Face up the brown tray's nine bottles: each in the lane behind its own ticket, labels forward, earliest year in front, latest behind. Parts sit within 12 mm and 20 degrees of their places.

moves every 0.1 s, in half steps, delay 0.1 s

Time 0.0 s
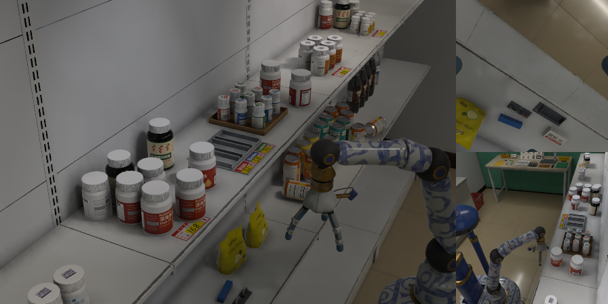C529 R561755603499600500465499406142t500418647i571541647m429541647e637712622

hold
R505496506500502500500t500506500i495497500m505497500
R514488516501504502500t500512500i490494500m510494500
R529476531502510504500t500511500i490494500m510494500
R544464548502516504500t500509499i491495499m509495499
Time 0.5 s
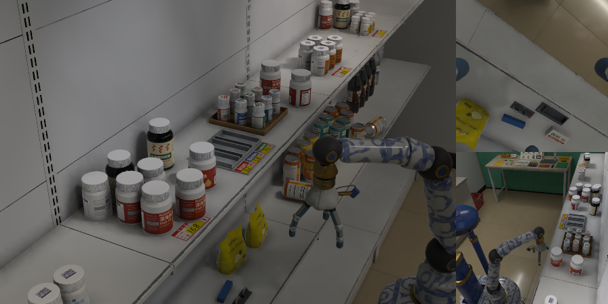C529 R563754605498600500463500407130t500427647i563536647m437536647e639712623

R554456561502520505500t500506500i491495500m509495500
R557452564501520506500t500505500i491495500m509495500
R560452565501520506500t500506500i496498500m504498500
R561452567502522505500t500507500i497498500m503498500
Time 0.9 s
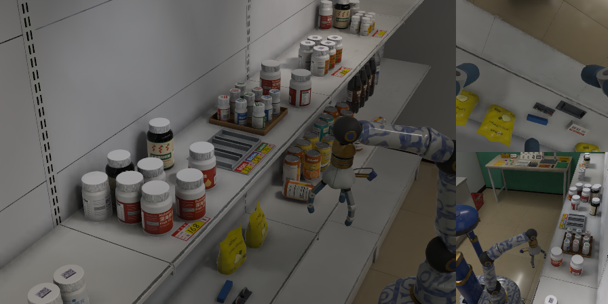C529 R573745616494600501451498413110t500435647i553531647m446531647e652709627

R560452565502522505500t500499500i495497500m505497500
R560452565502520504500t500508501i483490499m517490499
R560452565502520504500t500502500i500500499m500500499
R558452566501522506500t500507500i496498500m504498500
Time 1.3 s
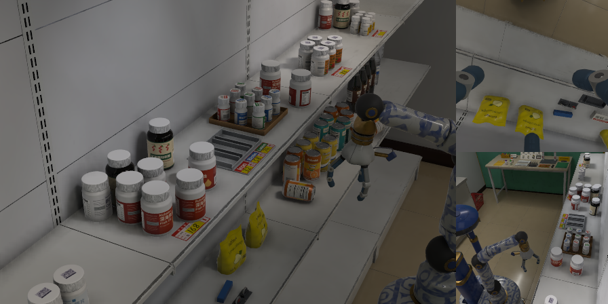C529 R586735631490599503438496422095t500440647i546526647m454526647e665709630

R557452564501520506500t500499499i508505500m492505500
R556456562501518506500
R544464550502516504500
R531476534501512502500
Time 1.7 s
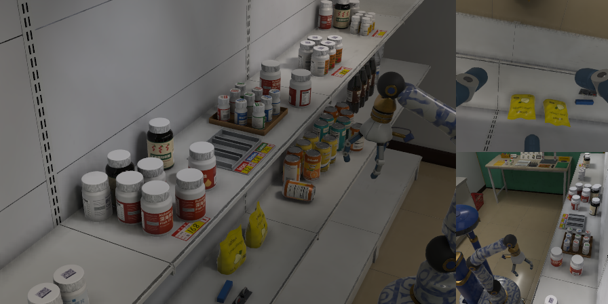C529 R601724647484599505426491433098t500443646i549528647m451528647e674709631

R514486518
R505494506502502499500
hold
hold
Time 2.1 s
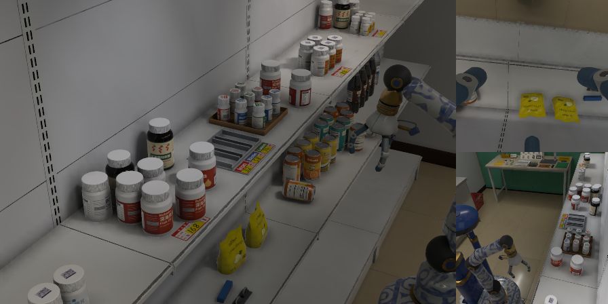C529 R603721650484599506423492436100t500442646i550529646m450529646e675710631

R500500500
R500498500
R500492500e502492504
R500484500e502482504
R500476500e503474501
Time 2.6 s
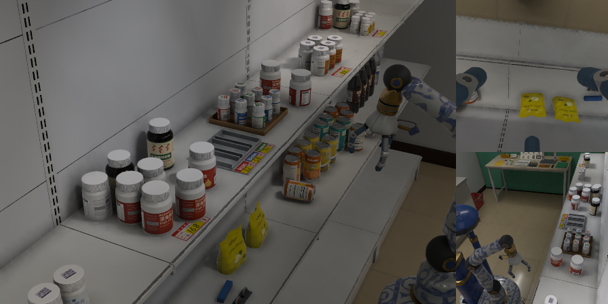C529 R603720650484599506423492436100t500442646i550529646m450529646e675709631

R500468500e500468500
R500462500e500462500
R500456500e497458499
R500448500e493458499
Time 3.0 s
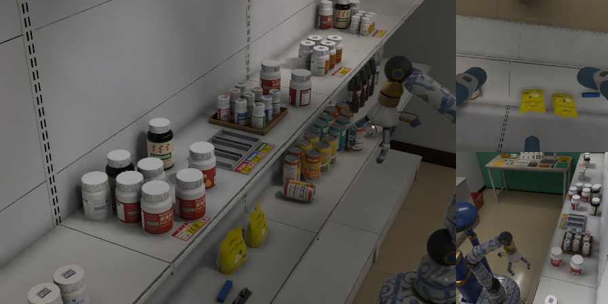C529 R603713650484599506423492436100t500442646i550529646m450529646e675702631

R500452500e494458501
R500456500e498460501
R500458500e500460500
R498460501e500460500
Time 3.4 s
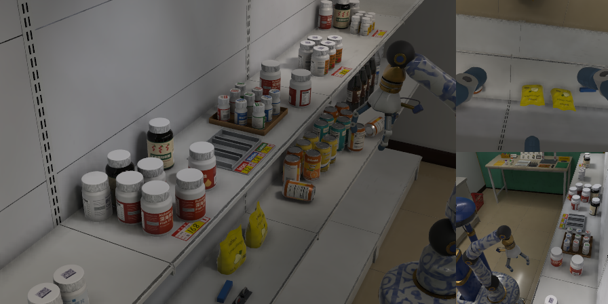C529 R603703650484599506423492436100t500442646i550529646m450529646e673693631

R498462501e502460499
R500460500e502460499
R502458499e500460500
R500460500e500460500
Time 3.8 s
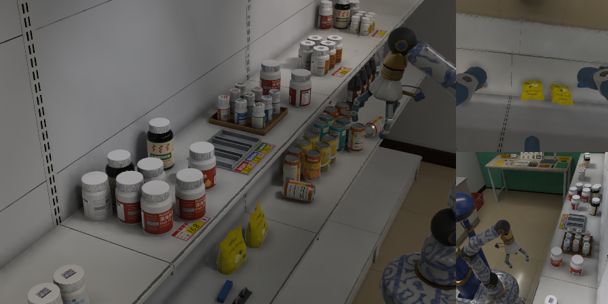C529 R603694650484599506423492436100t500442646i550529646m450529646e673684631

R498462501e503460501
R500458500e500458500
R500458500e502460499
R500458500e500460500
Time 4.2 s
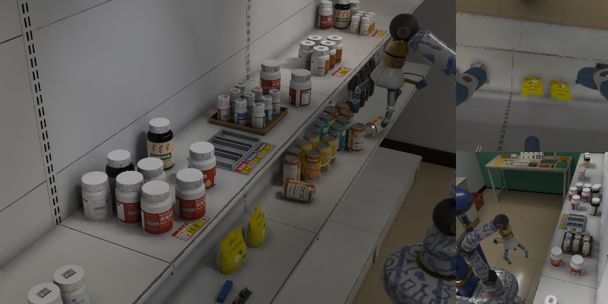C529 R603684650484599506423492436100t500442646i550529646m450529646e673675631

R501460502e500460500
R500462500e502460499
R500460500e502460499
R500460500e503460501
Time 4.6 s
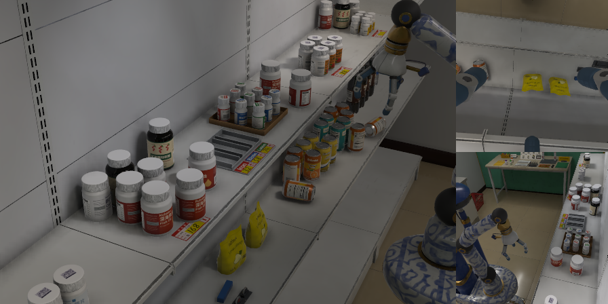C529 R603677650484599506423492436100t500442646i550529646m450529646e673666631

R500460500e501460502
R500458500e500460500
R500458500e499460498
R500460500e500460500
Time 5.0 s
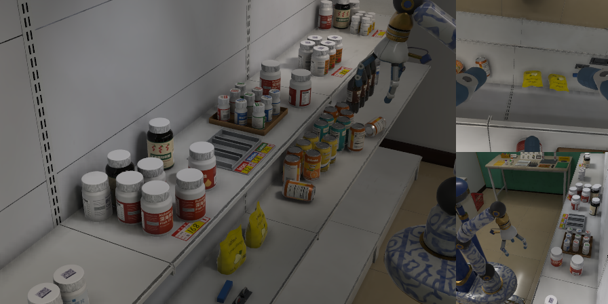C529 R603668650484599506423492436100t500442646i550529646m450529646e673657631

R500462500e503460501
R500462500e502460499
R500460500e500460500
R500460500e500460500
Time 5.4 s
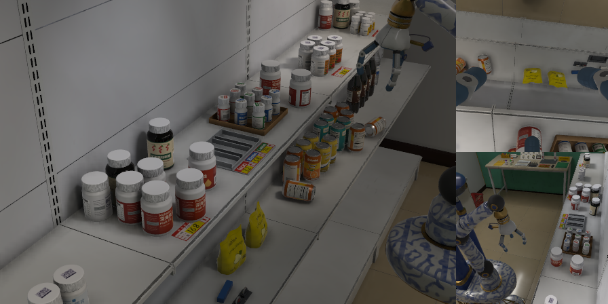C529 R603658650484599506423492436100t500442646i550529646m450529646e674648631

R500460500e500460500
R500460500e500460500
R500464500e503460501
R500470500e509462500
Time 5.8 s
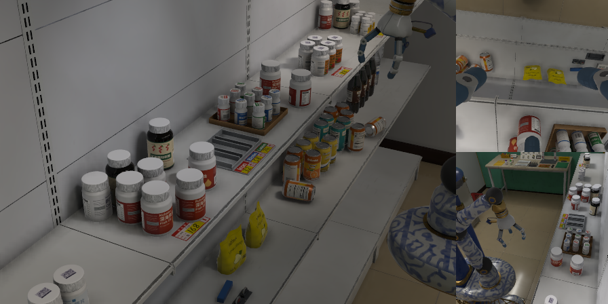C529 R603649650484599506423492436100t500442646i550529646m450529646e674639631

R501478502e506470499
R501486502e502484499
hold
hold
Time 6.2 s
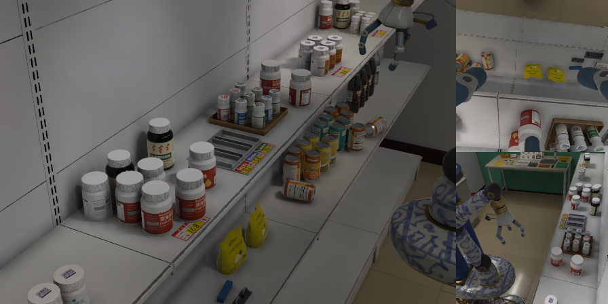C529 R604644650484599506423492436100t500442646i550529646m450529646e675633631

hold
B501503499
B505510498
B511519496
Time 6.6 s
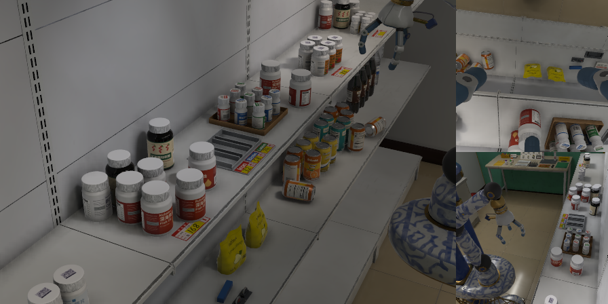C529 R603644650484599506423492436100t500442646i550529646m450529646e674633631

B516528494
B521536492
B524543491
B527549489
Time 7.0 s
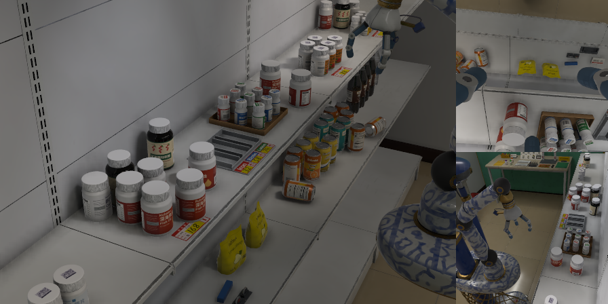C529 R592644642484599506422492438100t500442646i550529646m450529646e664633622

B530554488
B532556488
R497500499 B533557488
B532557487
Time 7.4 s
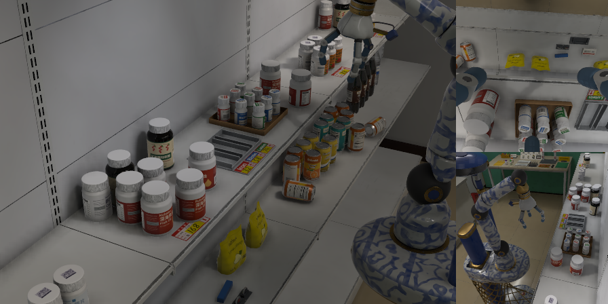C529 R571644627485599507420492441100t500442646i550529646m450529646e644633606

B531555488
B529551489
B526545490
B522539491
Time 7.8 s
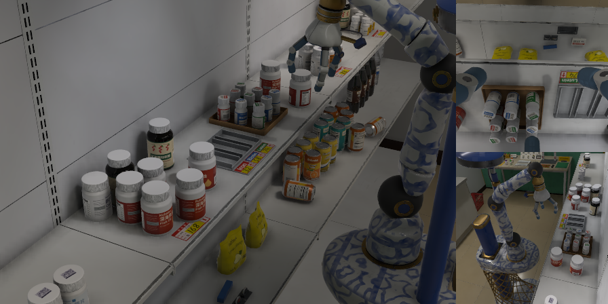C529 R550644613485599508418492444100t500442646i550529646m450529646e622633589

B517531493
B512523495
B507513497
hold
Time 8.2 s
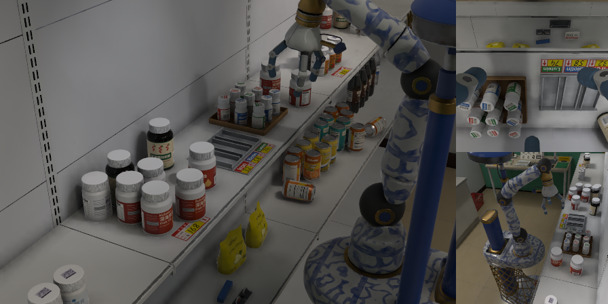C529 R539644606485599508417492445100t500442646i550529646m450529646e608633580

hold
hold
hold
R497502508501496497500t500503500i499499500m501499500
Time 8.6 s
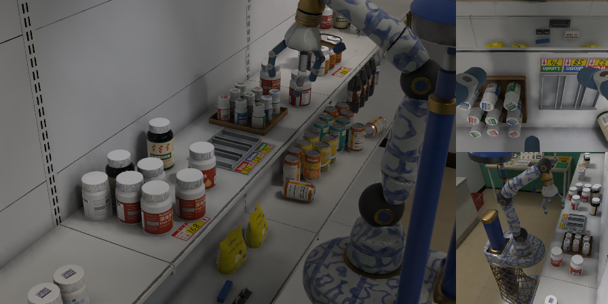C529 R539644606485599508417492445100t500442646i550529646m450529646e608633579

R496506521500490496500t500508500i494496500m506496500
R493514538501482493500t500513500i489494500m511494500
R491522552500476489500t500510500i489494500m511494500
R488526562499472487500t500507500i490494500m510494500
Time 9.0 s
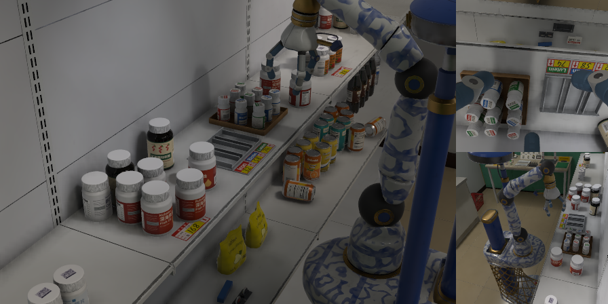C529 R538646612489599507423496437082t500452646i543525646m457525646e605632580

R487528565499472487500t500509500i490494500m510494500
R487528565497472488500t500511500i490494500m510494500
R489528564496472491500t500512500i490494500m510494500
R487528565498472495500t500512500i490494500m510494500
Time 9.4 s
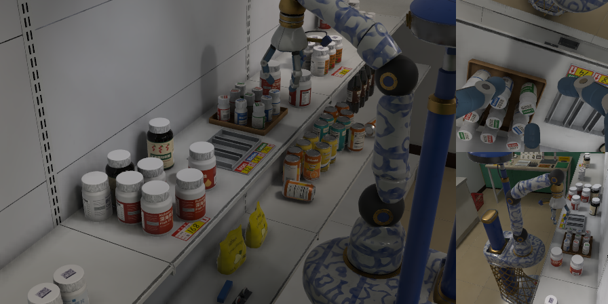C529 R536652625496600503436500423059t500462647i532519647m468519647e594632582

R489528564498472495500t500502499i496498499m504498499
R489528564498472496500t500507498i491495497m509495497
R489528564499472498500t500501500i499500500m501500500
R490526561502472499500t500505500i495497499m505497499
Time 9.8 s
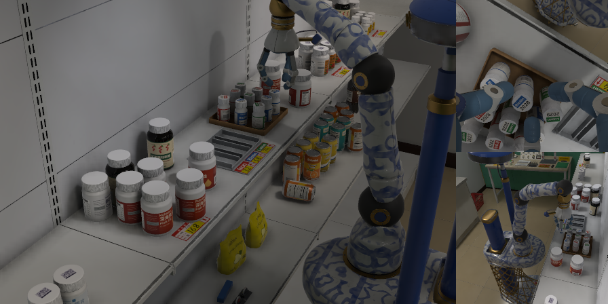C529 R533659641500600499456500410036t500473645i522513645m478513645e582633586

R490526557503474501500t500499501i501501501m499501501
R493518543503480501500t500501500i498499500m502499500
R496512526500486500500t500506498i493495497m507495497
R499504512t500501500i499499500m501499500
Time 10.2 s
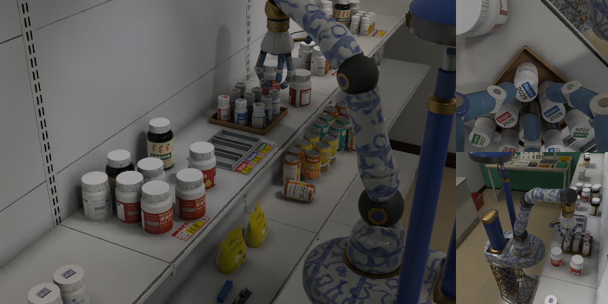C529 R531664652500600500472500404033t500474646i520512646m480512646e574635592

Rt500499501i503502502m497502502
R500500500
Rt500498501
R498502501
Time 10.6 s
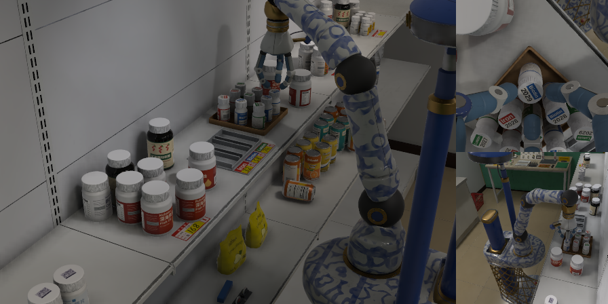C529 R531664653500600500474500403034t500475646i521513647m479513647e573636593

R498514501
R496528502i501500500m499500500
R497526499
R500520500t500503500i497498500m503498500
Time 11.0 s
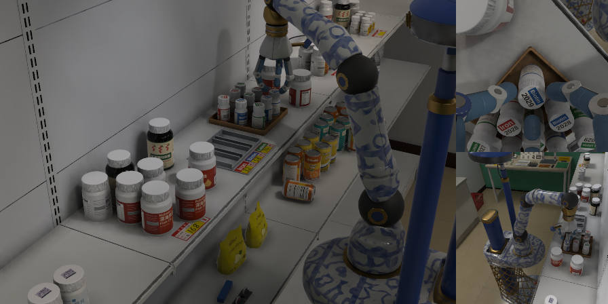C529 R530668653500600500474500403036t500474647i522513647m478513647e574635592

R500512500t500505500i495497500m505497500
R500504500t500505500
Rt500505500i495497500m505497500
Rt500503499i496498498m504498498
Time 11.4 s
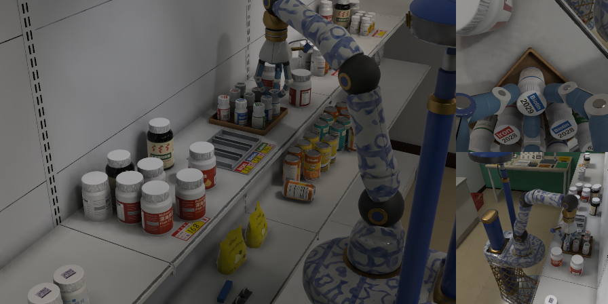C529 R530671653500600500474500403028t500478647i519511647m481511647e575635591

Rt500507497i490494495m510494495
Rt500512494i484491491m516491491
R500496500t500513494i483490491m517490491
R502480499503500501500
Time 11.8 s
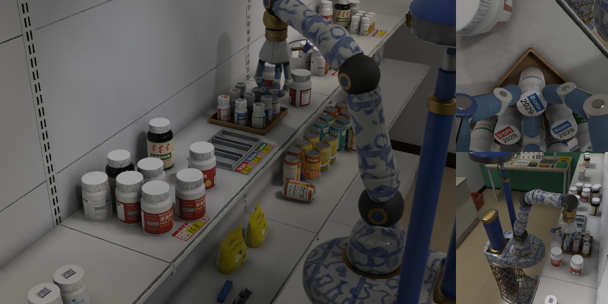C529 R530671653500600500474500403025t500479647i518510647m482510647e575635591

R502460499503506503500
R505430496507528506500
R504410494509554509500
R503424488506578513500
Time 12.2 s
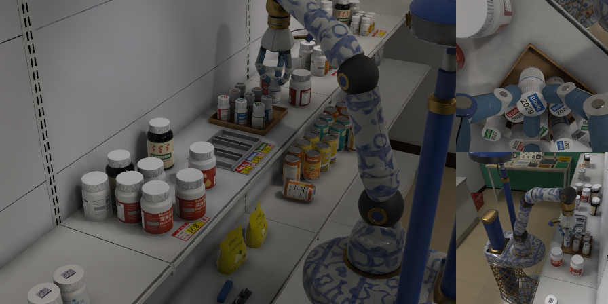C529 R531659652497600504460503409025t500480646i518510646m482510646e574635592

R497454484504596514500
R480478465499602513500
R460492445492602512500
R444500429490604511500
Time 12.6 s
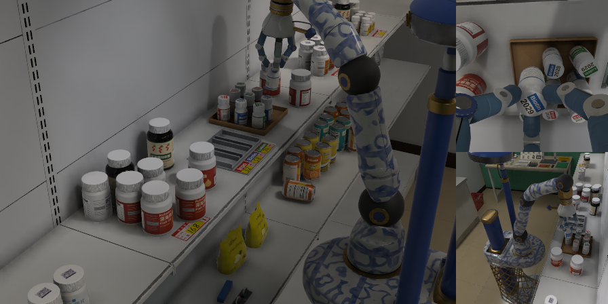C529 R528650647492599509409497458025t500480646i518510646m482510646e574635590

R435502418487604510500
R433500409487604510500e485502472
R431502410487604510500e478504470
R430510411486604508500
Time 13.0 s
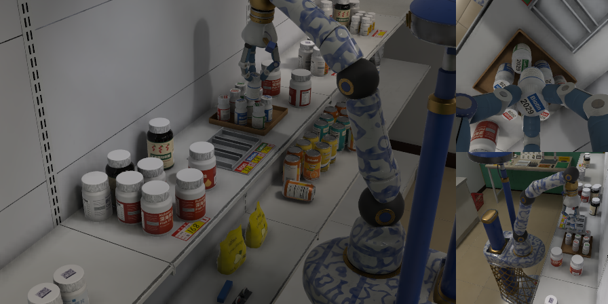C529 R516650631491599507404490526025t500480646i518510646m482510646e573635585

R430522413485604505500
R427546416486604498500
R427566421487598490500
R443558442491576491500
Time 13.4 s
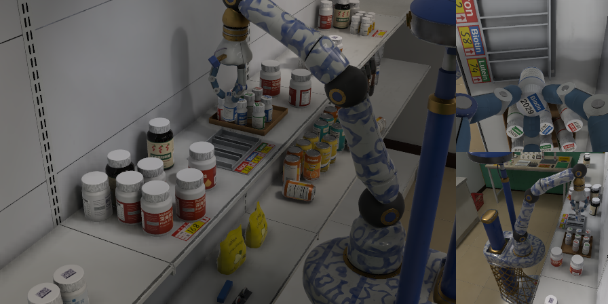C529 R500655611494600504451494587025t500480646i518510646m482510646e565637579

R465540465495552494500
R486520484497526497500
hold
hold
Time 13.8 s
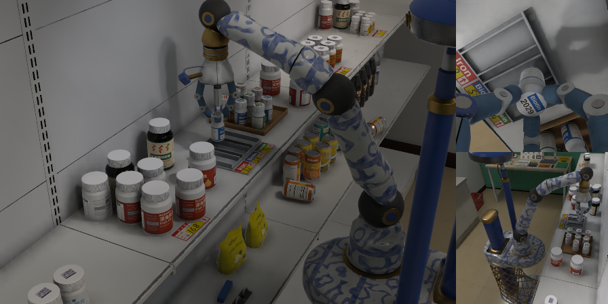C529 R492665602501600500491500600025t500480646i518510646m482510646e558640575

hold
hold
R495512502
R490526507
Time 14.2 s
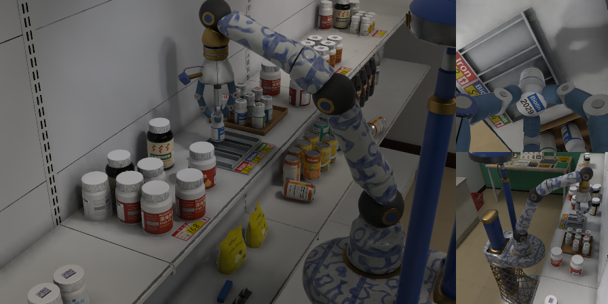C529 R492665602500600500491500600025t500480646i518510646m482510646e558640575

R490528507
R495522502t500509496i487493494m513493494
R498514501t500503499i496498498m504498498
R501506502t500499500i501500500m499500500
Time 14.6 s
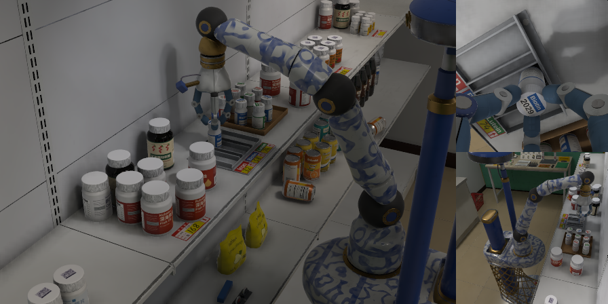C529 R490671603501600500491500600025t500479646i518510647m482510647e558640574

R501502502t500499500i501501500m499501500
Rt500498500i501501500m499501500
Rt500498500i502501500m498501500
Rt500497500i503502500m497502500
hold
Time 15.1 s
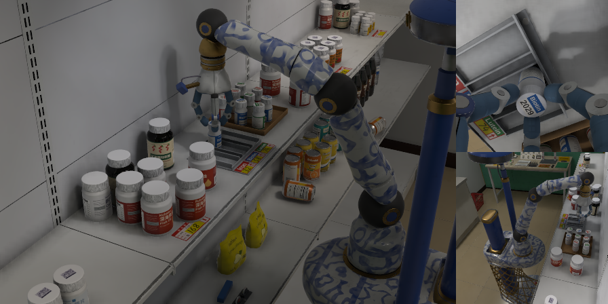C529 R490671603500600500491500600030t500477647i519511647m480511647e559639574

R500496500
R500484500
R501470502
R507468516500496500500
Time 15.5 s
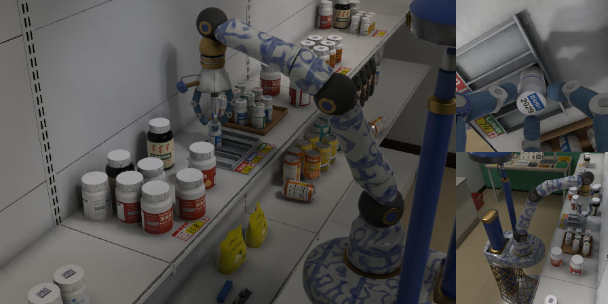C529 R490671603500600500491500600036t500474647i522513647m478513647e558640575

R517472534500492500500
R535484563500490500500
R548494588500488500500
R555498603500486500500
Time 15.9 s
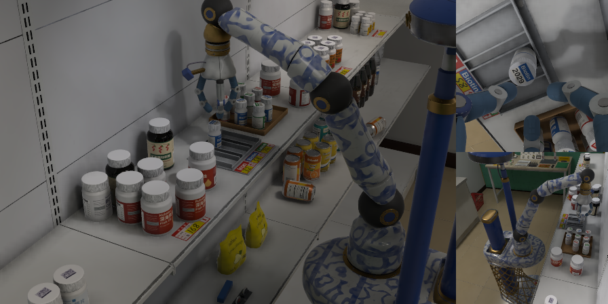C529 R494664611500600500486500599036t500474647i522513647m477513647e558640578

R557500608500484500500
R558500610500484500500e497504537
R559498607502486499500
R555500603502486499500
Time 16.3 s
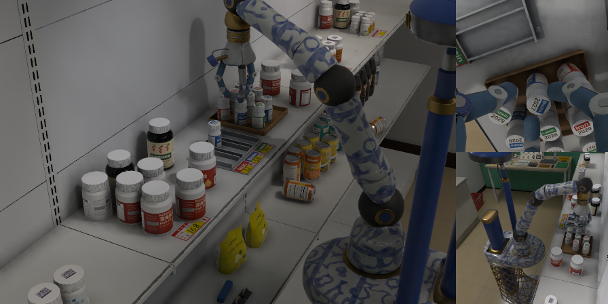C529 R506664634499600499474500597036t500474647i522513647m477513647e560639587

R552500597502486499500
R540502574501490497500
R524502544502494499500
R508502518502496499500
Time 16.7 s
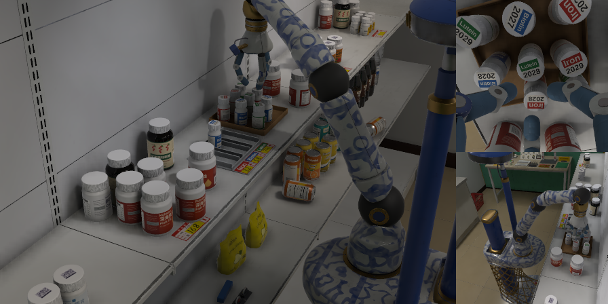C529 R518664655500600500465500594036t500474647i522513647m477513647e558642598

R502500505
hold
hold
R499514498
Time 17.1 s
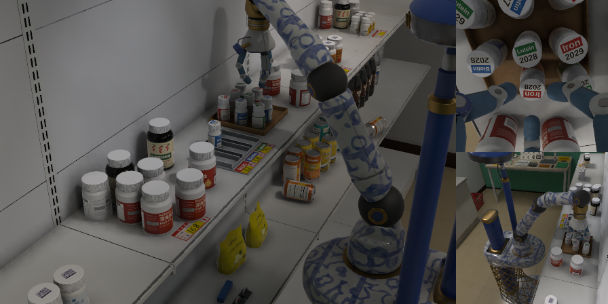C529 R519664657500600500463500593036t500474647i522513647m477513647e558643599

R497528497
R497528497
R499520498t500503500i497498500m503498500
R500510500t500505500i495497500m505497500
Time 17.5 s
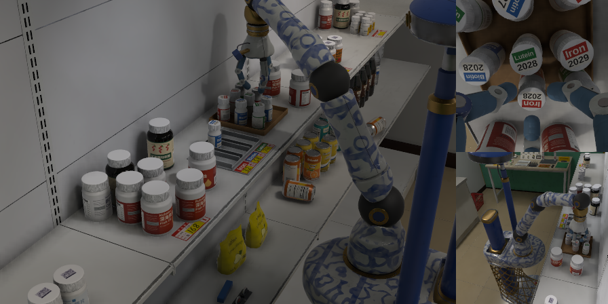C529 R518669657501600500464500593036t500474647i522513647m477513647e559642596

R500504500t500505500
Rt500505500i495497500m505497500
Rt500501499i498499499m502499499
Rt500506497i492495496m509495496
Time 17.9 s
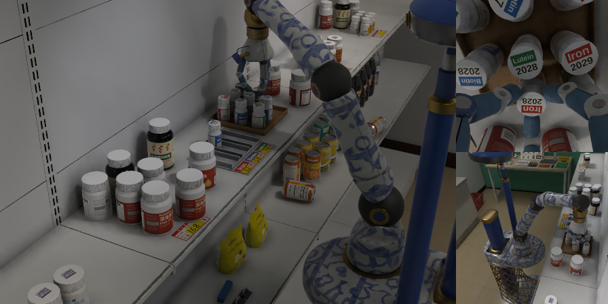C529 R518671657500600501464500593027t500479647i518511647m481511648e560641595

Rt500511495i486492492m515492492
R500498500t500514494i483490491m517490490
R501480497502500504500m517490491
R505458496505496506500
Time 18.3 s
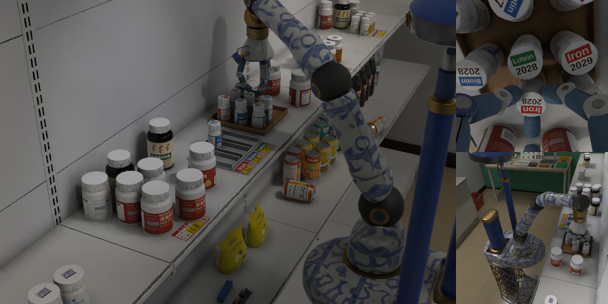C529 R518670657500600501464500593025t500480646i517510646m482510646e560641596

R507428492511486510500i484491492
R510404489516474512500
R512398484522460514500
R508408474524452514500
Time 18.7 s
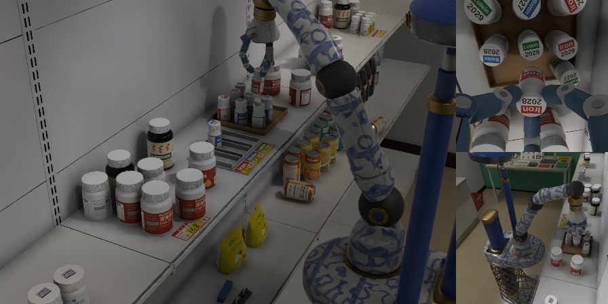C529 R520653655491599510451487586025t500480646i517510646m482510646e563640596

R496438451518448507500
R478470431511448500500
R466490410505448496500
R458498396502448495500
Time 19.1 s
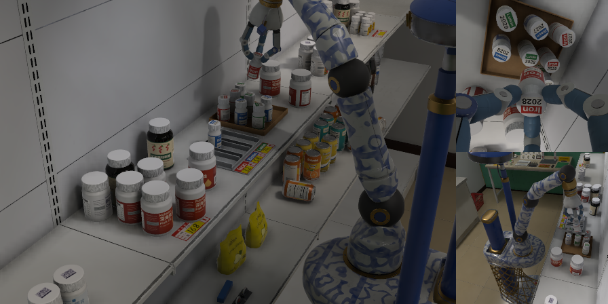C529 R517641643482597517423475559025t500480646i517510646m482510646e569637591

R457500390500448496500
R457500390500448496500
R457500390501448497500
R457502390501448497500
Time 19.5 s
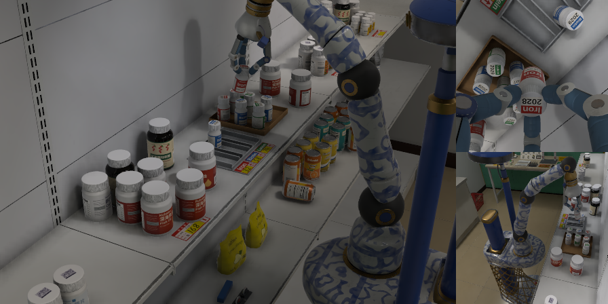C529 R509641622480597512407478528025t500480646i517510646m482510646e573634583

R455508391500448496500m515489492
R453518394499448494500
R451542406499448487500
R455566424499448478500
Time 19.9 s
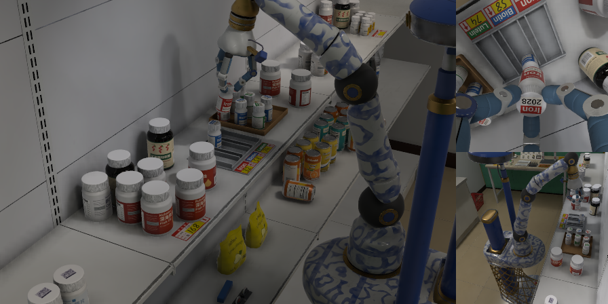C529 R498644595481598504403482484025t500479646i517510646m482510646e571635579

R465582456500448476500e468512482
R477584482499452478500e481508487
R489564496498464486500
R494540501498476490500
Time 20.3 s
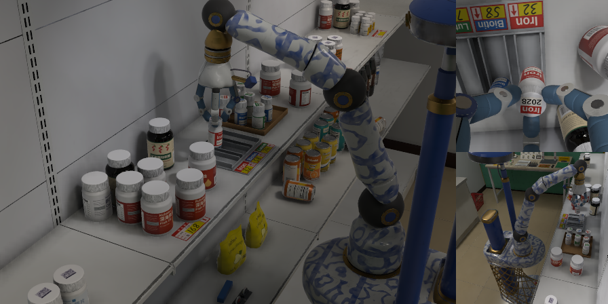C529 R491662586497600501414498449025t500479646i517510646m482510646e564637575

R496518502500488496500
hold
hold
R501498502500500500500
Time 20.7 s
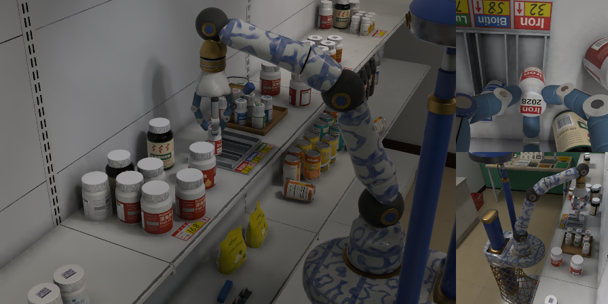C529 R491666586500600501418501442025t500479646i517510646m482510646e563638575

hold
R501502502
R503510503
R504518505
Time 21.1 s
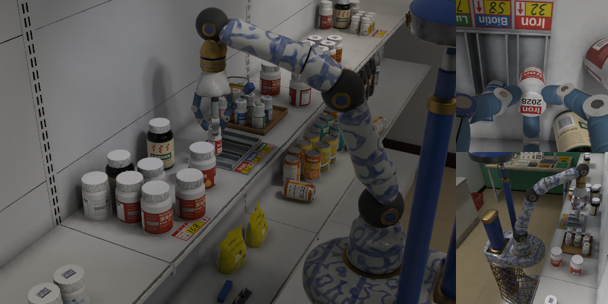C529 R491666586500600500418501442025t500479646i517510646m482510646e563638575

R502522504i486491492m517490491
R501522502t500510496i489493495m513493494
R501514502t500503498i496498498m504497498
R500506500t500499500i500501500m499500500
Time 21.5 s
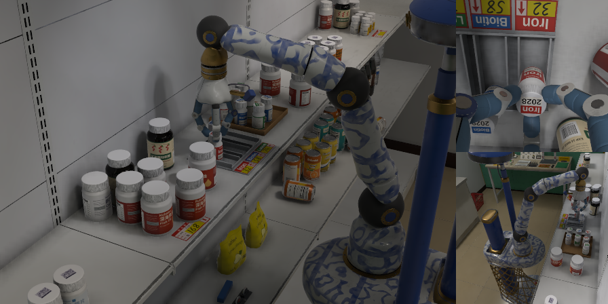C529 R491671587500600501418501442025t500479646i517510646m482510647e566637575

Rt500499500i501501500m499500500
R500502500t500498500i501501500m498501500
Rt500498500i502501500m498501500
Rt500497500i503501500m497501500
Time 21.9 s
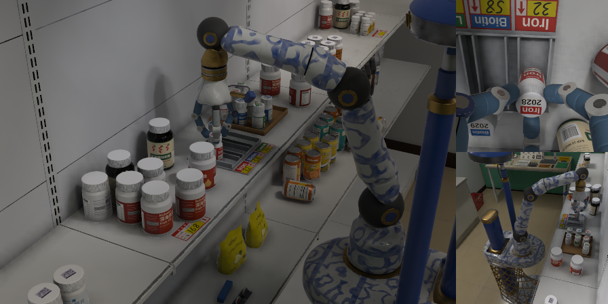C529 R491671587500600501418501442030t500477646i519511647m480511647e566636575

R500496500t500498500i502501500
R500484500i502501500m499501500
R501472502500504500500
R501470517500520500500i501501500
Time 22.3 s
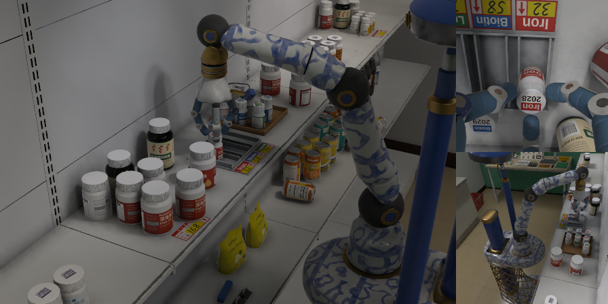C529 R491669587500600501418501443035t500474647i521512647m477512647e566637575

R503474536500536500500
R503486565500554500500
R503496591500566500500i501500500
R506500607501570502500
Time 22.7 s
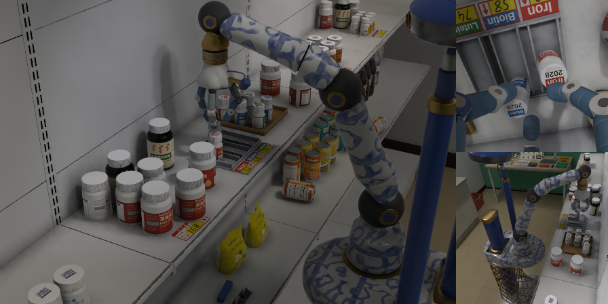C529 R492665595500600500406500466035t500474646i522513647m478512647e562638577

R508500610501570502500
R508498610501570502500
R506500611503570503500
R507500609505570506500
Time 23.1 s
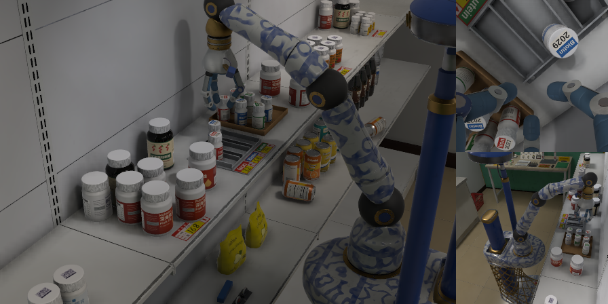C529 R493664619499600500402499519036t500474646i523513647m478512647e556641585

R507500600503566507500
R504500573502552504500
R501502546501534502500
R501500522501516502500
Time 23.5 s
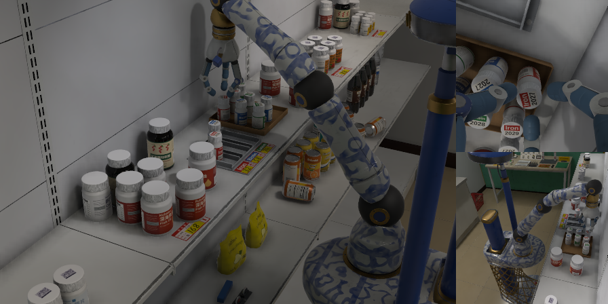C529 R494665641496600502424496565036t500474646i523513647m478512647e550647597

hold
hold
hold
R501514497e515486489
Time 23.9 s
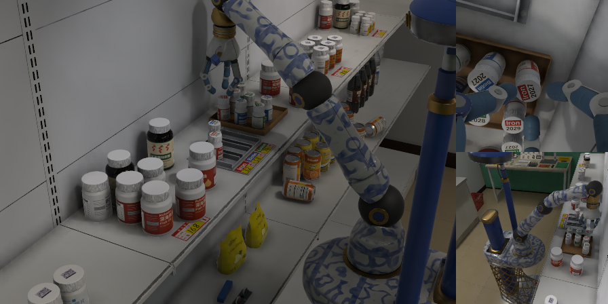C529 R494665643496600503427495568036t500474646i523513647m478512647e549648599

R505526496
R505526496
R502520499t500503500i497499500m503499500
R500512500t500505500i495498500m505498500
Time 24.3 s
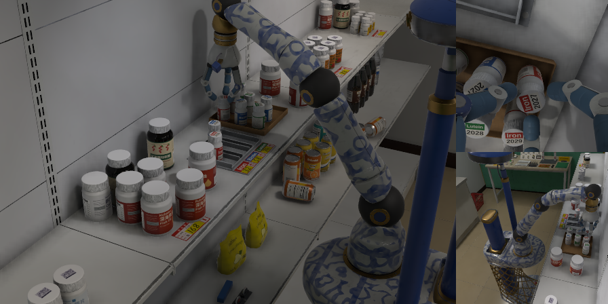C529 R495669642496600503427495568036t500474646i523513647m478512647e553645595

R500504500
R500500500t500505500i496497500m505497500
Rt500499500i496497500m500499500
Rt500502499i497498499m504497498
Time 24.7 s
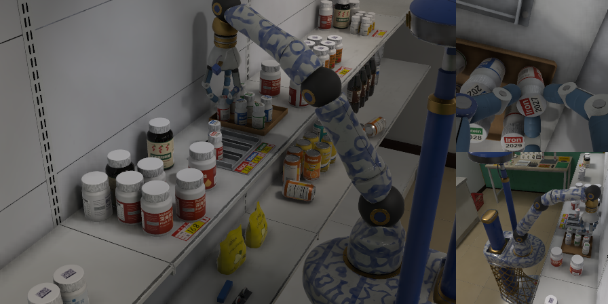C529 R495671642496600503427495568028t500479647i518511647m481512647e554644594

Rt500508497i491495496m510494495
R500498500t500511495i489494494m514492493
R502480495503500501500
R505458487503496503500t500510496m512492494
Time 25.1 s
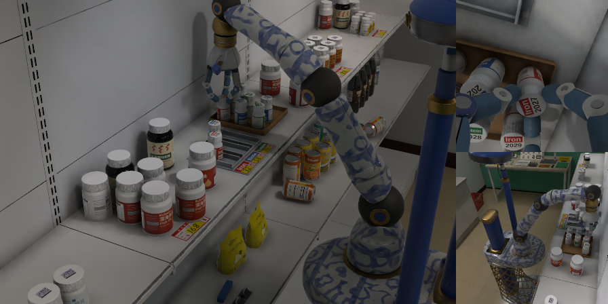C529 R495670642496600503427495568025t500479646i517510647m482511647e554644594

R511430462506478508500
R516414438509456511500
R517426416510438507500
R514454404509424500500i489494494m513492494
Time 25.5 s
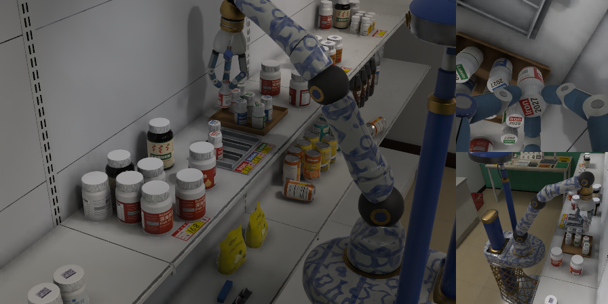C529 R497654632488599507413486548025t500479646i517510646m482511647e558641592

R510480404506418495500t500511495i487493493m515491492
R510494404504418494500t500513494i486492492m516490491
R509500402503418492500i485491492m517489491
R509500402503418492500
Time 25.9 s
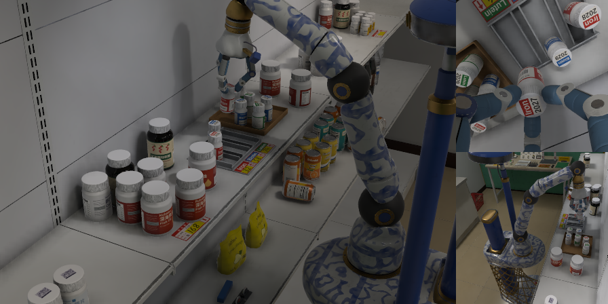C529 R499650613487599506401487496025t500480646i517510646m482511646e567636583

R510500404504418494500
R508500406505418496500
R509498417505418496500
R505500432503418497500
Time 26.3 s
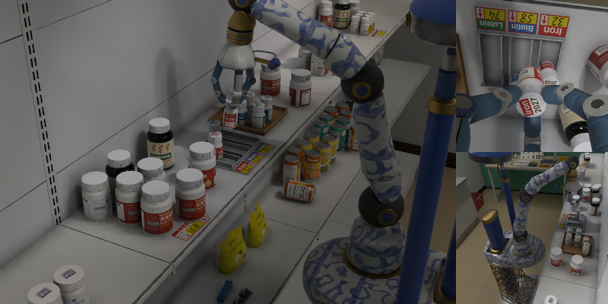C529 R501651591489599503422493437024t500480646i517509646m482511646e574634579

R500510461504418494500
R497524484505418491500
R494546496501420488500
R492562501501424487500
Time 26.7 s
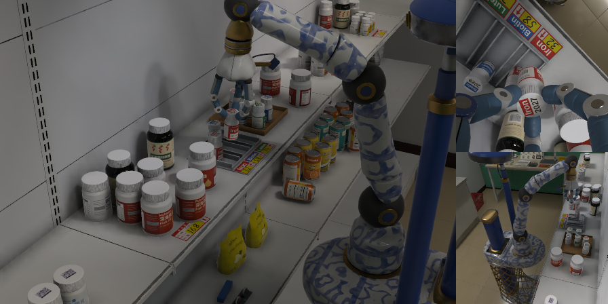C529 R502655581494600501482500402024t500480646i517509646m482511646e575634577

R495556502500440491500
R496538502500460496500
R500518500501480497500
Rt500511495i487494494m513490493
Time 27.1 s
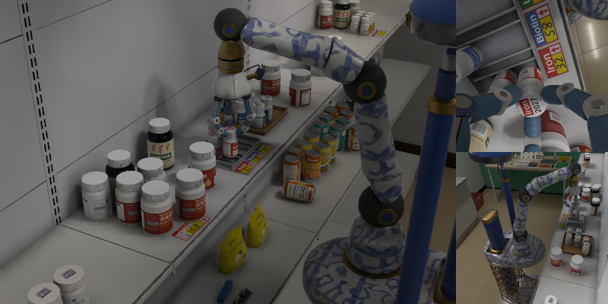C529 R501665581500600500521500402024t500480646i517509646m482511646e575634578

Rt500509496i490495495m511491494
hold
hold
hold
R499508503496500500500
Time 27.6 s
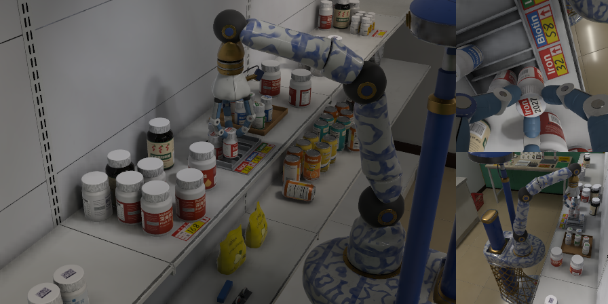C529 R501665581500600501522500402025t500479646i517510646m482510646e575634578

R499518507491500500500
R497522508
R495520504t500507497i492496496m509494496
R498514501t500503499i497499499m503498499
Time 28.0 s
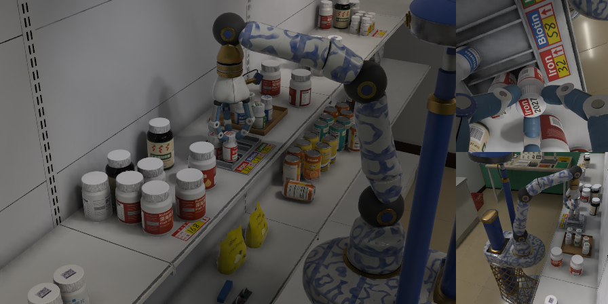C529 R500669582501600497522497403025t500479646i517510646m482510646e576634578

R498508501t500499500i501500500m499500500
Rt500499500i501501500m499500500
Rt500498500i502501500m499501500
Rt500498500i502501500m498501500
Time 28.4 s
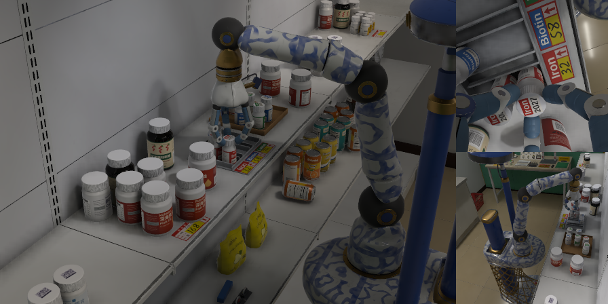C529 R500671582500600497522497403028t500478647i518510646m480511647e576634578

Rt500497500i502501500
Rt500498500i503501500
R500498500i502501500m499501500
R502484504504500500500i502501500
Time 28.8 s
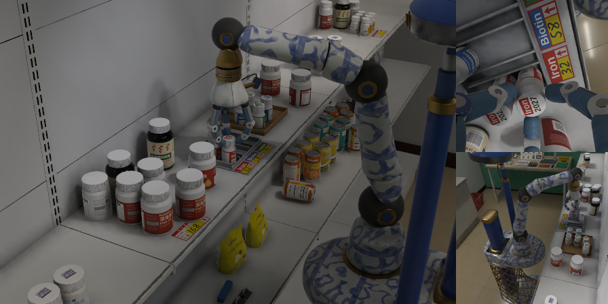C529 R500671582500600497522497403034t500474647i521512646m478512647e576634578

R501470513507504501500
R501470541504524500500
R503476575502546499500
R504486606502566499500
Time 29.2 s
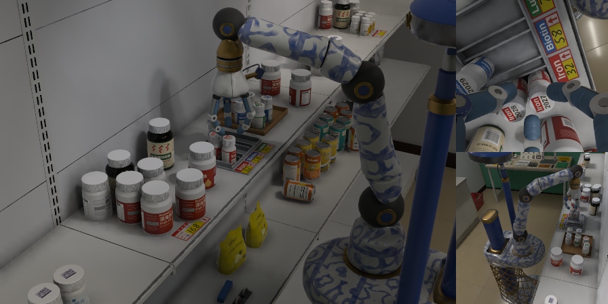C529 R500665589500600500510500400035t500474647i522513646m478513647e574634579

R506496620503582501500
R506500626501588502500
R505500629500588500500e454516529
R505500629503588501500e446522535
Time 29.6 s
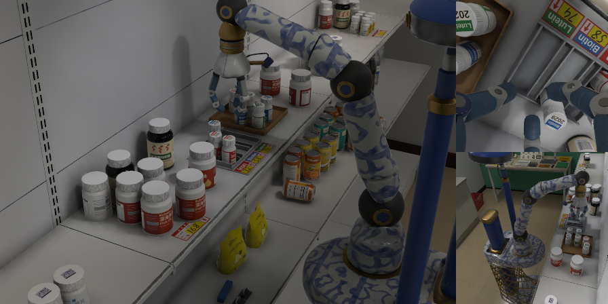C529 R501664615500600499450499413035t500474647i522513646m478513647e569636584

R504500627505588502500
R507500624504588505500
R506502616505584506500
R503502586504564505500
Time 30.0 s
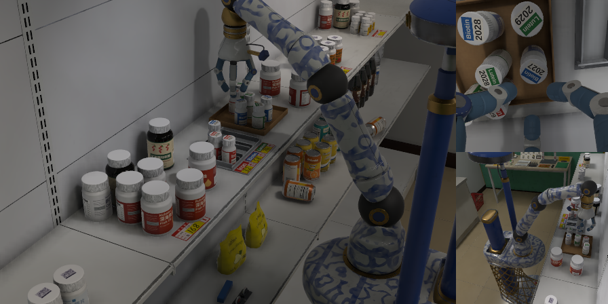C529 R502664643498600501407499464035t500474647i522513646m478513647e557642595

R501502552502542504500
R502502523501520502500
R501500506
hold
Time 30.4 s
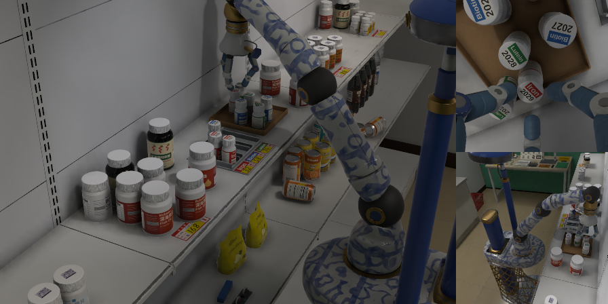C529 R503665653497600503401497490035t500474647i522513646m478513647e553647604

hold
R502512499500500500500
R503524501
R503524501
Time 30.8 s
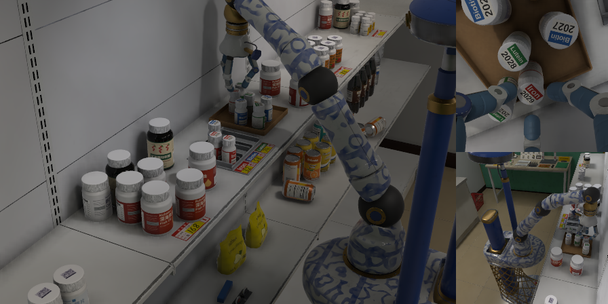C529 R503667653497600503401497490035t500474647i522513646m478513647e553647603

R501518502t500503500i498499500m503498499
R500512500t500505500i496498500m505497499
Rt500505500
R500500500t500505500i496498500m504497500
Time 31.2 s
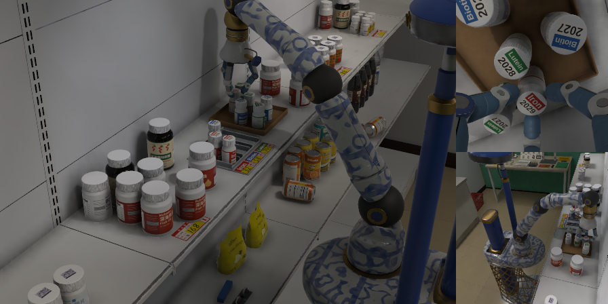C529 R503670654497600503401497490031t500477647i521512646m480512647e555645600

Rt500500499i496498500m499500500
Rt500504498i496498498m504497498
Rt500509496i491494495m511493494
R500496500t500510496i490494495m513493494
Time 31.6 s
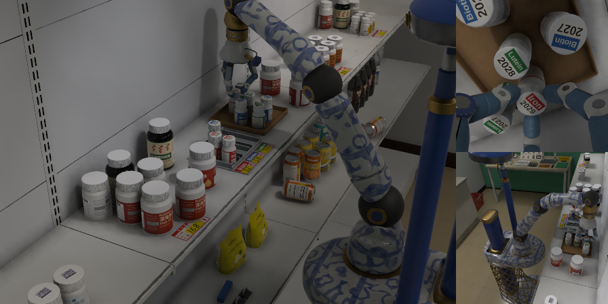C529 R503670654497600503401497490027t500479646i518511646m481511647e555644600

R500480496503502503500
R500460485505504506500
R496432456506518513500
R489412426506534517500m511493495
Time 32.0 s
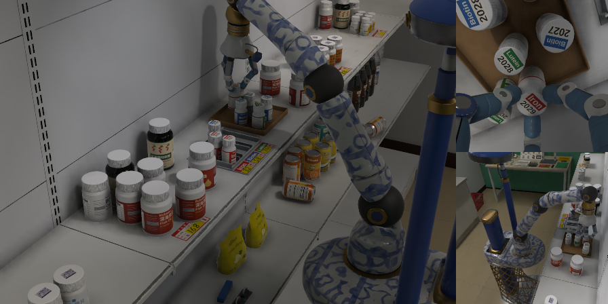C529 R503664651493600506400494493025t500480646i518510646m482511646e556644599

R481426403501550517500t500510496i489494495m512492494
R474456393493560514500t500511496i488493494m513491494
R466480390487564510500t500512495i486492493m515491492
R464494391484566507500t500513494i485491492m516490491
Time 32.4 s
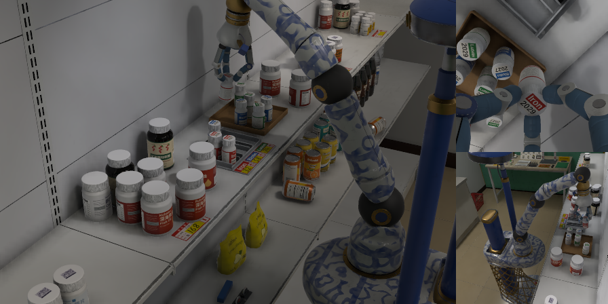C529 R498650630485598509407483532025t500480646i518510646m482511646e559640590

R464500391484566507500
R464502391484566507500
R468502394483566506500
R467504403482566504500
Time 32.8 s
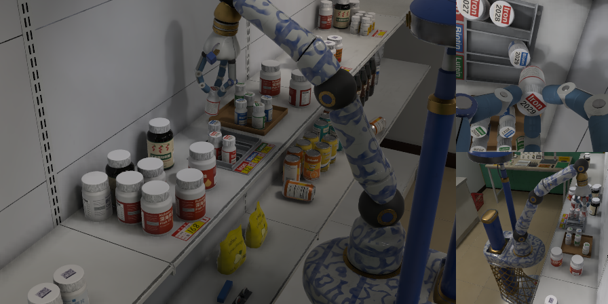C529 R491650609484598506431484571025t500480646i517510646m483511646e560639581

R474510426486566502500
R481522454488566497500e484508474
R485546481487566490500e479510479
R484562498489562485500
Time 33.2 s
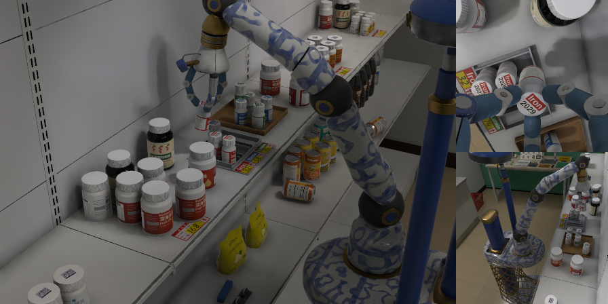C529 R485654591487599503480494598025t500480646i517510646m483511646e556641575

R486556504492548482500
R490538502495532485500
R495518502499516492500t500510496i488493494m513491494e482510508
R499504503t500508497i490495495m510492495e495502509
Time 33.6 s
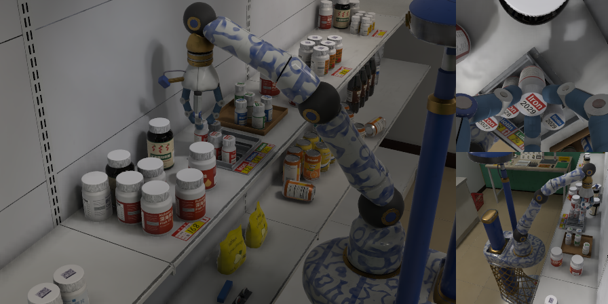C529 R482665591499600500512500599025t500480646i517510646m483511646e550644573

Re499500503
hold
hold
R504512498497500493500e504496523
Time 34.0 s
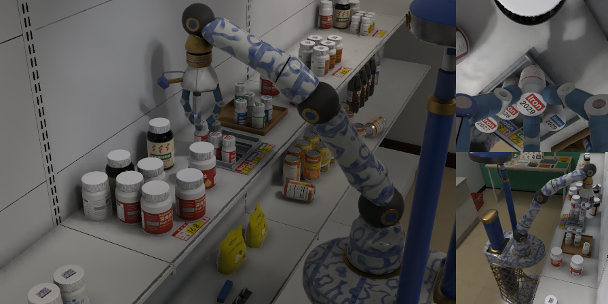C529 R482665592500600500513500599025t500479646i517510646m482510646e549645574

R509516496498500490500e510492537
R507518497t500510496i490494495m512493494e519488522
R506522495499500498500t500508497i492495496m510494495e520488504
R503518497t500503499i497498499m503498499
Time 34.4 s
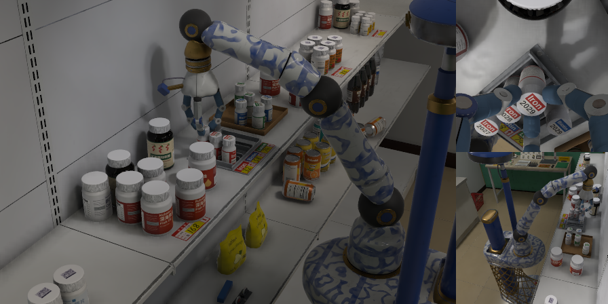C529 R484669591504600499513500599025t500479646i517510646m482510646e552643579

R500510500t500499500i500501500m499500500
R500504500t500499500i501501500m499500500
Rt500498500i502501500m499501500
Rt500498500i502501500m498501500
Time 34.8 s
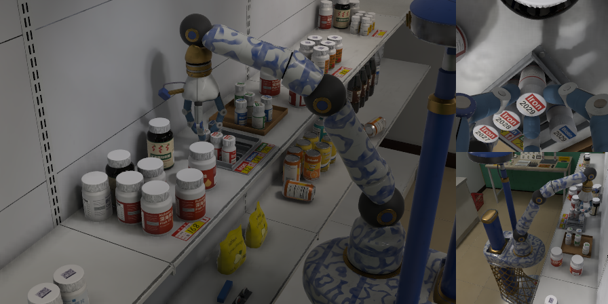C529 R484671591505600499513501599028t500478647i518511646m480511647e554642579

Rt500497500i502501500m498501500
hold
hold
R500484500502500505500i502501500
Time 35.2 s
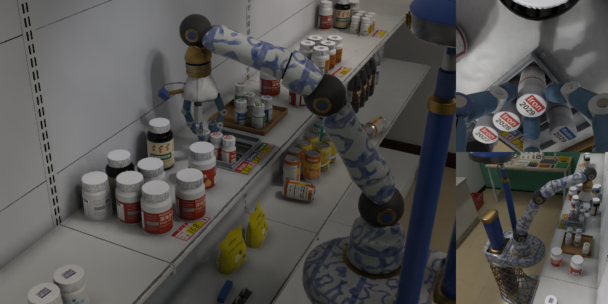C529 R484671591505600499513501599034t500475647i520512646m478512647e554642578

R503468503503502512500m499501500
R513468514501510508500
R525476532500520500500
R545488561501528497500
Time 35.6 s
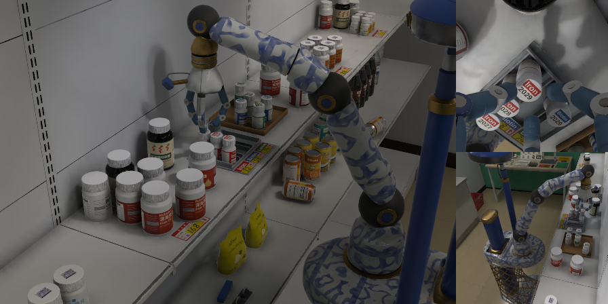C529 R486665593499600500518500598036t500474647i522513646m478513647e556641579

R568494583500534500500
R581496597500538500500
R582498601502538499500
R580500600502536499500
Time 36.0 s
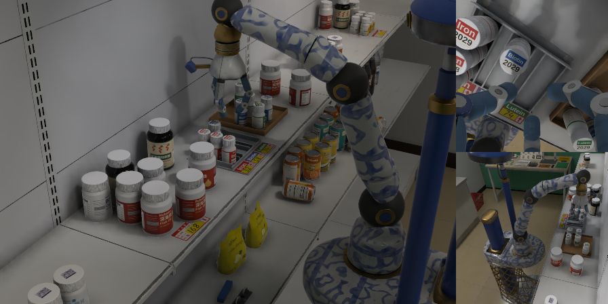C529 R498664609500600500540500592036t500474647i522513646m477513647e566636582

R582498601502536499500
R580498600502538499500
R571500591502536499500
R554502568502526499500
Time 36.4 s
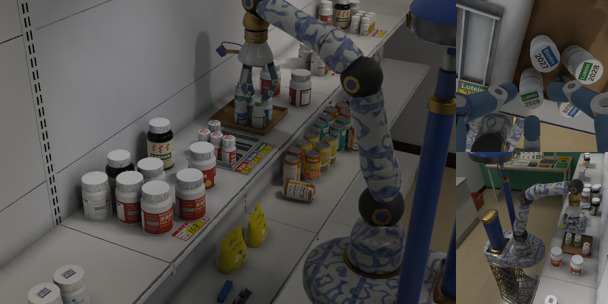C529 R516664631500600500564500577036t500474647i522513646m477513647e575634586

R535502544502518499500
R515500519
R502500505
hold
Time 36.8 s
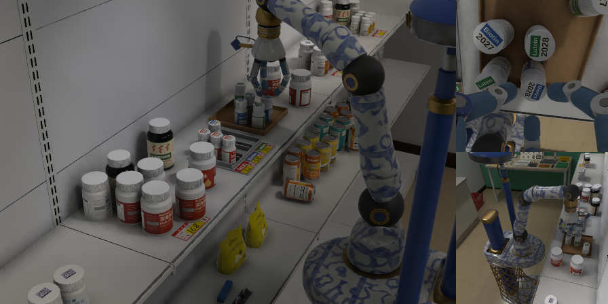C529 R524665641500600500575500566036t500474647i522513646m477513647e576634588

R499500498500500500500
R500502500
R499514503
R497526503
R496524502
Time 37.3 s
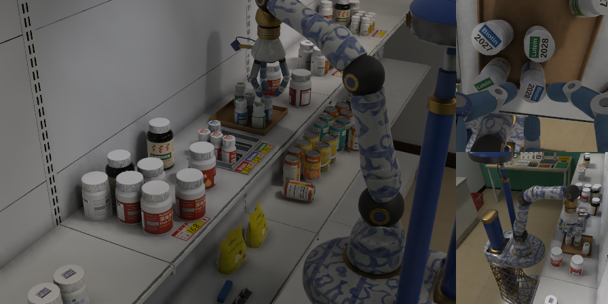C529 R524666642500600500575500566036t500474647i522513646m477513647e577634588

R498518501t500503500i499499501m503498500
R500512500t500506500i497498501m505497500
R500506500i496498500
Rt500506500i495497500m505497500
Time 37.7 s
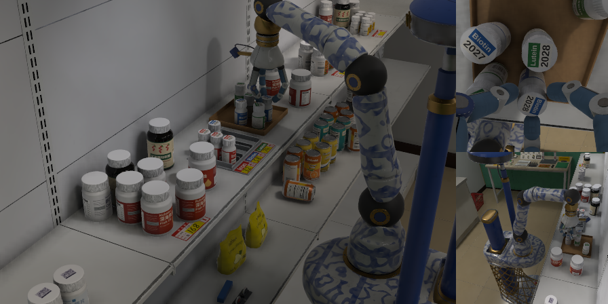C529 R524670642500600500575500566034t500476647i522513647m479512647e578634587

Rt500501500i498498500m501500500
Rt500505498i494496497m507496497
Rt500510495i487492493m513492493
R500496500
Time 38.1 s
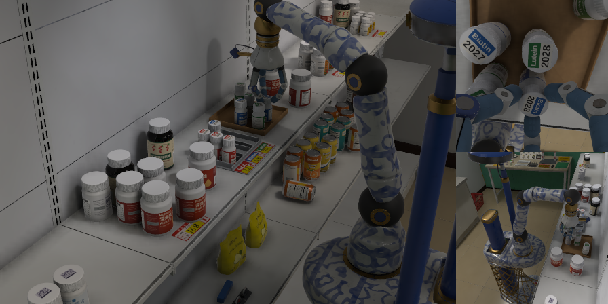C529 R524671642500600500575500566026t500480647i519511647m482511647e578634587

R502480499i489494495m512493494
R504460498503496501500
R503430497504480505500
R504410494508460507500
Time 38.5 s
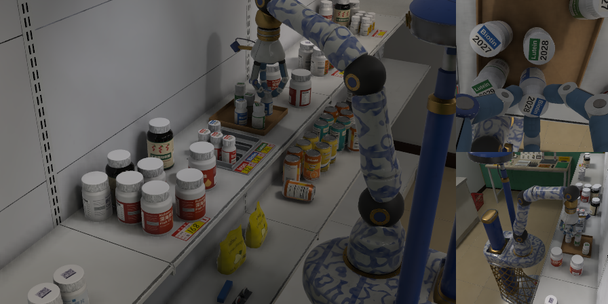C529 R524664642499600502573500569025t500481646i518511646m482510646e577634588

R503426492510442507500t500510495i487493493m513492493
R500452485511428504500t500511495i486492493m515491492
R486478464509424500500t500513494i484491492m517491491
R469494441505424498500
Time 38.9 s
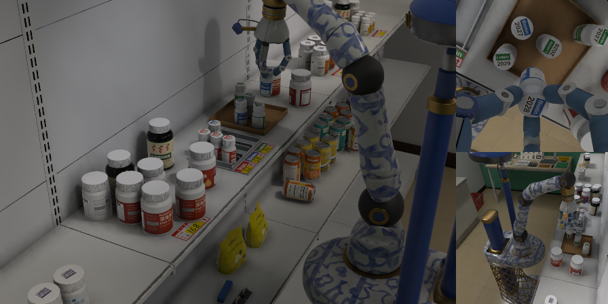C529 R524650639492599507534496594025t500481646i518511646m482510646e576634589

R454500422503424497500
R447502410500424496500
R445510406499424494500
R440524406499424492500
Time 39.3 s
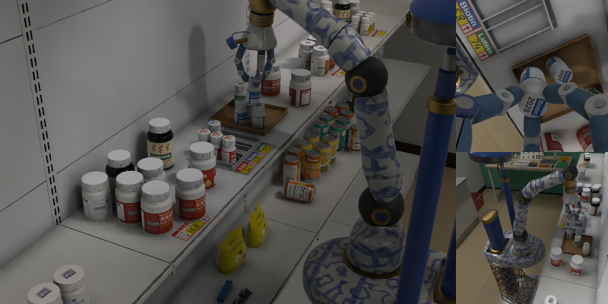C529 R516650624492599506483493598024t500481646i518511646m482510646e578634585

R439548409496424491500
R443564416495428489500
R459556437496444491500
R474540461498464495500
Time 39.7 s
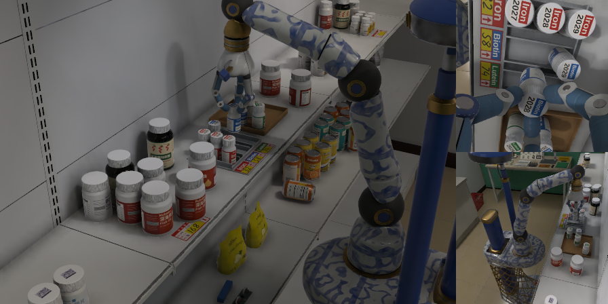C529 R502661602499600501428498570024t500481646i518511646m482510646e573634582

R487520482499482498500
Rt500510496i487492494m514492493
Rt500508496i489494495m511493494
R501498502498502501500
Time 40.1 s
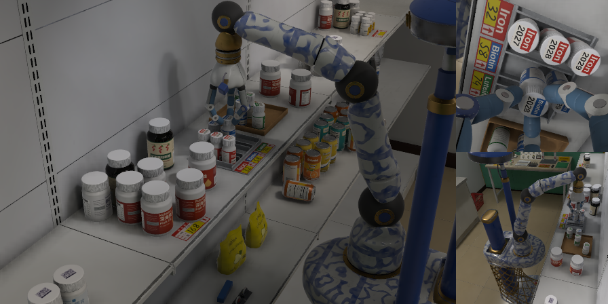C529 R499665598500600501420500560025t500481646i518511646m482510646e572635581

hold
hold
R499512503
R495526504
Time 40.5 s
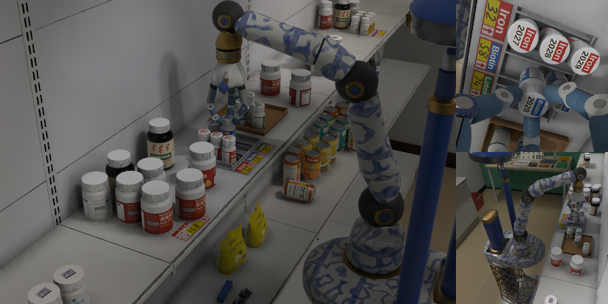C529 R499665598500600500421500561025t500481646i518511646m482510646e572635581

R495526504
R497522503t500507497i492496496m509495496
R499514503t500502499i497498499m503498499
R500508500t500499500i501500500m499500500
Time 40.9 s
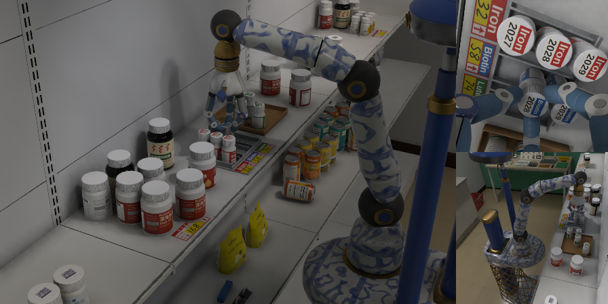C529 R498671599500600500421500561025t500481646i519511646m482510646e573634581

Rt500499500i501501500m499501500
Rt500498500i502501500m499501500
Rt500498500i502501500m498501500
Rt500497500i502502500m498502500
R500496500i501501500m498501500
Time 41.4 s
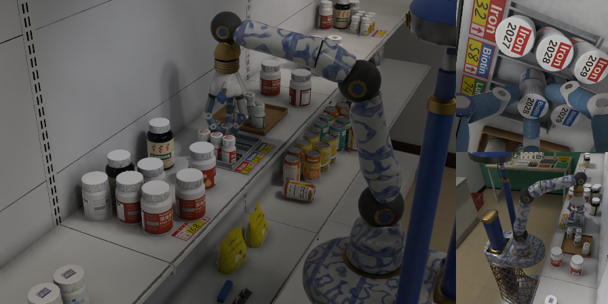C529 R498672599500600500421500561030t500478646i521512646m480511647e573634581

R500482500t500498500m499501500
R500470504t500498500i501500500
R501470517
R504476533
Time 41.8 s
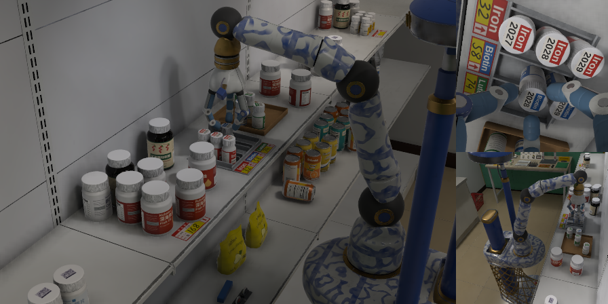C529 R498668599500600500421500561035t500475646i522513647m478512647e572635581

R508486562
R511494589
R513500604
R513500608502498499500
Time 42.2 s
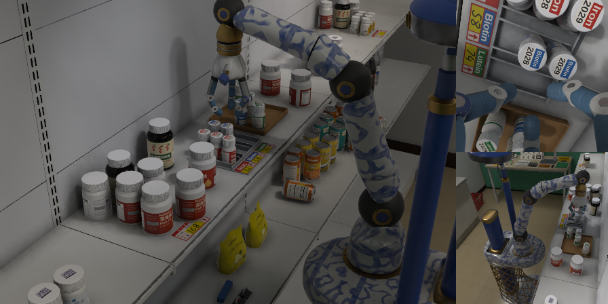C529 R500665612500600500421500561036t500474646i523513647m478512647e568636585

R513500608
R513500608503500501500
R513500608504500505500
R515500607507500506500
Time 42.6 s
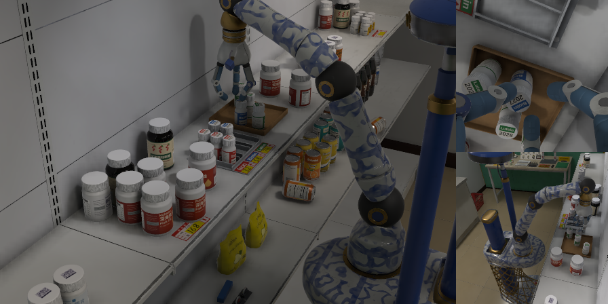C529 R502665633500600500420500560036t500474646i523513647m478512647e561640595

R515500603507500506500
R512500595508500507500
R508500571510500507500
R506500543
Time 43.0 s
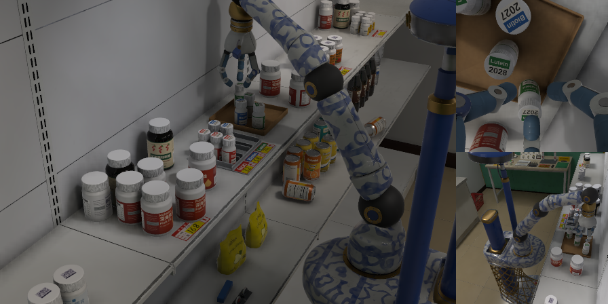C529 R505665659495600504420493560036t500474646i523513647m478512647e557647608

R504498518503500503500
hold
R500498500
hold
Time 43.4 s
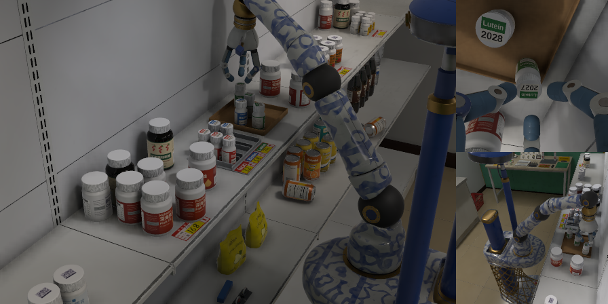C529 R506665665492599507420489560036t500474646i523513647m478512647e557648611

hold
R502514499
R501526497
R501526497e508482470
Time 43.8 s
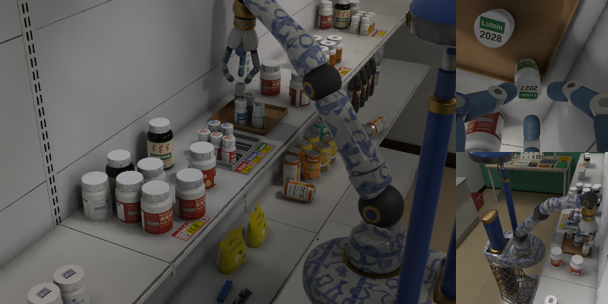C529 R506666665492599507420489560036t500474646i523513647m478512647e557647610

R502520499t500502500i498499500m502499500e505488478
R500512500t500505500i496498500m504498500
Ri496498500m504498500
Rt500505500i496498500m504498500
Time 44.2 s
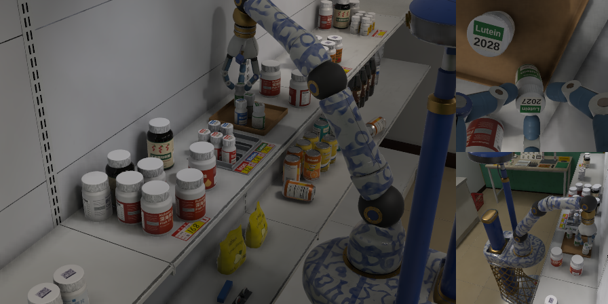C529 R506670665492599508420489559034t500475646i522512647m479512647e559644605

Rt500499500i496498500m500499500
Rt500501499i499499499m502499499
Rt500506498i493496497m508495497
R500498500t500511496i489494495m513493494
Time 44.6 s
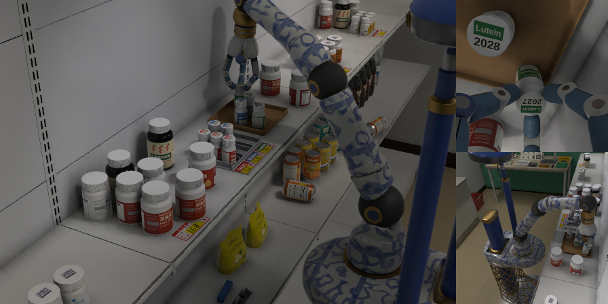C529 R506670665492599508420489560028t500477647i518510647m480511647e559644605

R500482496i489494495
R503458488503496501500m512493494
R508428468509484505500
R512404444512470508500
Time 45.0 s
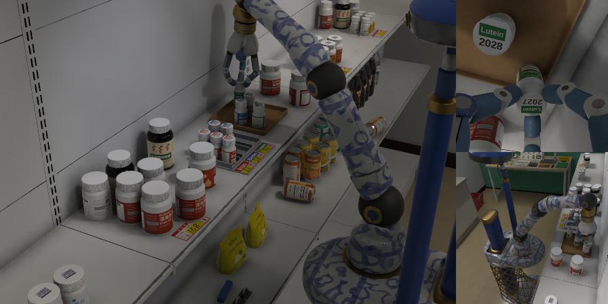C529 R506668664492599508420489559025t500479646i518510646m482511647e558645606

R517398420515458509500
R518410409517448508500t500510496i488493494m513491494
R516438408512444503500t500512495i486492493m514490493
R512470414506444495500t500513494i485491492m516490491
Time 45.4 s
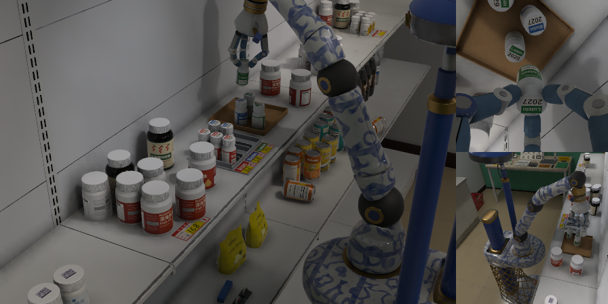C529 R509648651484597515409479535025t500479646i518510646m482511646e565639598

R505496419502444490500i485492492
R502514420501444487500
R500542421495444480500
R494566424490444474500
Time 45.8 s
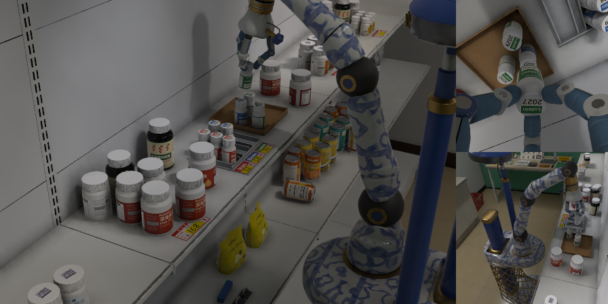C529 R511643629482598512402483487025t500480646i517510646m482511646e574635588

R491582427491444475500
R495584430491448480500
R500564445494460487500
R500538465497474493500
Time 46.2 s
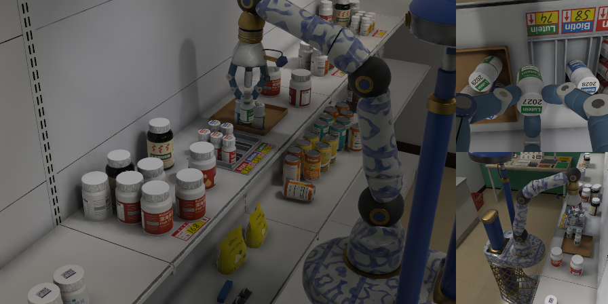C529 R511660612497600502415499448025t500480646i517510646m482511646e580633583

R500518485497486497500m515489491
Rt500511495i487493493m513490493
Rt500509496i490495495m510492495
hold
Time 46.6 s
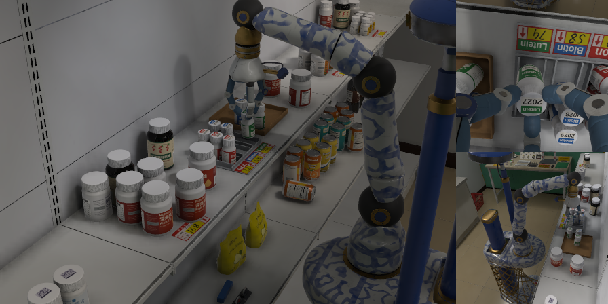C529 R511666608500600500422500437025t500479646i517510646m482510646e582633582

R502500499
R504508500496500506500
R509516500494500511500
R511520500495500509500t500510496i490494495m512492494
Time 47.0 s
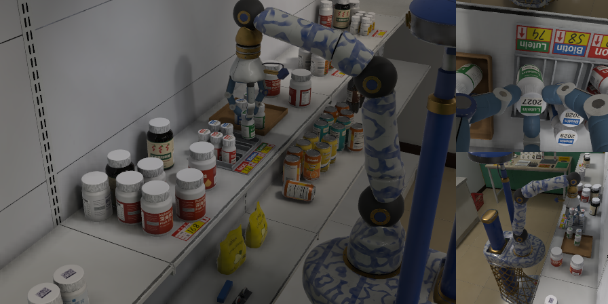C529 R511666608498600499422498437025t500479646i517510646m482510646e583632582

R505520498t500508497i491495496m510493495
R502514499t500503499i497498499m503498499
R500508500t500499500i500501500m499500500
Rt500499500i501501500m499501500
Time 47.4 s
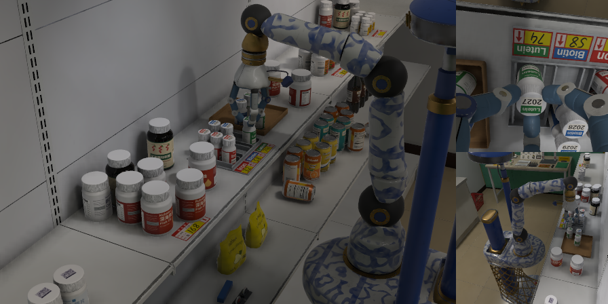C529 R512670607494600497422494437025t500479646i517510646m482510646e588632581

Rt500498500i502501500m499501500
Rt500498500i502501500m498501500
Rt500497500i502501500m498501500
Rt500498500i502501500m498501500
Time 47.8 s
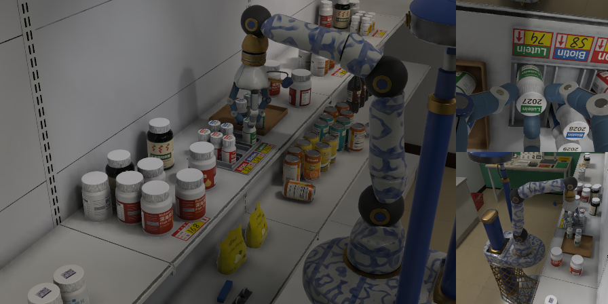C529 R512671607494600497422494437031t500476647i520511646m479512647e588632581

Ri502501500
R500498500
R500484500505500496500
R499470503509500491500
R495470513505500491500
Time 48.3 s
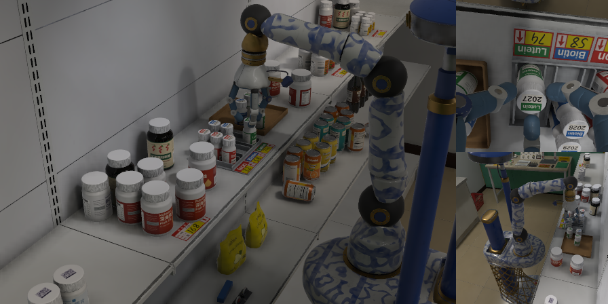C529 R512669607496600498422496437035t500474647i522512646m478513647e587632581

R494478531499498494500
R488488560499494498500
R483496584500494500500
R483500593500494500500
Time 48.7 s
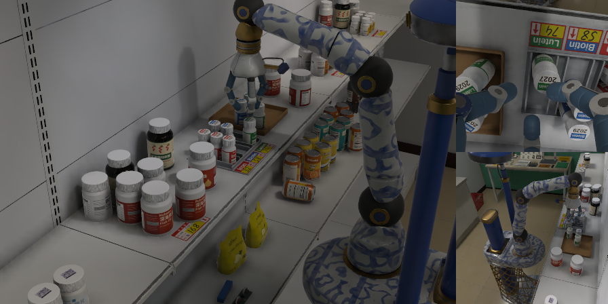C529 R511664615500600500423500436035t500474647i522513646m478513647e579633584

R484502591502494499500
R487502569502496499500
R491502543
R497502519501498502500
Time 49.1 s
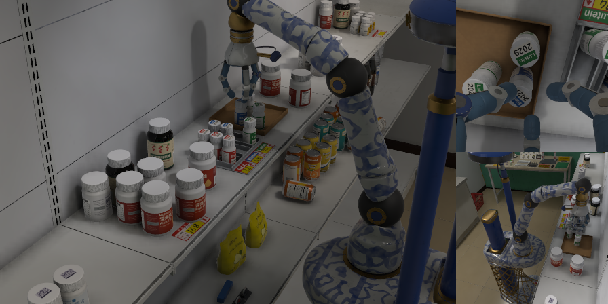C529 R507664632501600500426500433035t500474647i522513646m478513647e567637592

R500500504
hold
hold
R502514499
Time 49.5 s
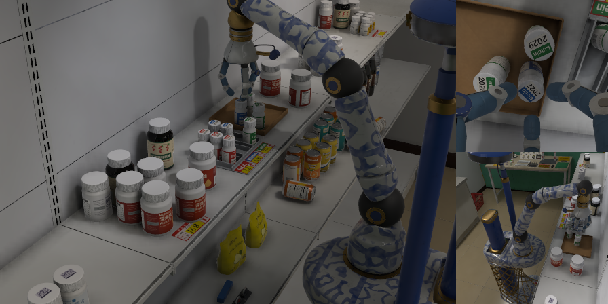C529 R507665636500600500427500432035t500474647i522513646m478513647e566638594

R504524500
R503524501
R501520502t500503500i498499500m503498500
R500512500t500505500i496498500m505497500
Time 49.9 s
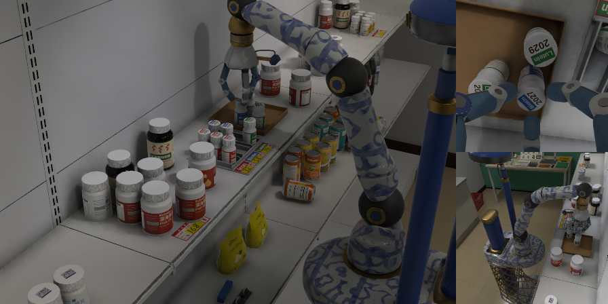C529 R507669636500600500427500432035t500474647i522513646m478513647e568637592

Rt500505500m505497500
Rt500505500i496498500m505497500
Rt500500499i498499500m501500499
Rt500506497i494496497m508496496
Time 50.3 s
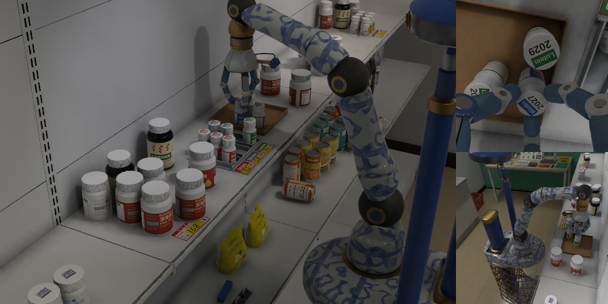C529 R507670636500600500427500432027t500479647i519511647m481511648e569637592

Rt500511495i488493494m514492493
R502498499t500510496m513492494
R502480495
R502458486503498503500
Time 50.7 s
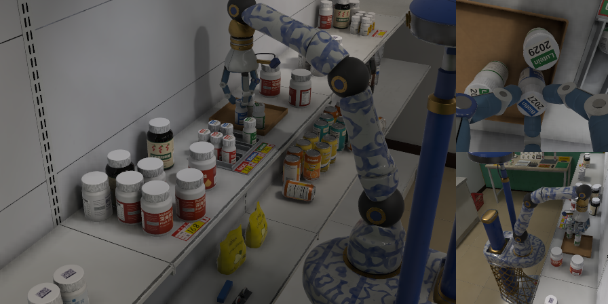C529 R507670636500600500427500432025t500479646i518510646m483511647e569637592

R504430461506492508500
R507412433507484510500
R509426408505478511500t500510496i488494494m512491493
R506454396503472507500t500511495i486493493m514490492
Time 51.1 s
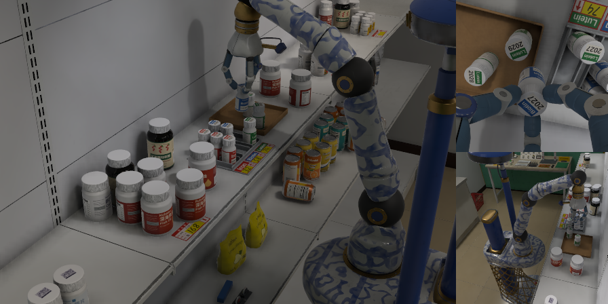C529 R508654625493600505433499426025t500479646i518510646m483511647e571636589

R505478393501470502500t500512494i485492492m516490491
R500494397497470499500t500513494m516490491
R499500410497468499500
R499502428498468496500m516489491
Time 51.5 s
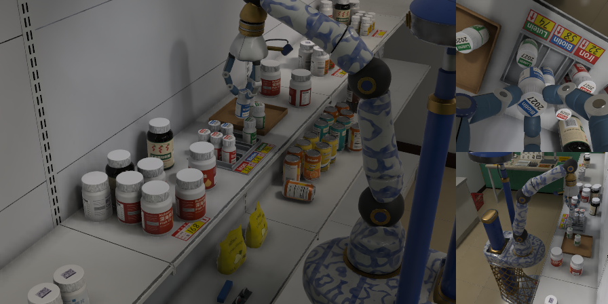C529 R509650602491599504451499413025t500480646i517510646m483510646e579633582

R497512455498470495500
R494526481499470492500t500511496i487493494m514490493
R493546499498470490500t500509497i490494495m511492494
R495564502498472490500
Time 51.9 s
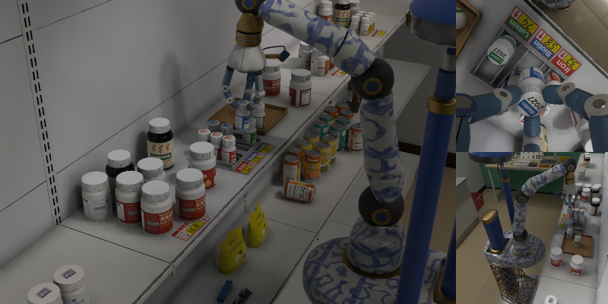C529 R508654593495600502473500404025t500480646i517510646m482510647e580633581

R495556502499478492500t500510496i489494495m512492494
R498536501500486496500t500511495i487493494m514491493
R498518501499494498500t500510496i489494495m512492494
R500506500500498500500
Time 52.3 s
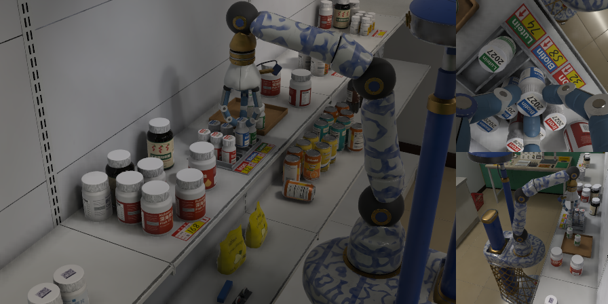C529 R507665594500600501487501401025t500479646i517510646m482510647e581633580

R500500500t500509496
hold
hold
hold
R497510503
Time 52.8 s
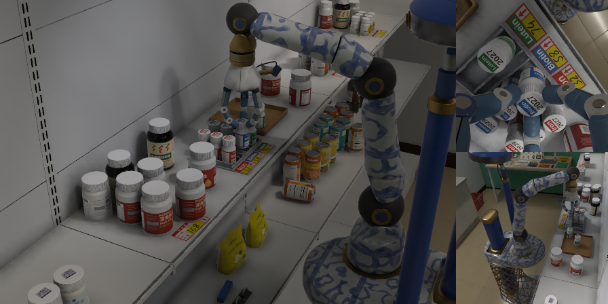C529 R507665594500600501488501401025t500479646i517510646m482510647e581633580

R494520505
R494522505
R495520504t500507498i492496497m509494496
R499514503t500502499i497499499m503498499
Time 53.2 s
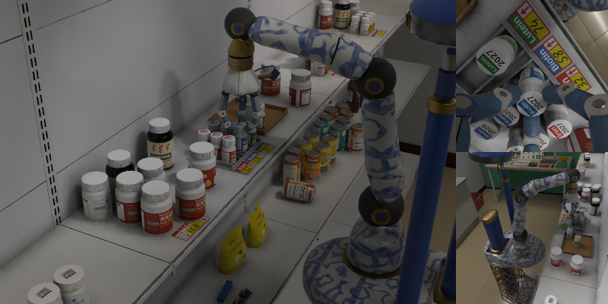C529 R506668594500600501488501401025t500479646i517510646m482510647e581633580

R500508500t500499500i501500500m499500500
Rt500499500i501501500m499501500
Rt500498500i501501500m499501500
Rt500498500i502501500m498501500
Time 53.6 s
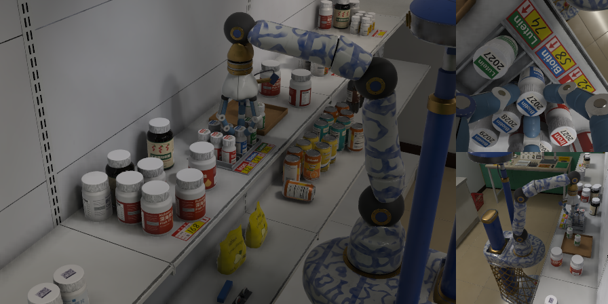C529 R506671595500600501488501401028t500478647i519511646m481511647e582632580

Rt500497500i502501500
Rm497501500
R501496502i502501500
R500482504
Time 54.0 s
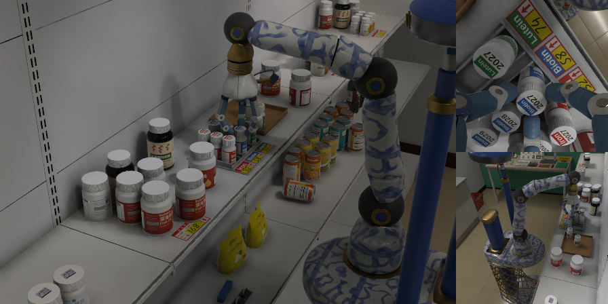C529 R506671595500600501488501401033t500474647i521512646m479512647e582633580

R501466513500504500500
R505458540500520500500
R510460570500536500500m500501499
R513478597500552500500
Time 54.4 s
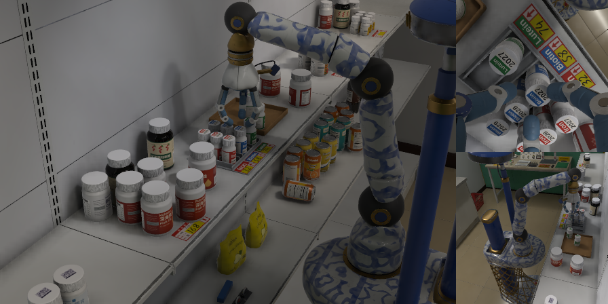C529 R506664599500600501481501402036t500474647i522513646m477512647e579633582

R515492612500564500500
R516498618500570500500
R516502618502570499500
R516506613502568499500
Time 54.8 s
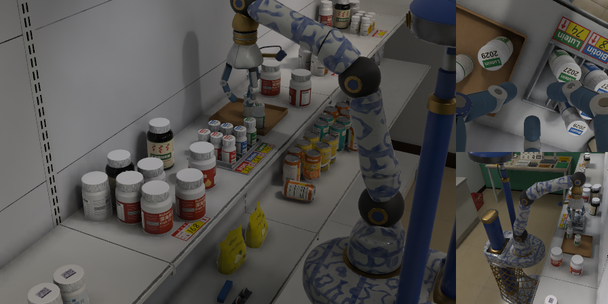C529 R509661622500600500439500420036t500474647i522513646m478513646e573635588

R514508605502564499500
R511512578502550499500
R507514550502534499500
R504508523503516501500
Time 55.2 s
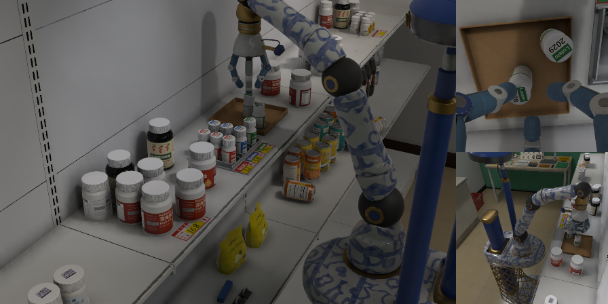C529 R512663644500600499410500456036t500474647i522513646m477513646e566639597

hold
hold
R499500498
R500504500
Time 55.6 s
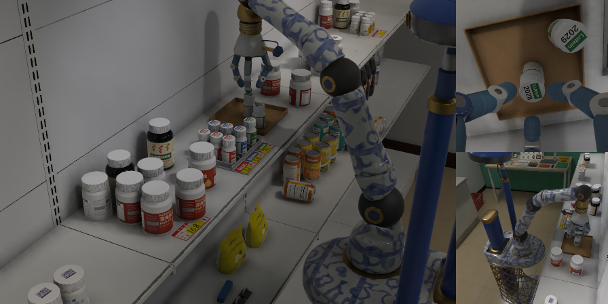C529 R513664647500600500407500463036t500474647i522513646m477513646e565639598

R500516500
R499526498
R501524497
R502518499t500504499i498499500m502499500
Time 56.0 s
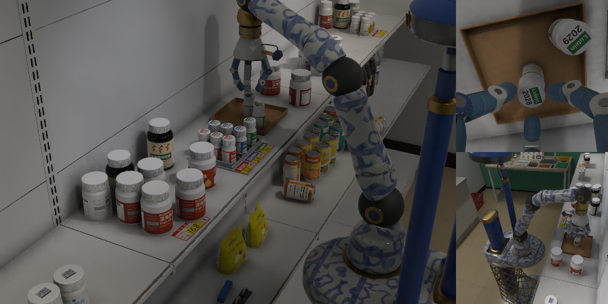C529 R513668647500600500407500463036t500474647i522513646m477513646e567638597

R501512502t500506499i496498500m503498500
Rt500505500m503498500
R500502500t500504500i496498500m503498500
R500500500t500499500i496498500m499500500
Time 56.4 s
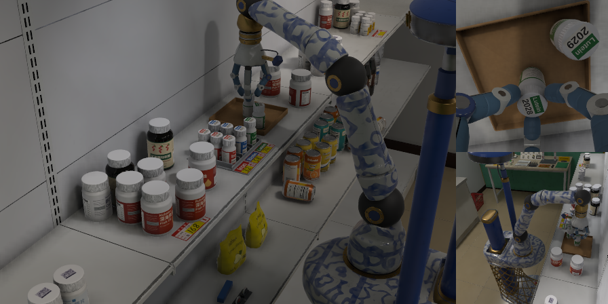C529 R513670647500600500407500463029t500479646i519511646m480512646e568638596

Rt500501500i499499500m501499500
Rt500506498i494496497m507496497
R500498500t500511495i490494494m513493494
R500484500500502500500t500510496
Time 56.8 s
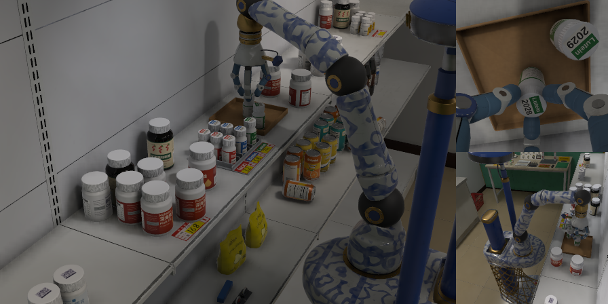C529 R513670647500600500407500463027t500479647i518510647m480511646e568638596

R500472500500506500500
R499472498500524500500
R499478492500544500500i490494495
R492486473500564500500t500509496i489494495m511492495e491500484
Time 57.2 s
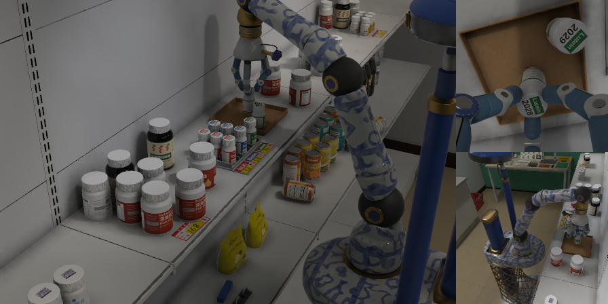C529 R513666647500600501404500471025t500481646i517510646m481512646e566639597

R488496453500580500500t500510496i487493494m513491494
R482500436500586500500t500512495i486492493m515490493
R480500426500586500500m515490492
R478498422500586500500i486492493
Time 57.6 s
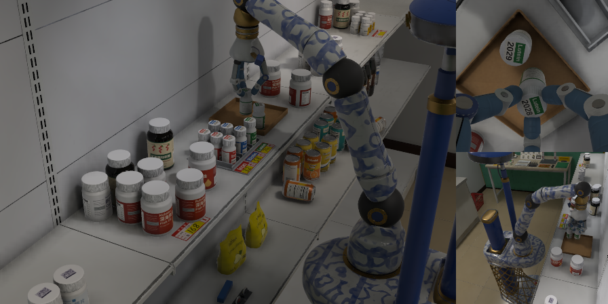C529 R510664638500600501404500526025t500481646i517510646m481511646e567638592

R476500423500586500500
R477500425500586500500
R482500429500582500500
R488502448501564502500
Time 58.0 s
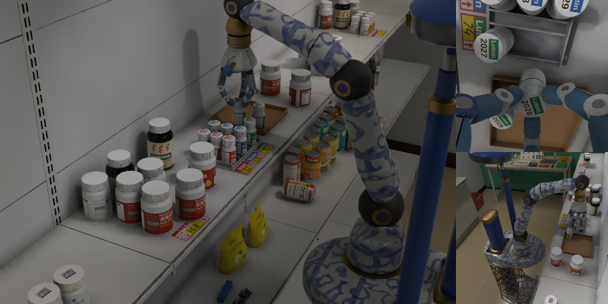C529 R505665621501600501440500580025t500481646i517510646m481511646e569636585

R492502468499542503500
R496500486498522501500
R498500496
hold
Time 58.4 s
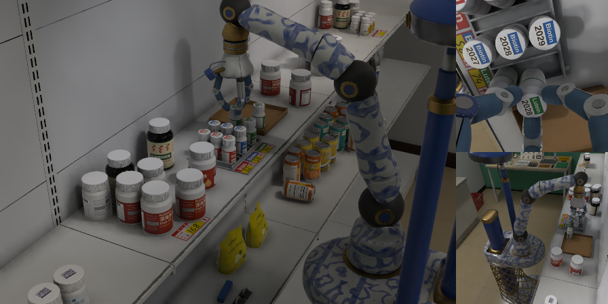C529 R503665613500600501471499596025t500481646i517510646m481511646e571635583

hold
hold
hold
R501512497497500497500
R501524493495500494500
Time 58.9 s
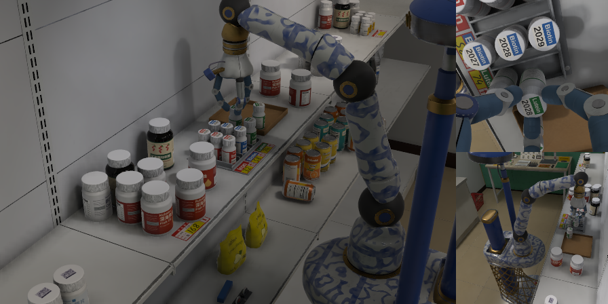C529 R503665612500600500471500596025t500481646i517510646m481511646e571635583

R502526495
R503522497t500509496i489494495m511492495
R504514498t500503499i496498499m504497499
R503508501t500499500i501500500m499500500
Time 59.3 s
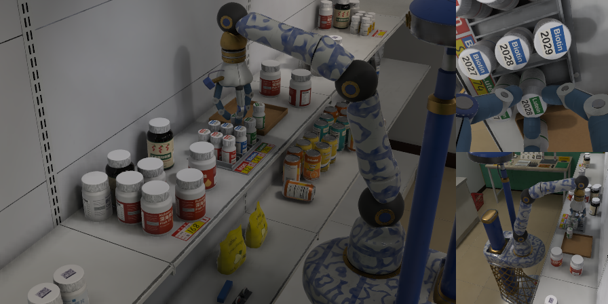C529 R504671611503600498471503596025t500481646i517510646m481511646e572635582

Rt500499500i501500500m499501500
Rt500499500i502501500m499501500
Rt500498500i502501500m498501500
Rt500497500i502502500m498501500
hold
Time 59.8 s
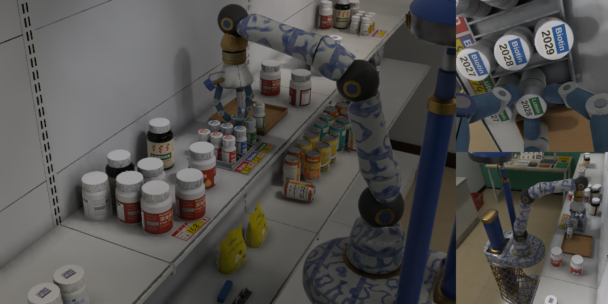C529 R504671611503600498471503596031t500477647i519511646m478512646e572635582

R500496500t500498500i502501500
R500482500502500504500i502501500m501500500
R504470505505498506500t500499500m501500500
R531468534504486505500t500499500
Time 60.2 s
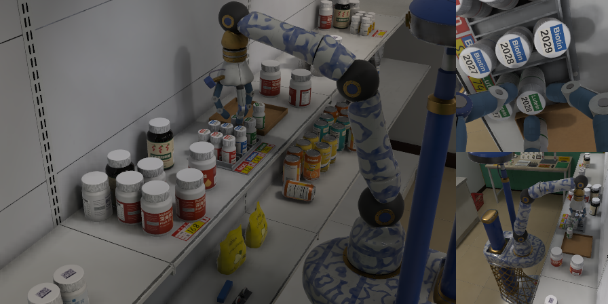C529 R504669612501600499471501596035t500475647i521512646m478513646e572635582

R557472569501476502500m499500500
R569484585499476498500m499500500
R564496579499480498500
R538502546500488500500
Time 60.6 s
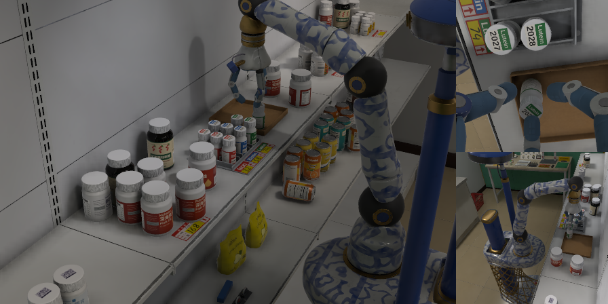C529 R514664624500600500458500591036t500474647i522513646m478513646e577634584

R514502516
R501500502
hold
R500502500
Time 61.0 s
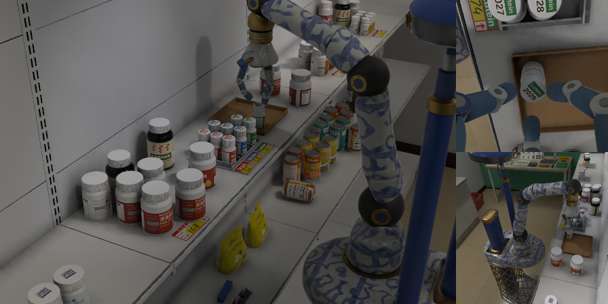C529 R519664630500600500453500588036t500474647i522513646m477513647e579633585

R497514499
R496526500
R498526501
R500520500t500503500i499499500m502499500
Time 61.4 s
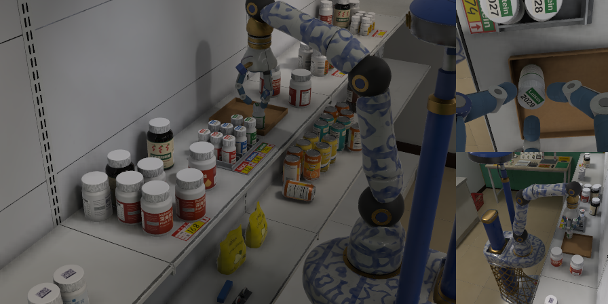C529 R518668630500600500453500588036t500474647i522513646m477513647e579633585

R500512500t500505500i497498500m504498500
Rt500505500
Rt500505500i497498500m504498500
R500500500t500501500i497498501m500499500
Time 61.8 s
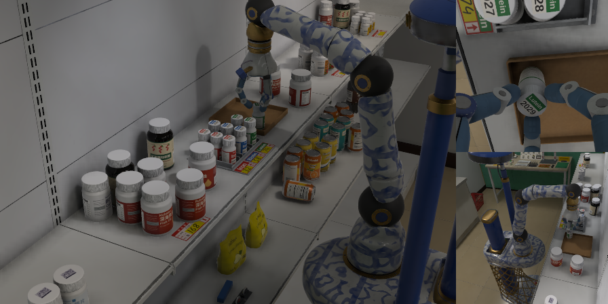C529 R518670630500600500453500588029t500479647i520511646m480512647e581633585

Ri496498501
Rt500504498i497498498m505497498
R500498500t500510496i492496495m511494495
R499482498501500502500t500512495i490494494m514493494
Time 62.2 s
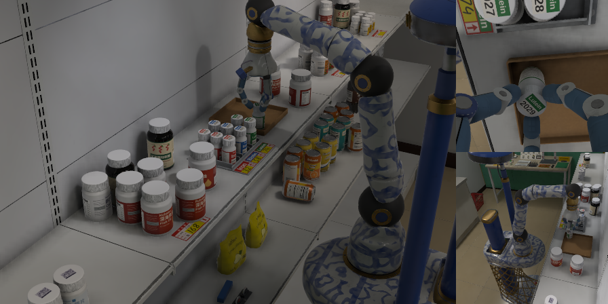C529 R518670630500600500453500588028t500479647i518510647m480511647e581633585

R492458493503502503500t500510496m512493494
R476430480504510505500m512492494
R455412468504516509500t500510496i489494495m512491494
R438428455504524514500t500511495i488493494m513490493
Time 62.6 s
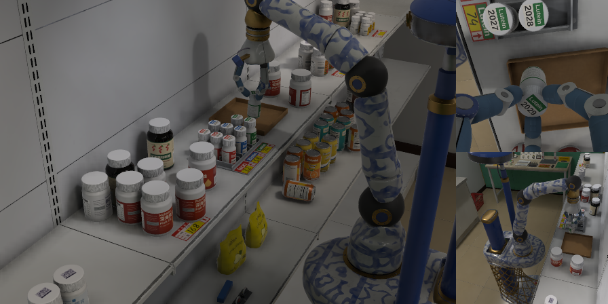C529 R515659627497600503458496590025t500481646i518510646m482512646e578634585

R429456449503530516500t500513494i486492492m515490492
R433480453499532513500i485492492m516489492
R443498466497530508500
R463512481495530502500i486492493
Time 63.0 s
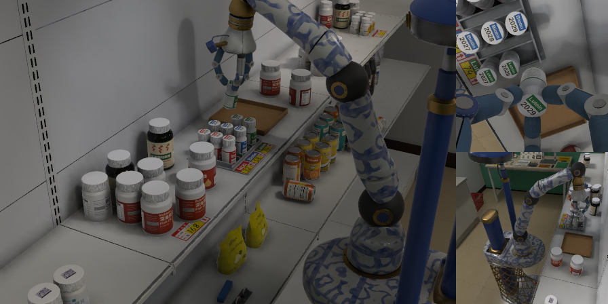C529 R500650617488599506479492597025t500481646i517510645m482511646e567637585

R482522493495532498500
R489544500494532492500
R488562503492530486500t500511495i488493494m514491493
R489556505492522486500t500510496i490494495m512492494
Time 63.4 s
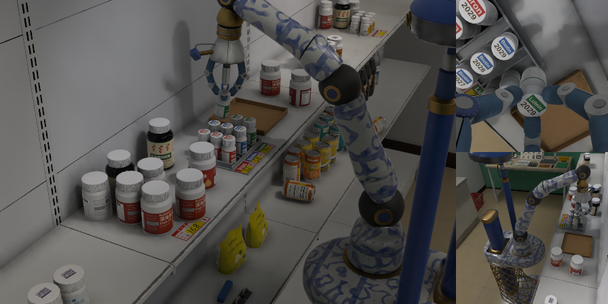C529 R496656616492600504500496600025t500481646i517510645m482511646e563638585

R494538505495514489500t500509497i491494496m511492495
R499518503498508495500
R500506500
R500500500t500510496
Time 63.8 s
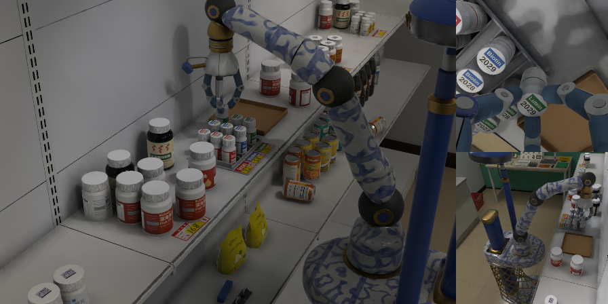C529 R495665616501600500513500599025t500480647i518510646m482511646e559640585

hold
R500500500
R504504498497500497500
R506508495490500493500
R506518495
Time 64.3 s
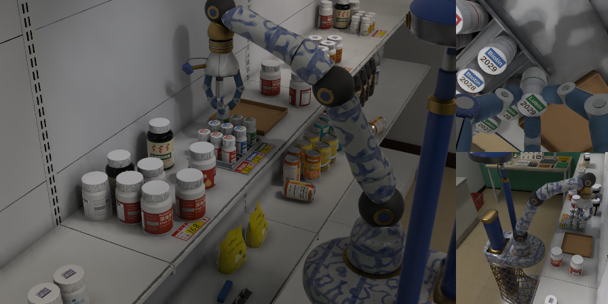C529 R495666616501600499512501599025t500481647i518510646m482511646e559640585

R504524498t500507497i493496497m508494496
R504518498t500502499i497499499m503498499
R500510500t500499500i501500500m499500500
R498504501t500499500i501501500m499501500
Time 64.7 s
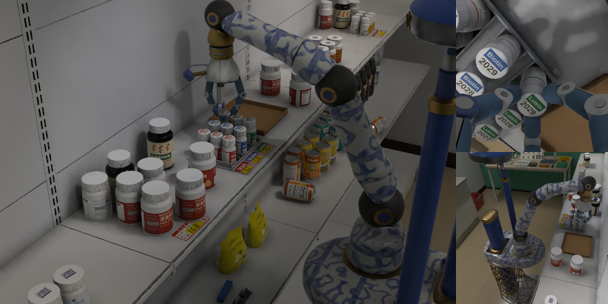C529 R496670615503600496512504599027t500480647i518510646m481512647e561639585

Rt500498500i502501500m499501500
Rt500498500i502501500m498501500
Rt500497500i503502500m497501500
Rt500496500i502501500m498501500
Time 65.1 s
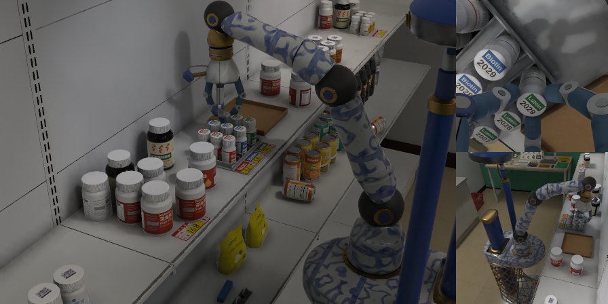C529 R496671615503600496512504599032t500477647i520511646m479513647e561639585

Rm499500500
R502496499
R505480498505500506500
R513460494512500512500t500498499i502502500m498501499
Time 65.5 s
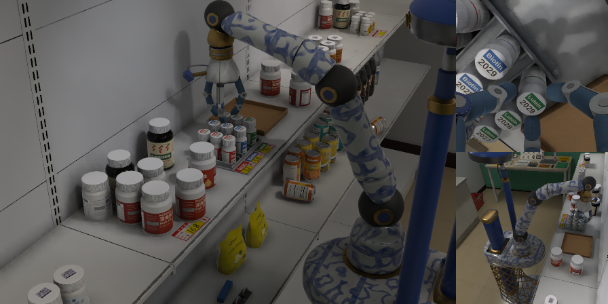C529 R496670615503600496512504599036t500474647i522512646m478513647e561639585

R536436482509500511500t500493499i507504500m493504499
R560422469t500488500i512507501m489506500
R581442460t500484500i515508500m486508500
R594470451t500483500i516509500m484509500
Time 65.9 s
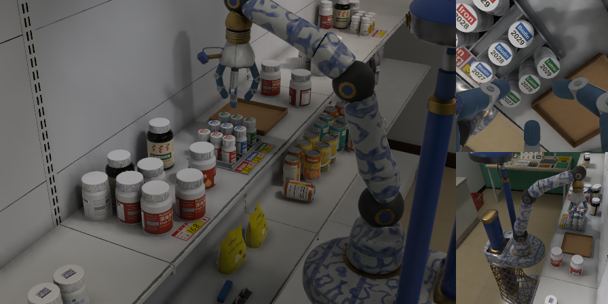C529 R503658612496600502512499599049t500467647i528516647m472516646e570635582

R603488447
R602496448m493504500
R596500450e608502515
R589500454
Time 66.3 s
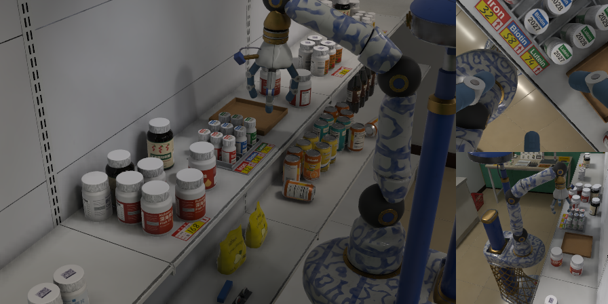C529 R527654599496600502513498599084t500450647i543525647m457525646e595632581

R569502467498500495500
R543502479496500491500
R517502488
R503500497498500496500
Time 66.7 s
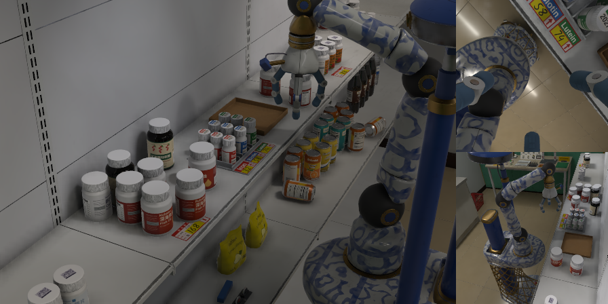C529 R540654593499600501512499599084t500450647i543525646m456525646e610633584

hold
hold
hold
hold
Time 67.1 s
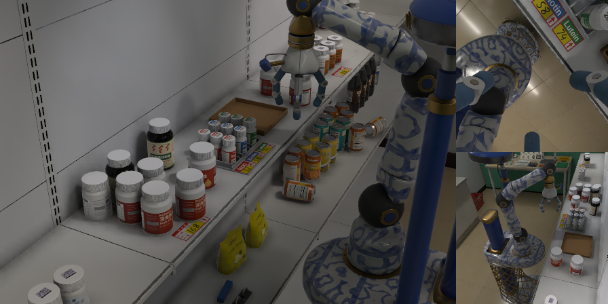C529 R541654592500600501512499599085t500450647i543525646m456525646e610633584

hold
hold
hold
hold
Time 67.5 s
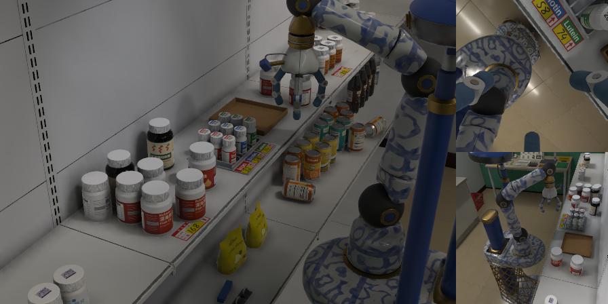C529 R541654592500600501512499599085t500450647i543525646m456525646e610633584

hold
hold
hold
hold
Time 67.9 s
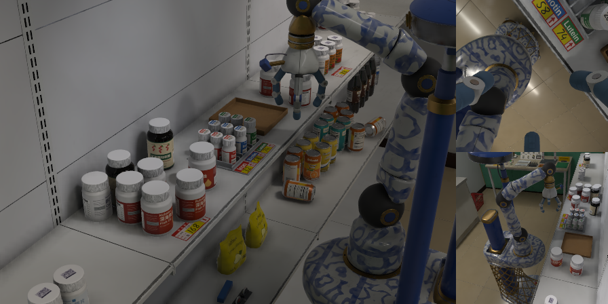C529 R541654592500600501512499599085t500450647i543525646m456525646e610633584

done
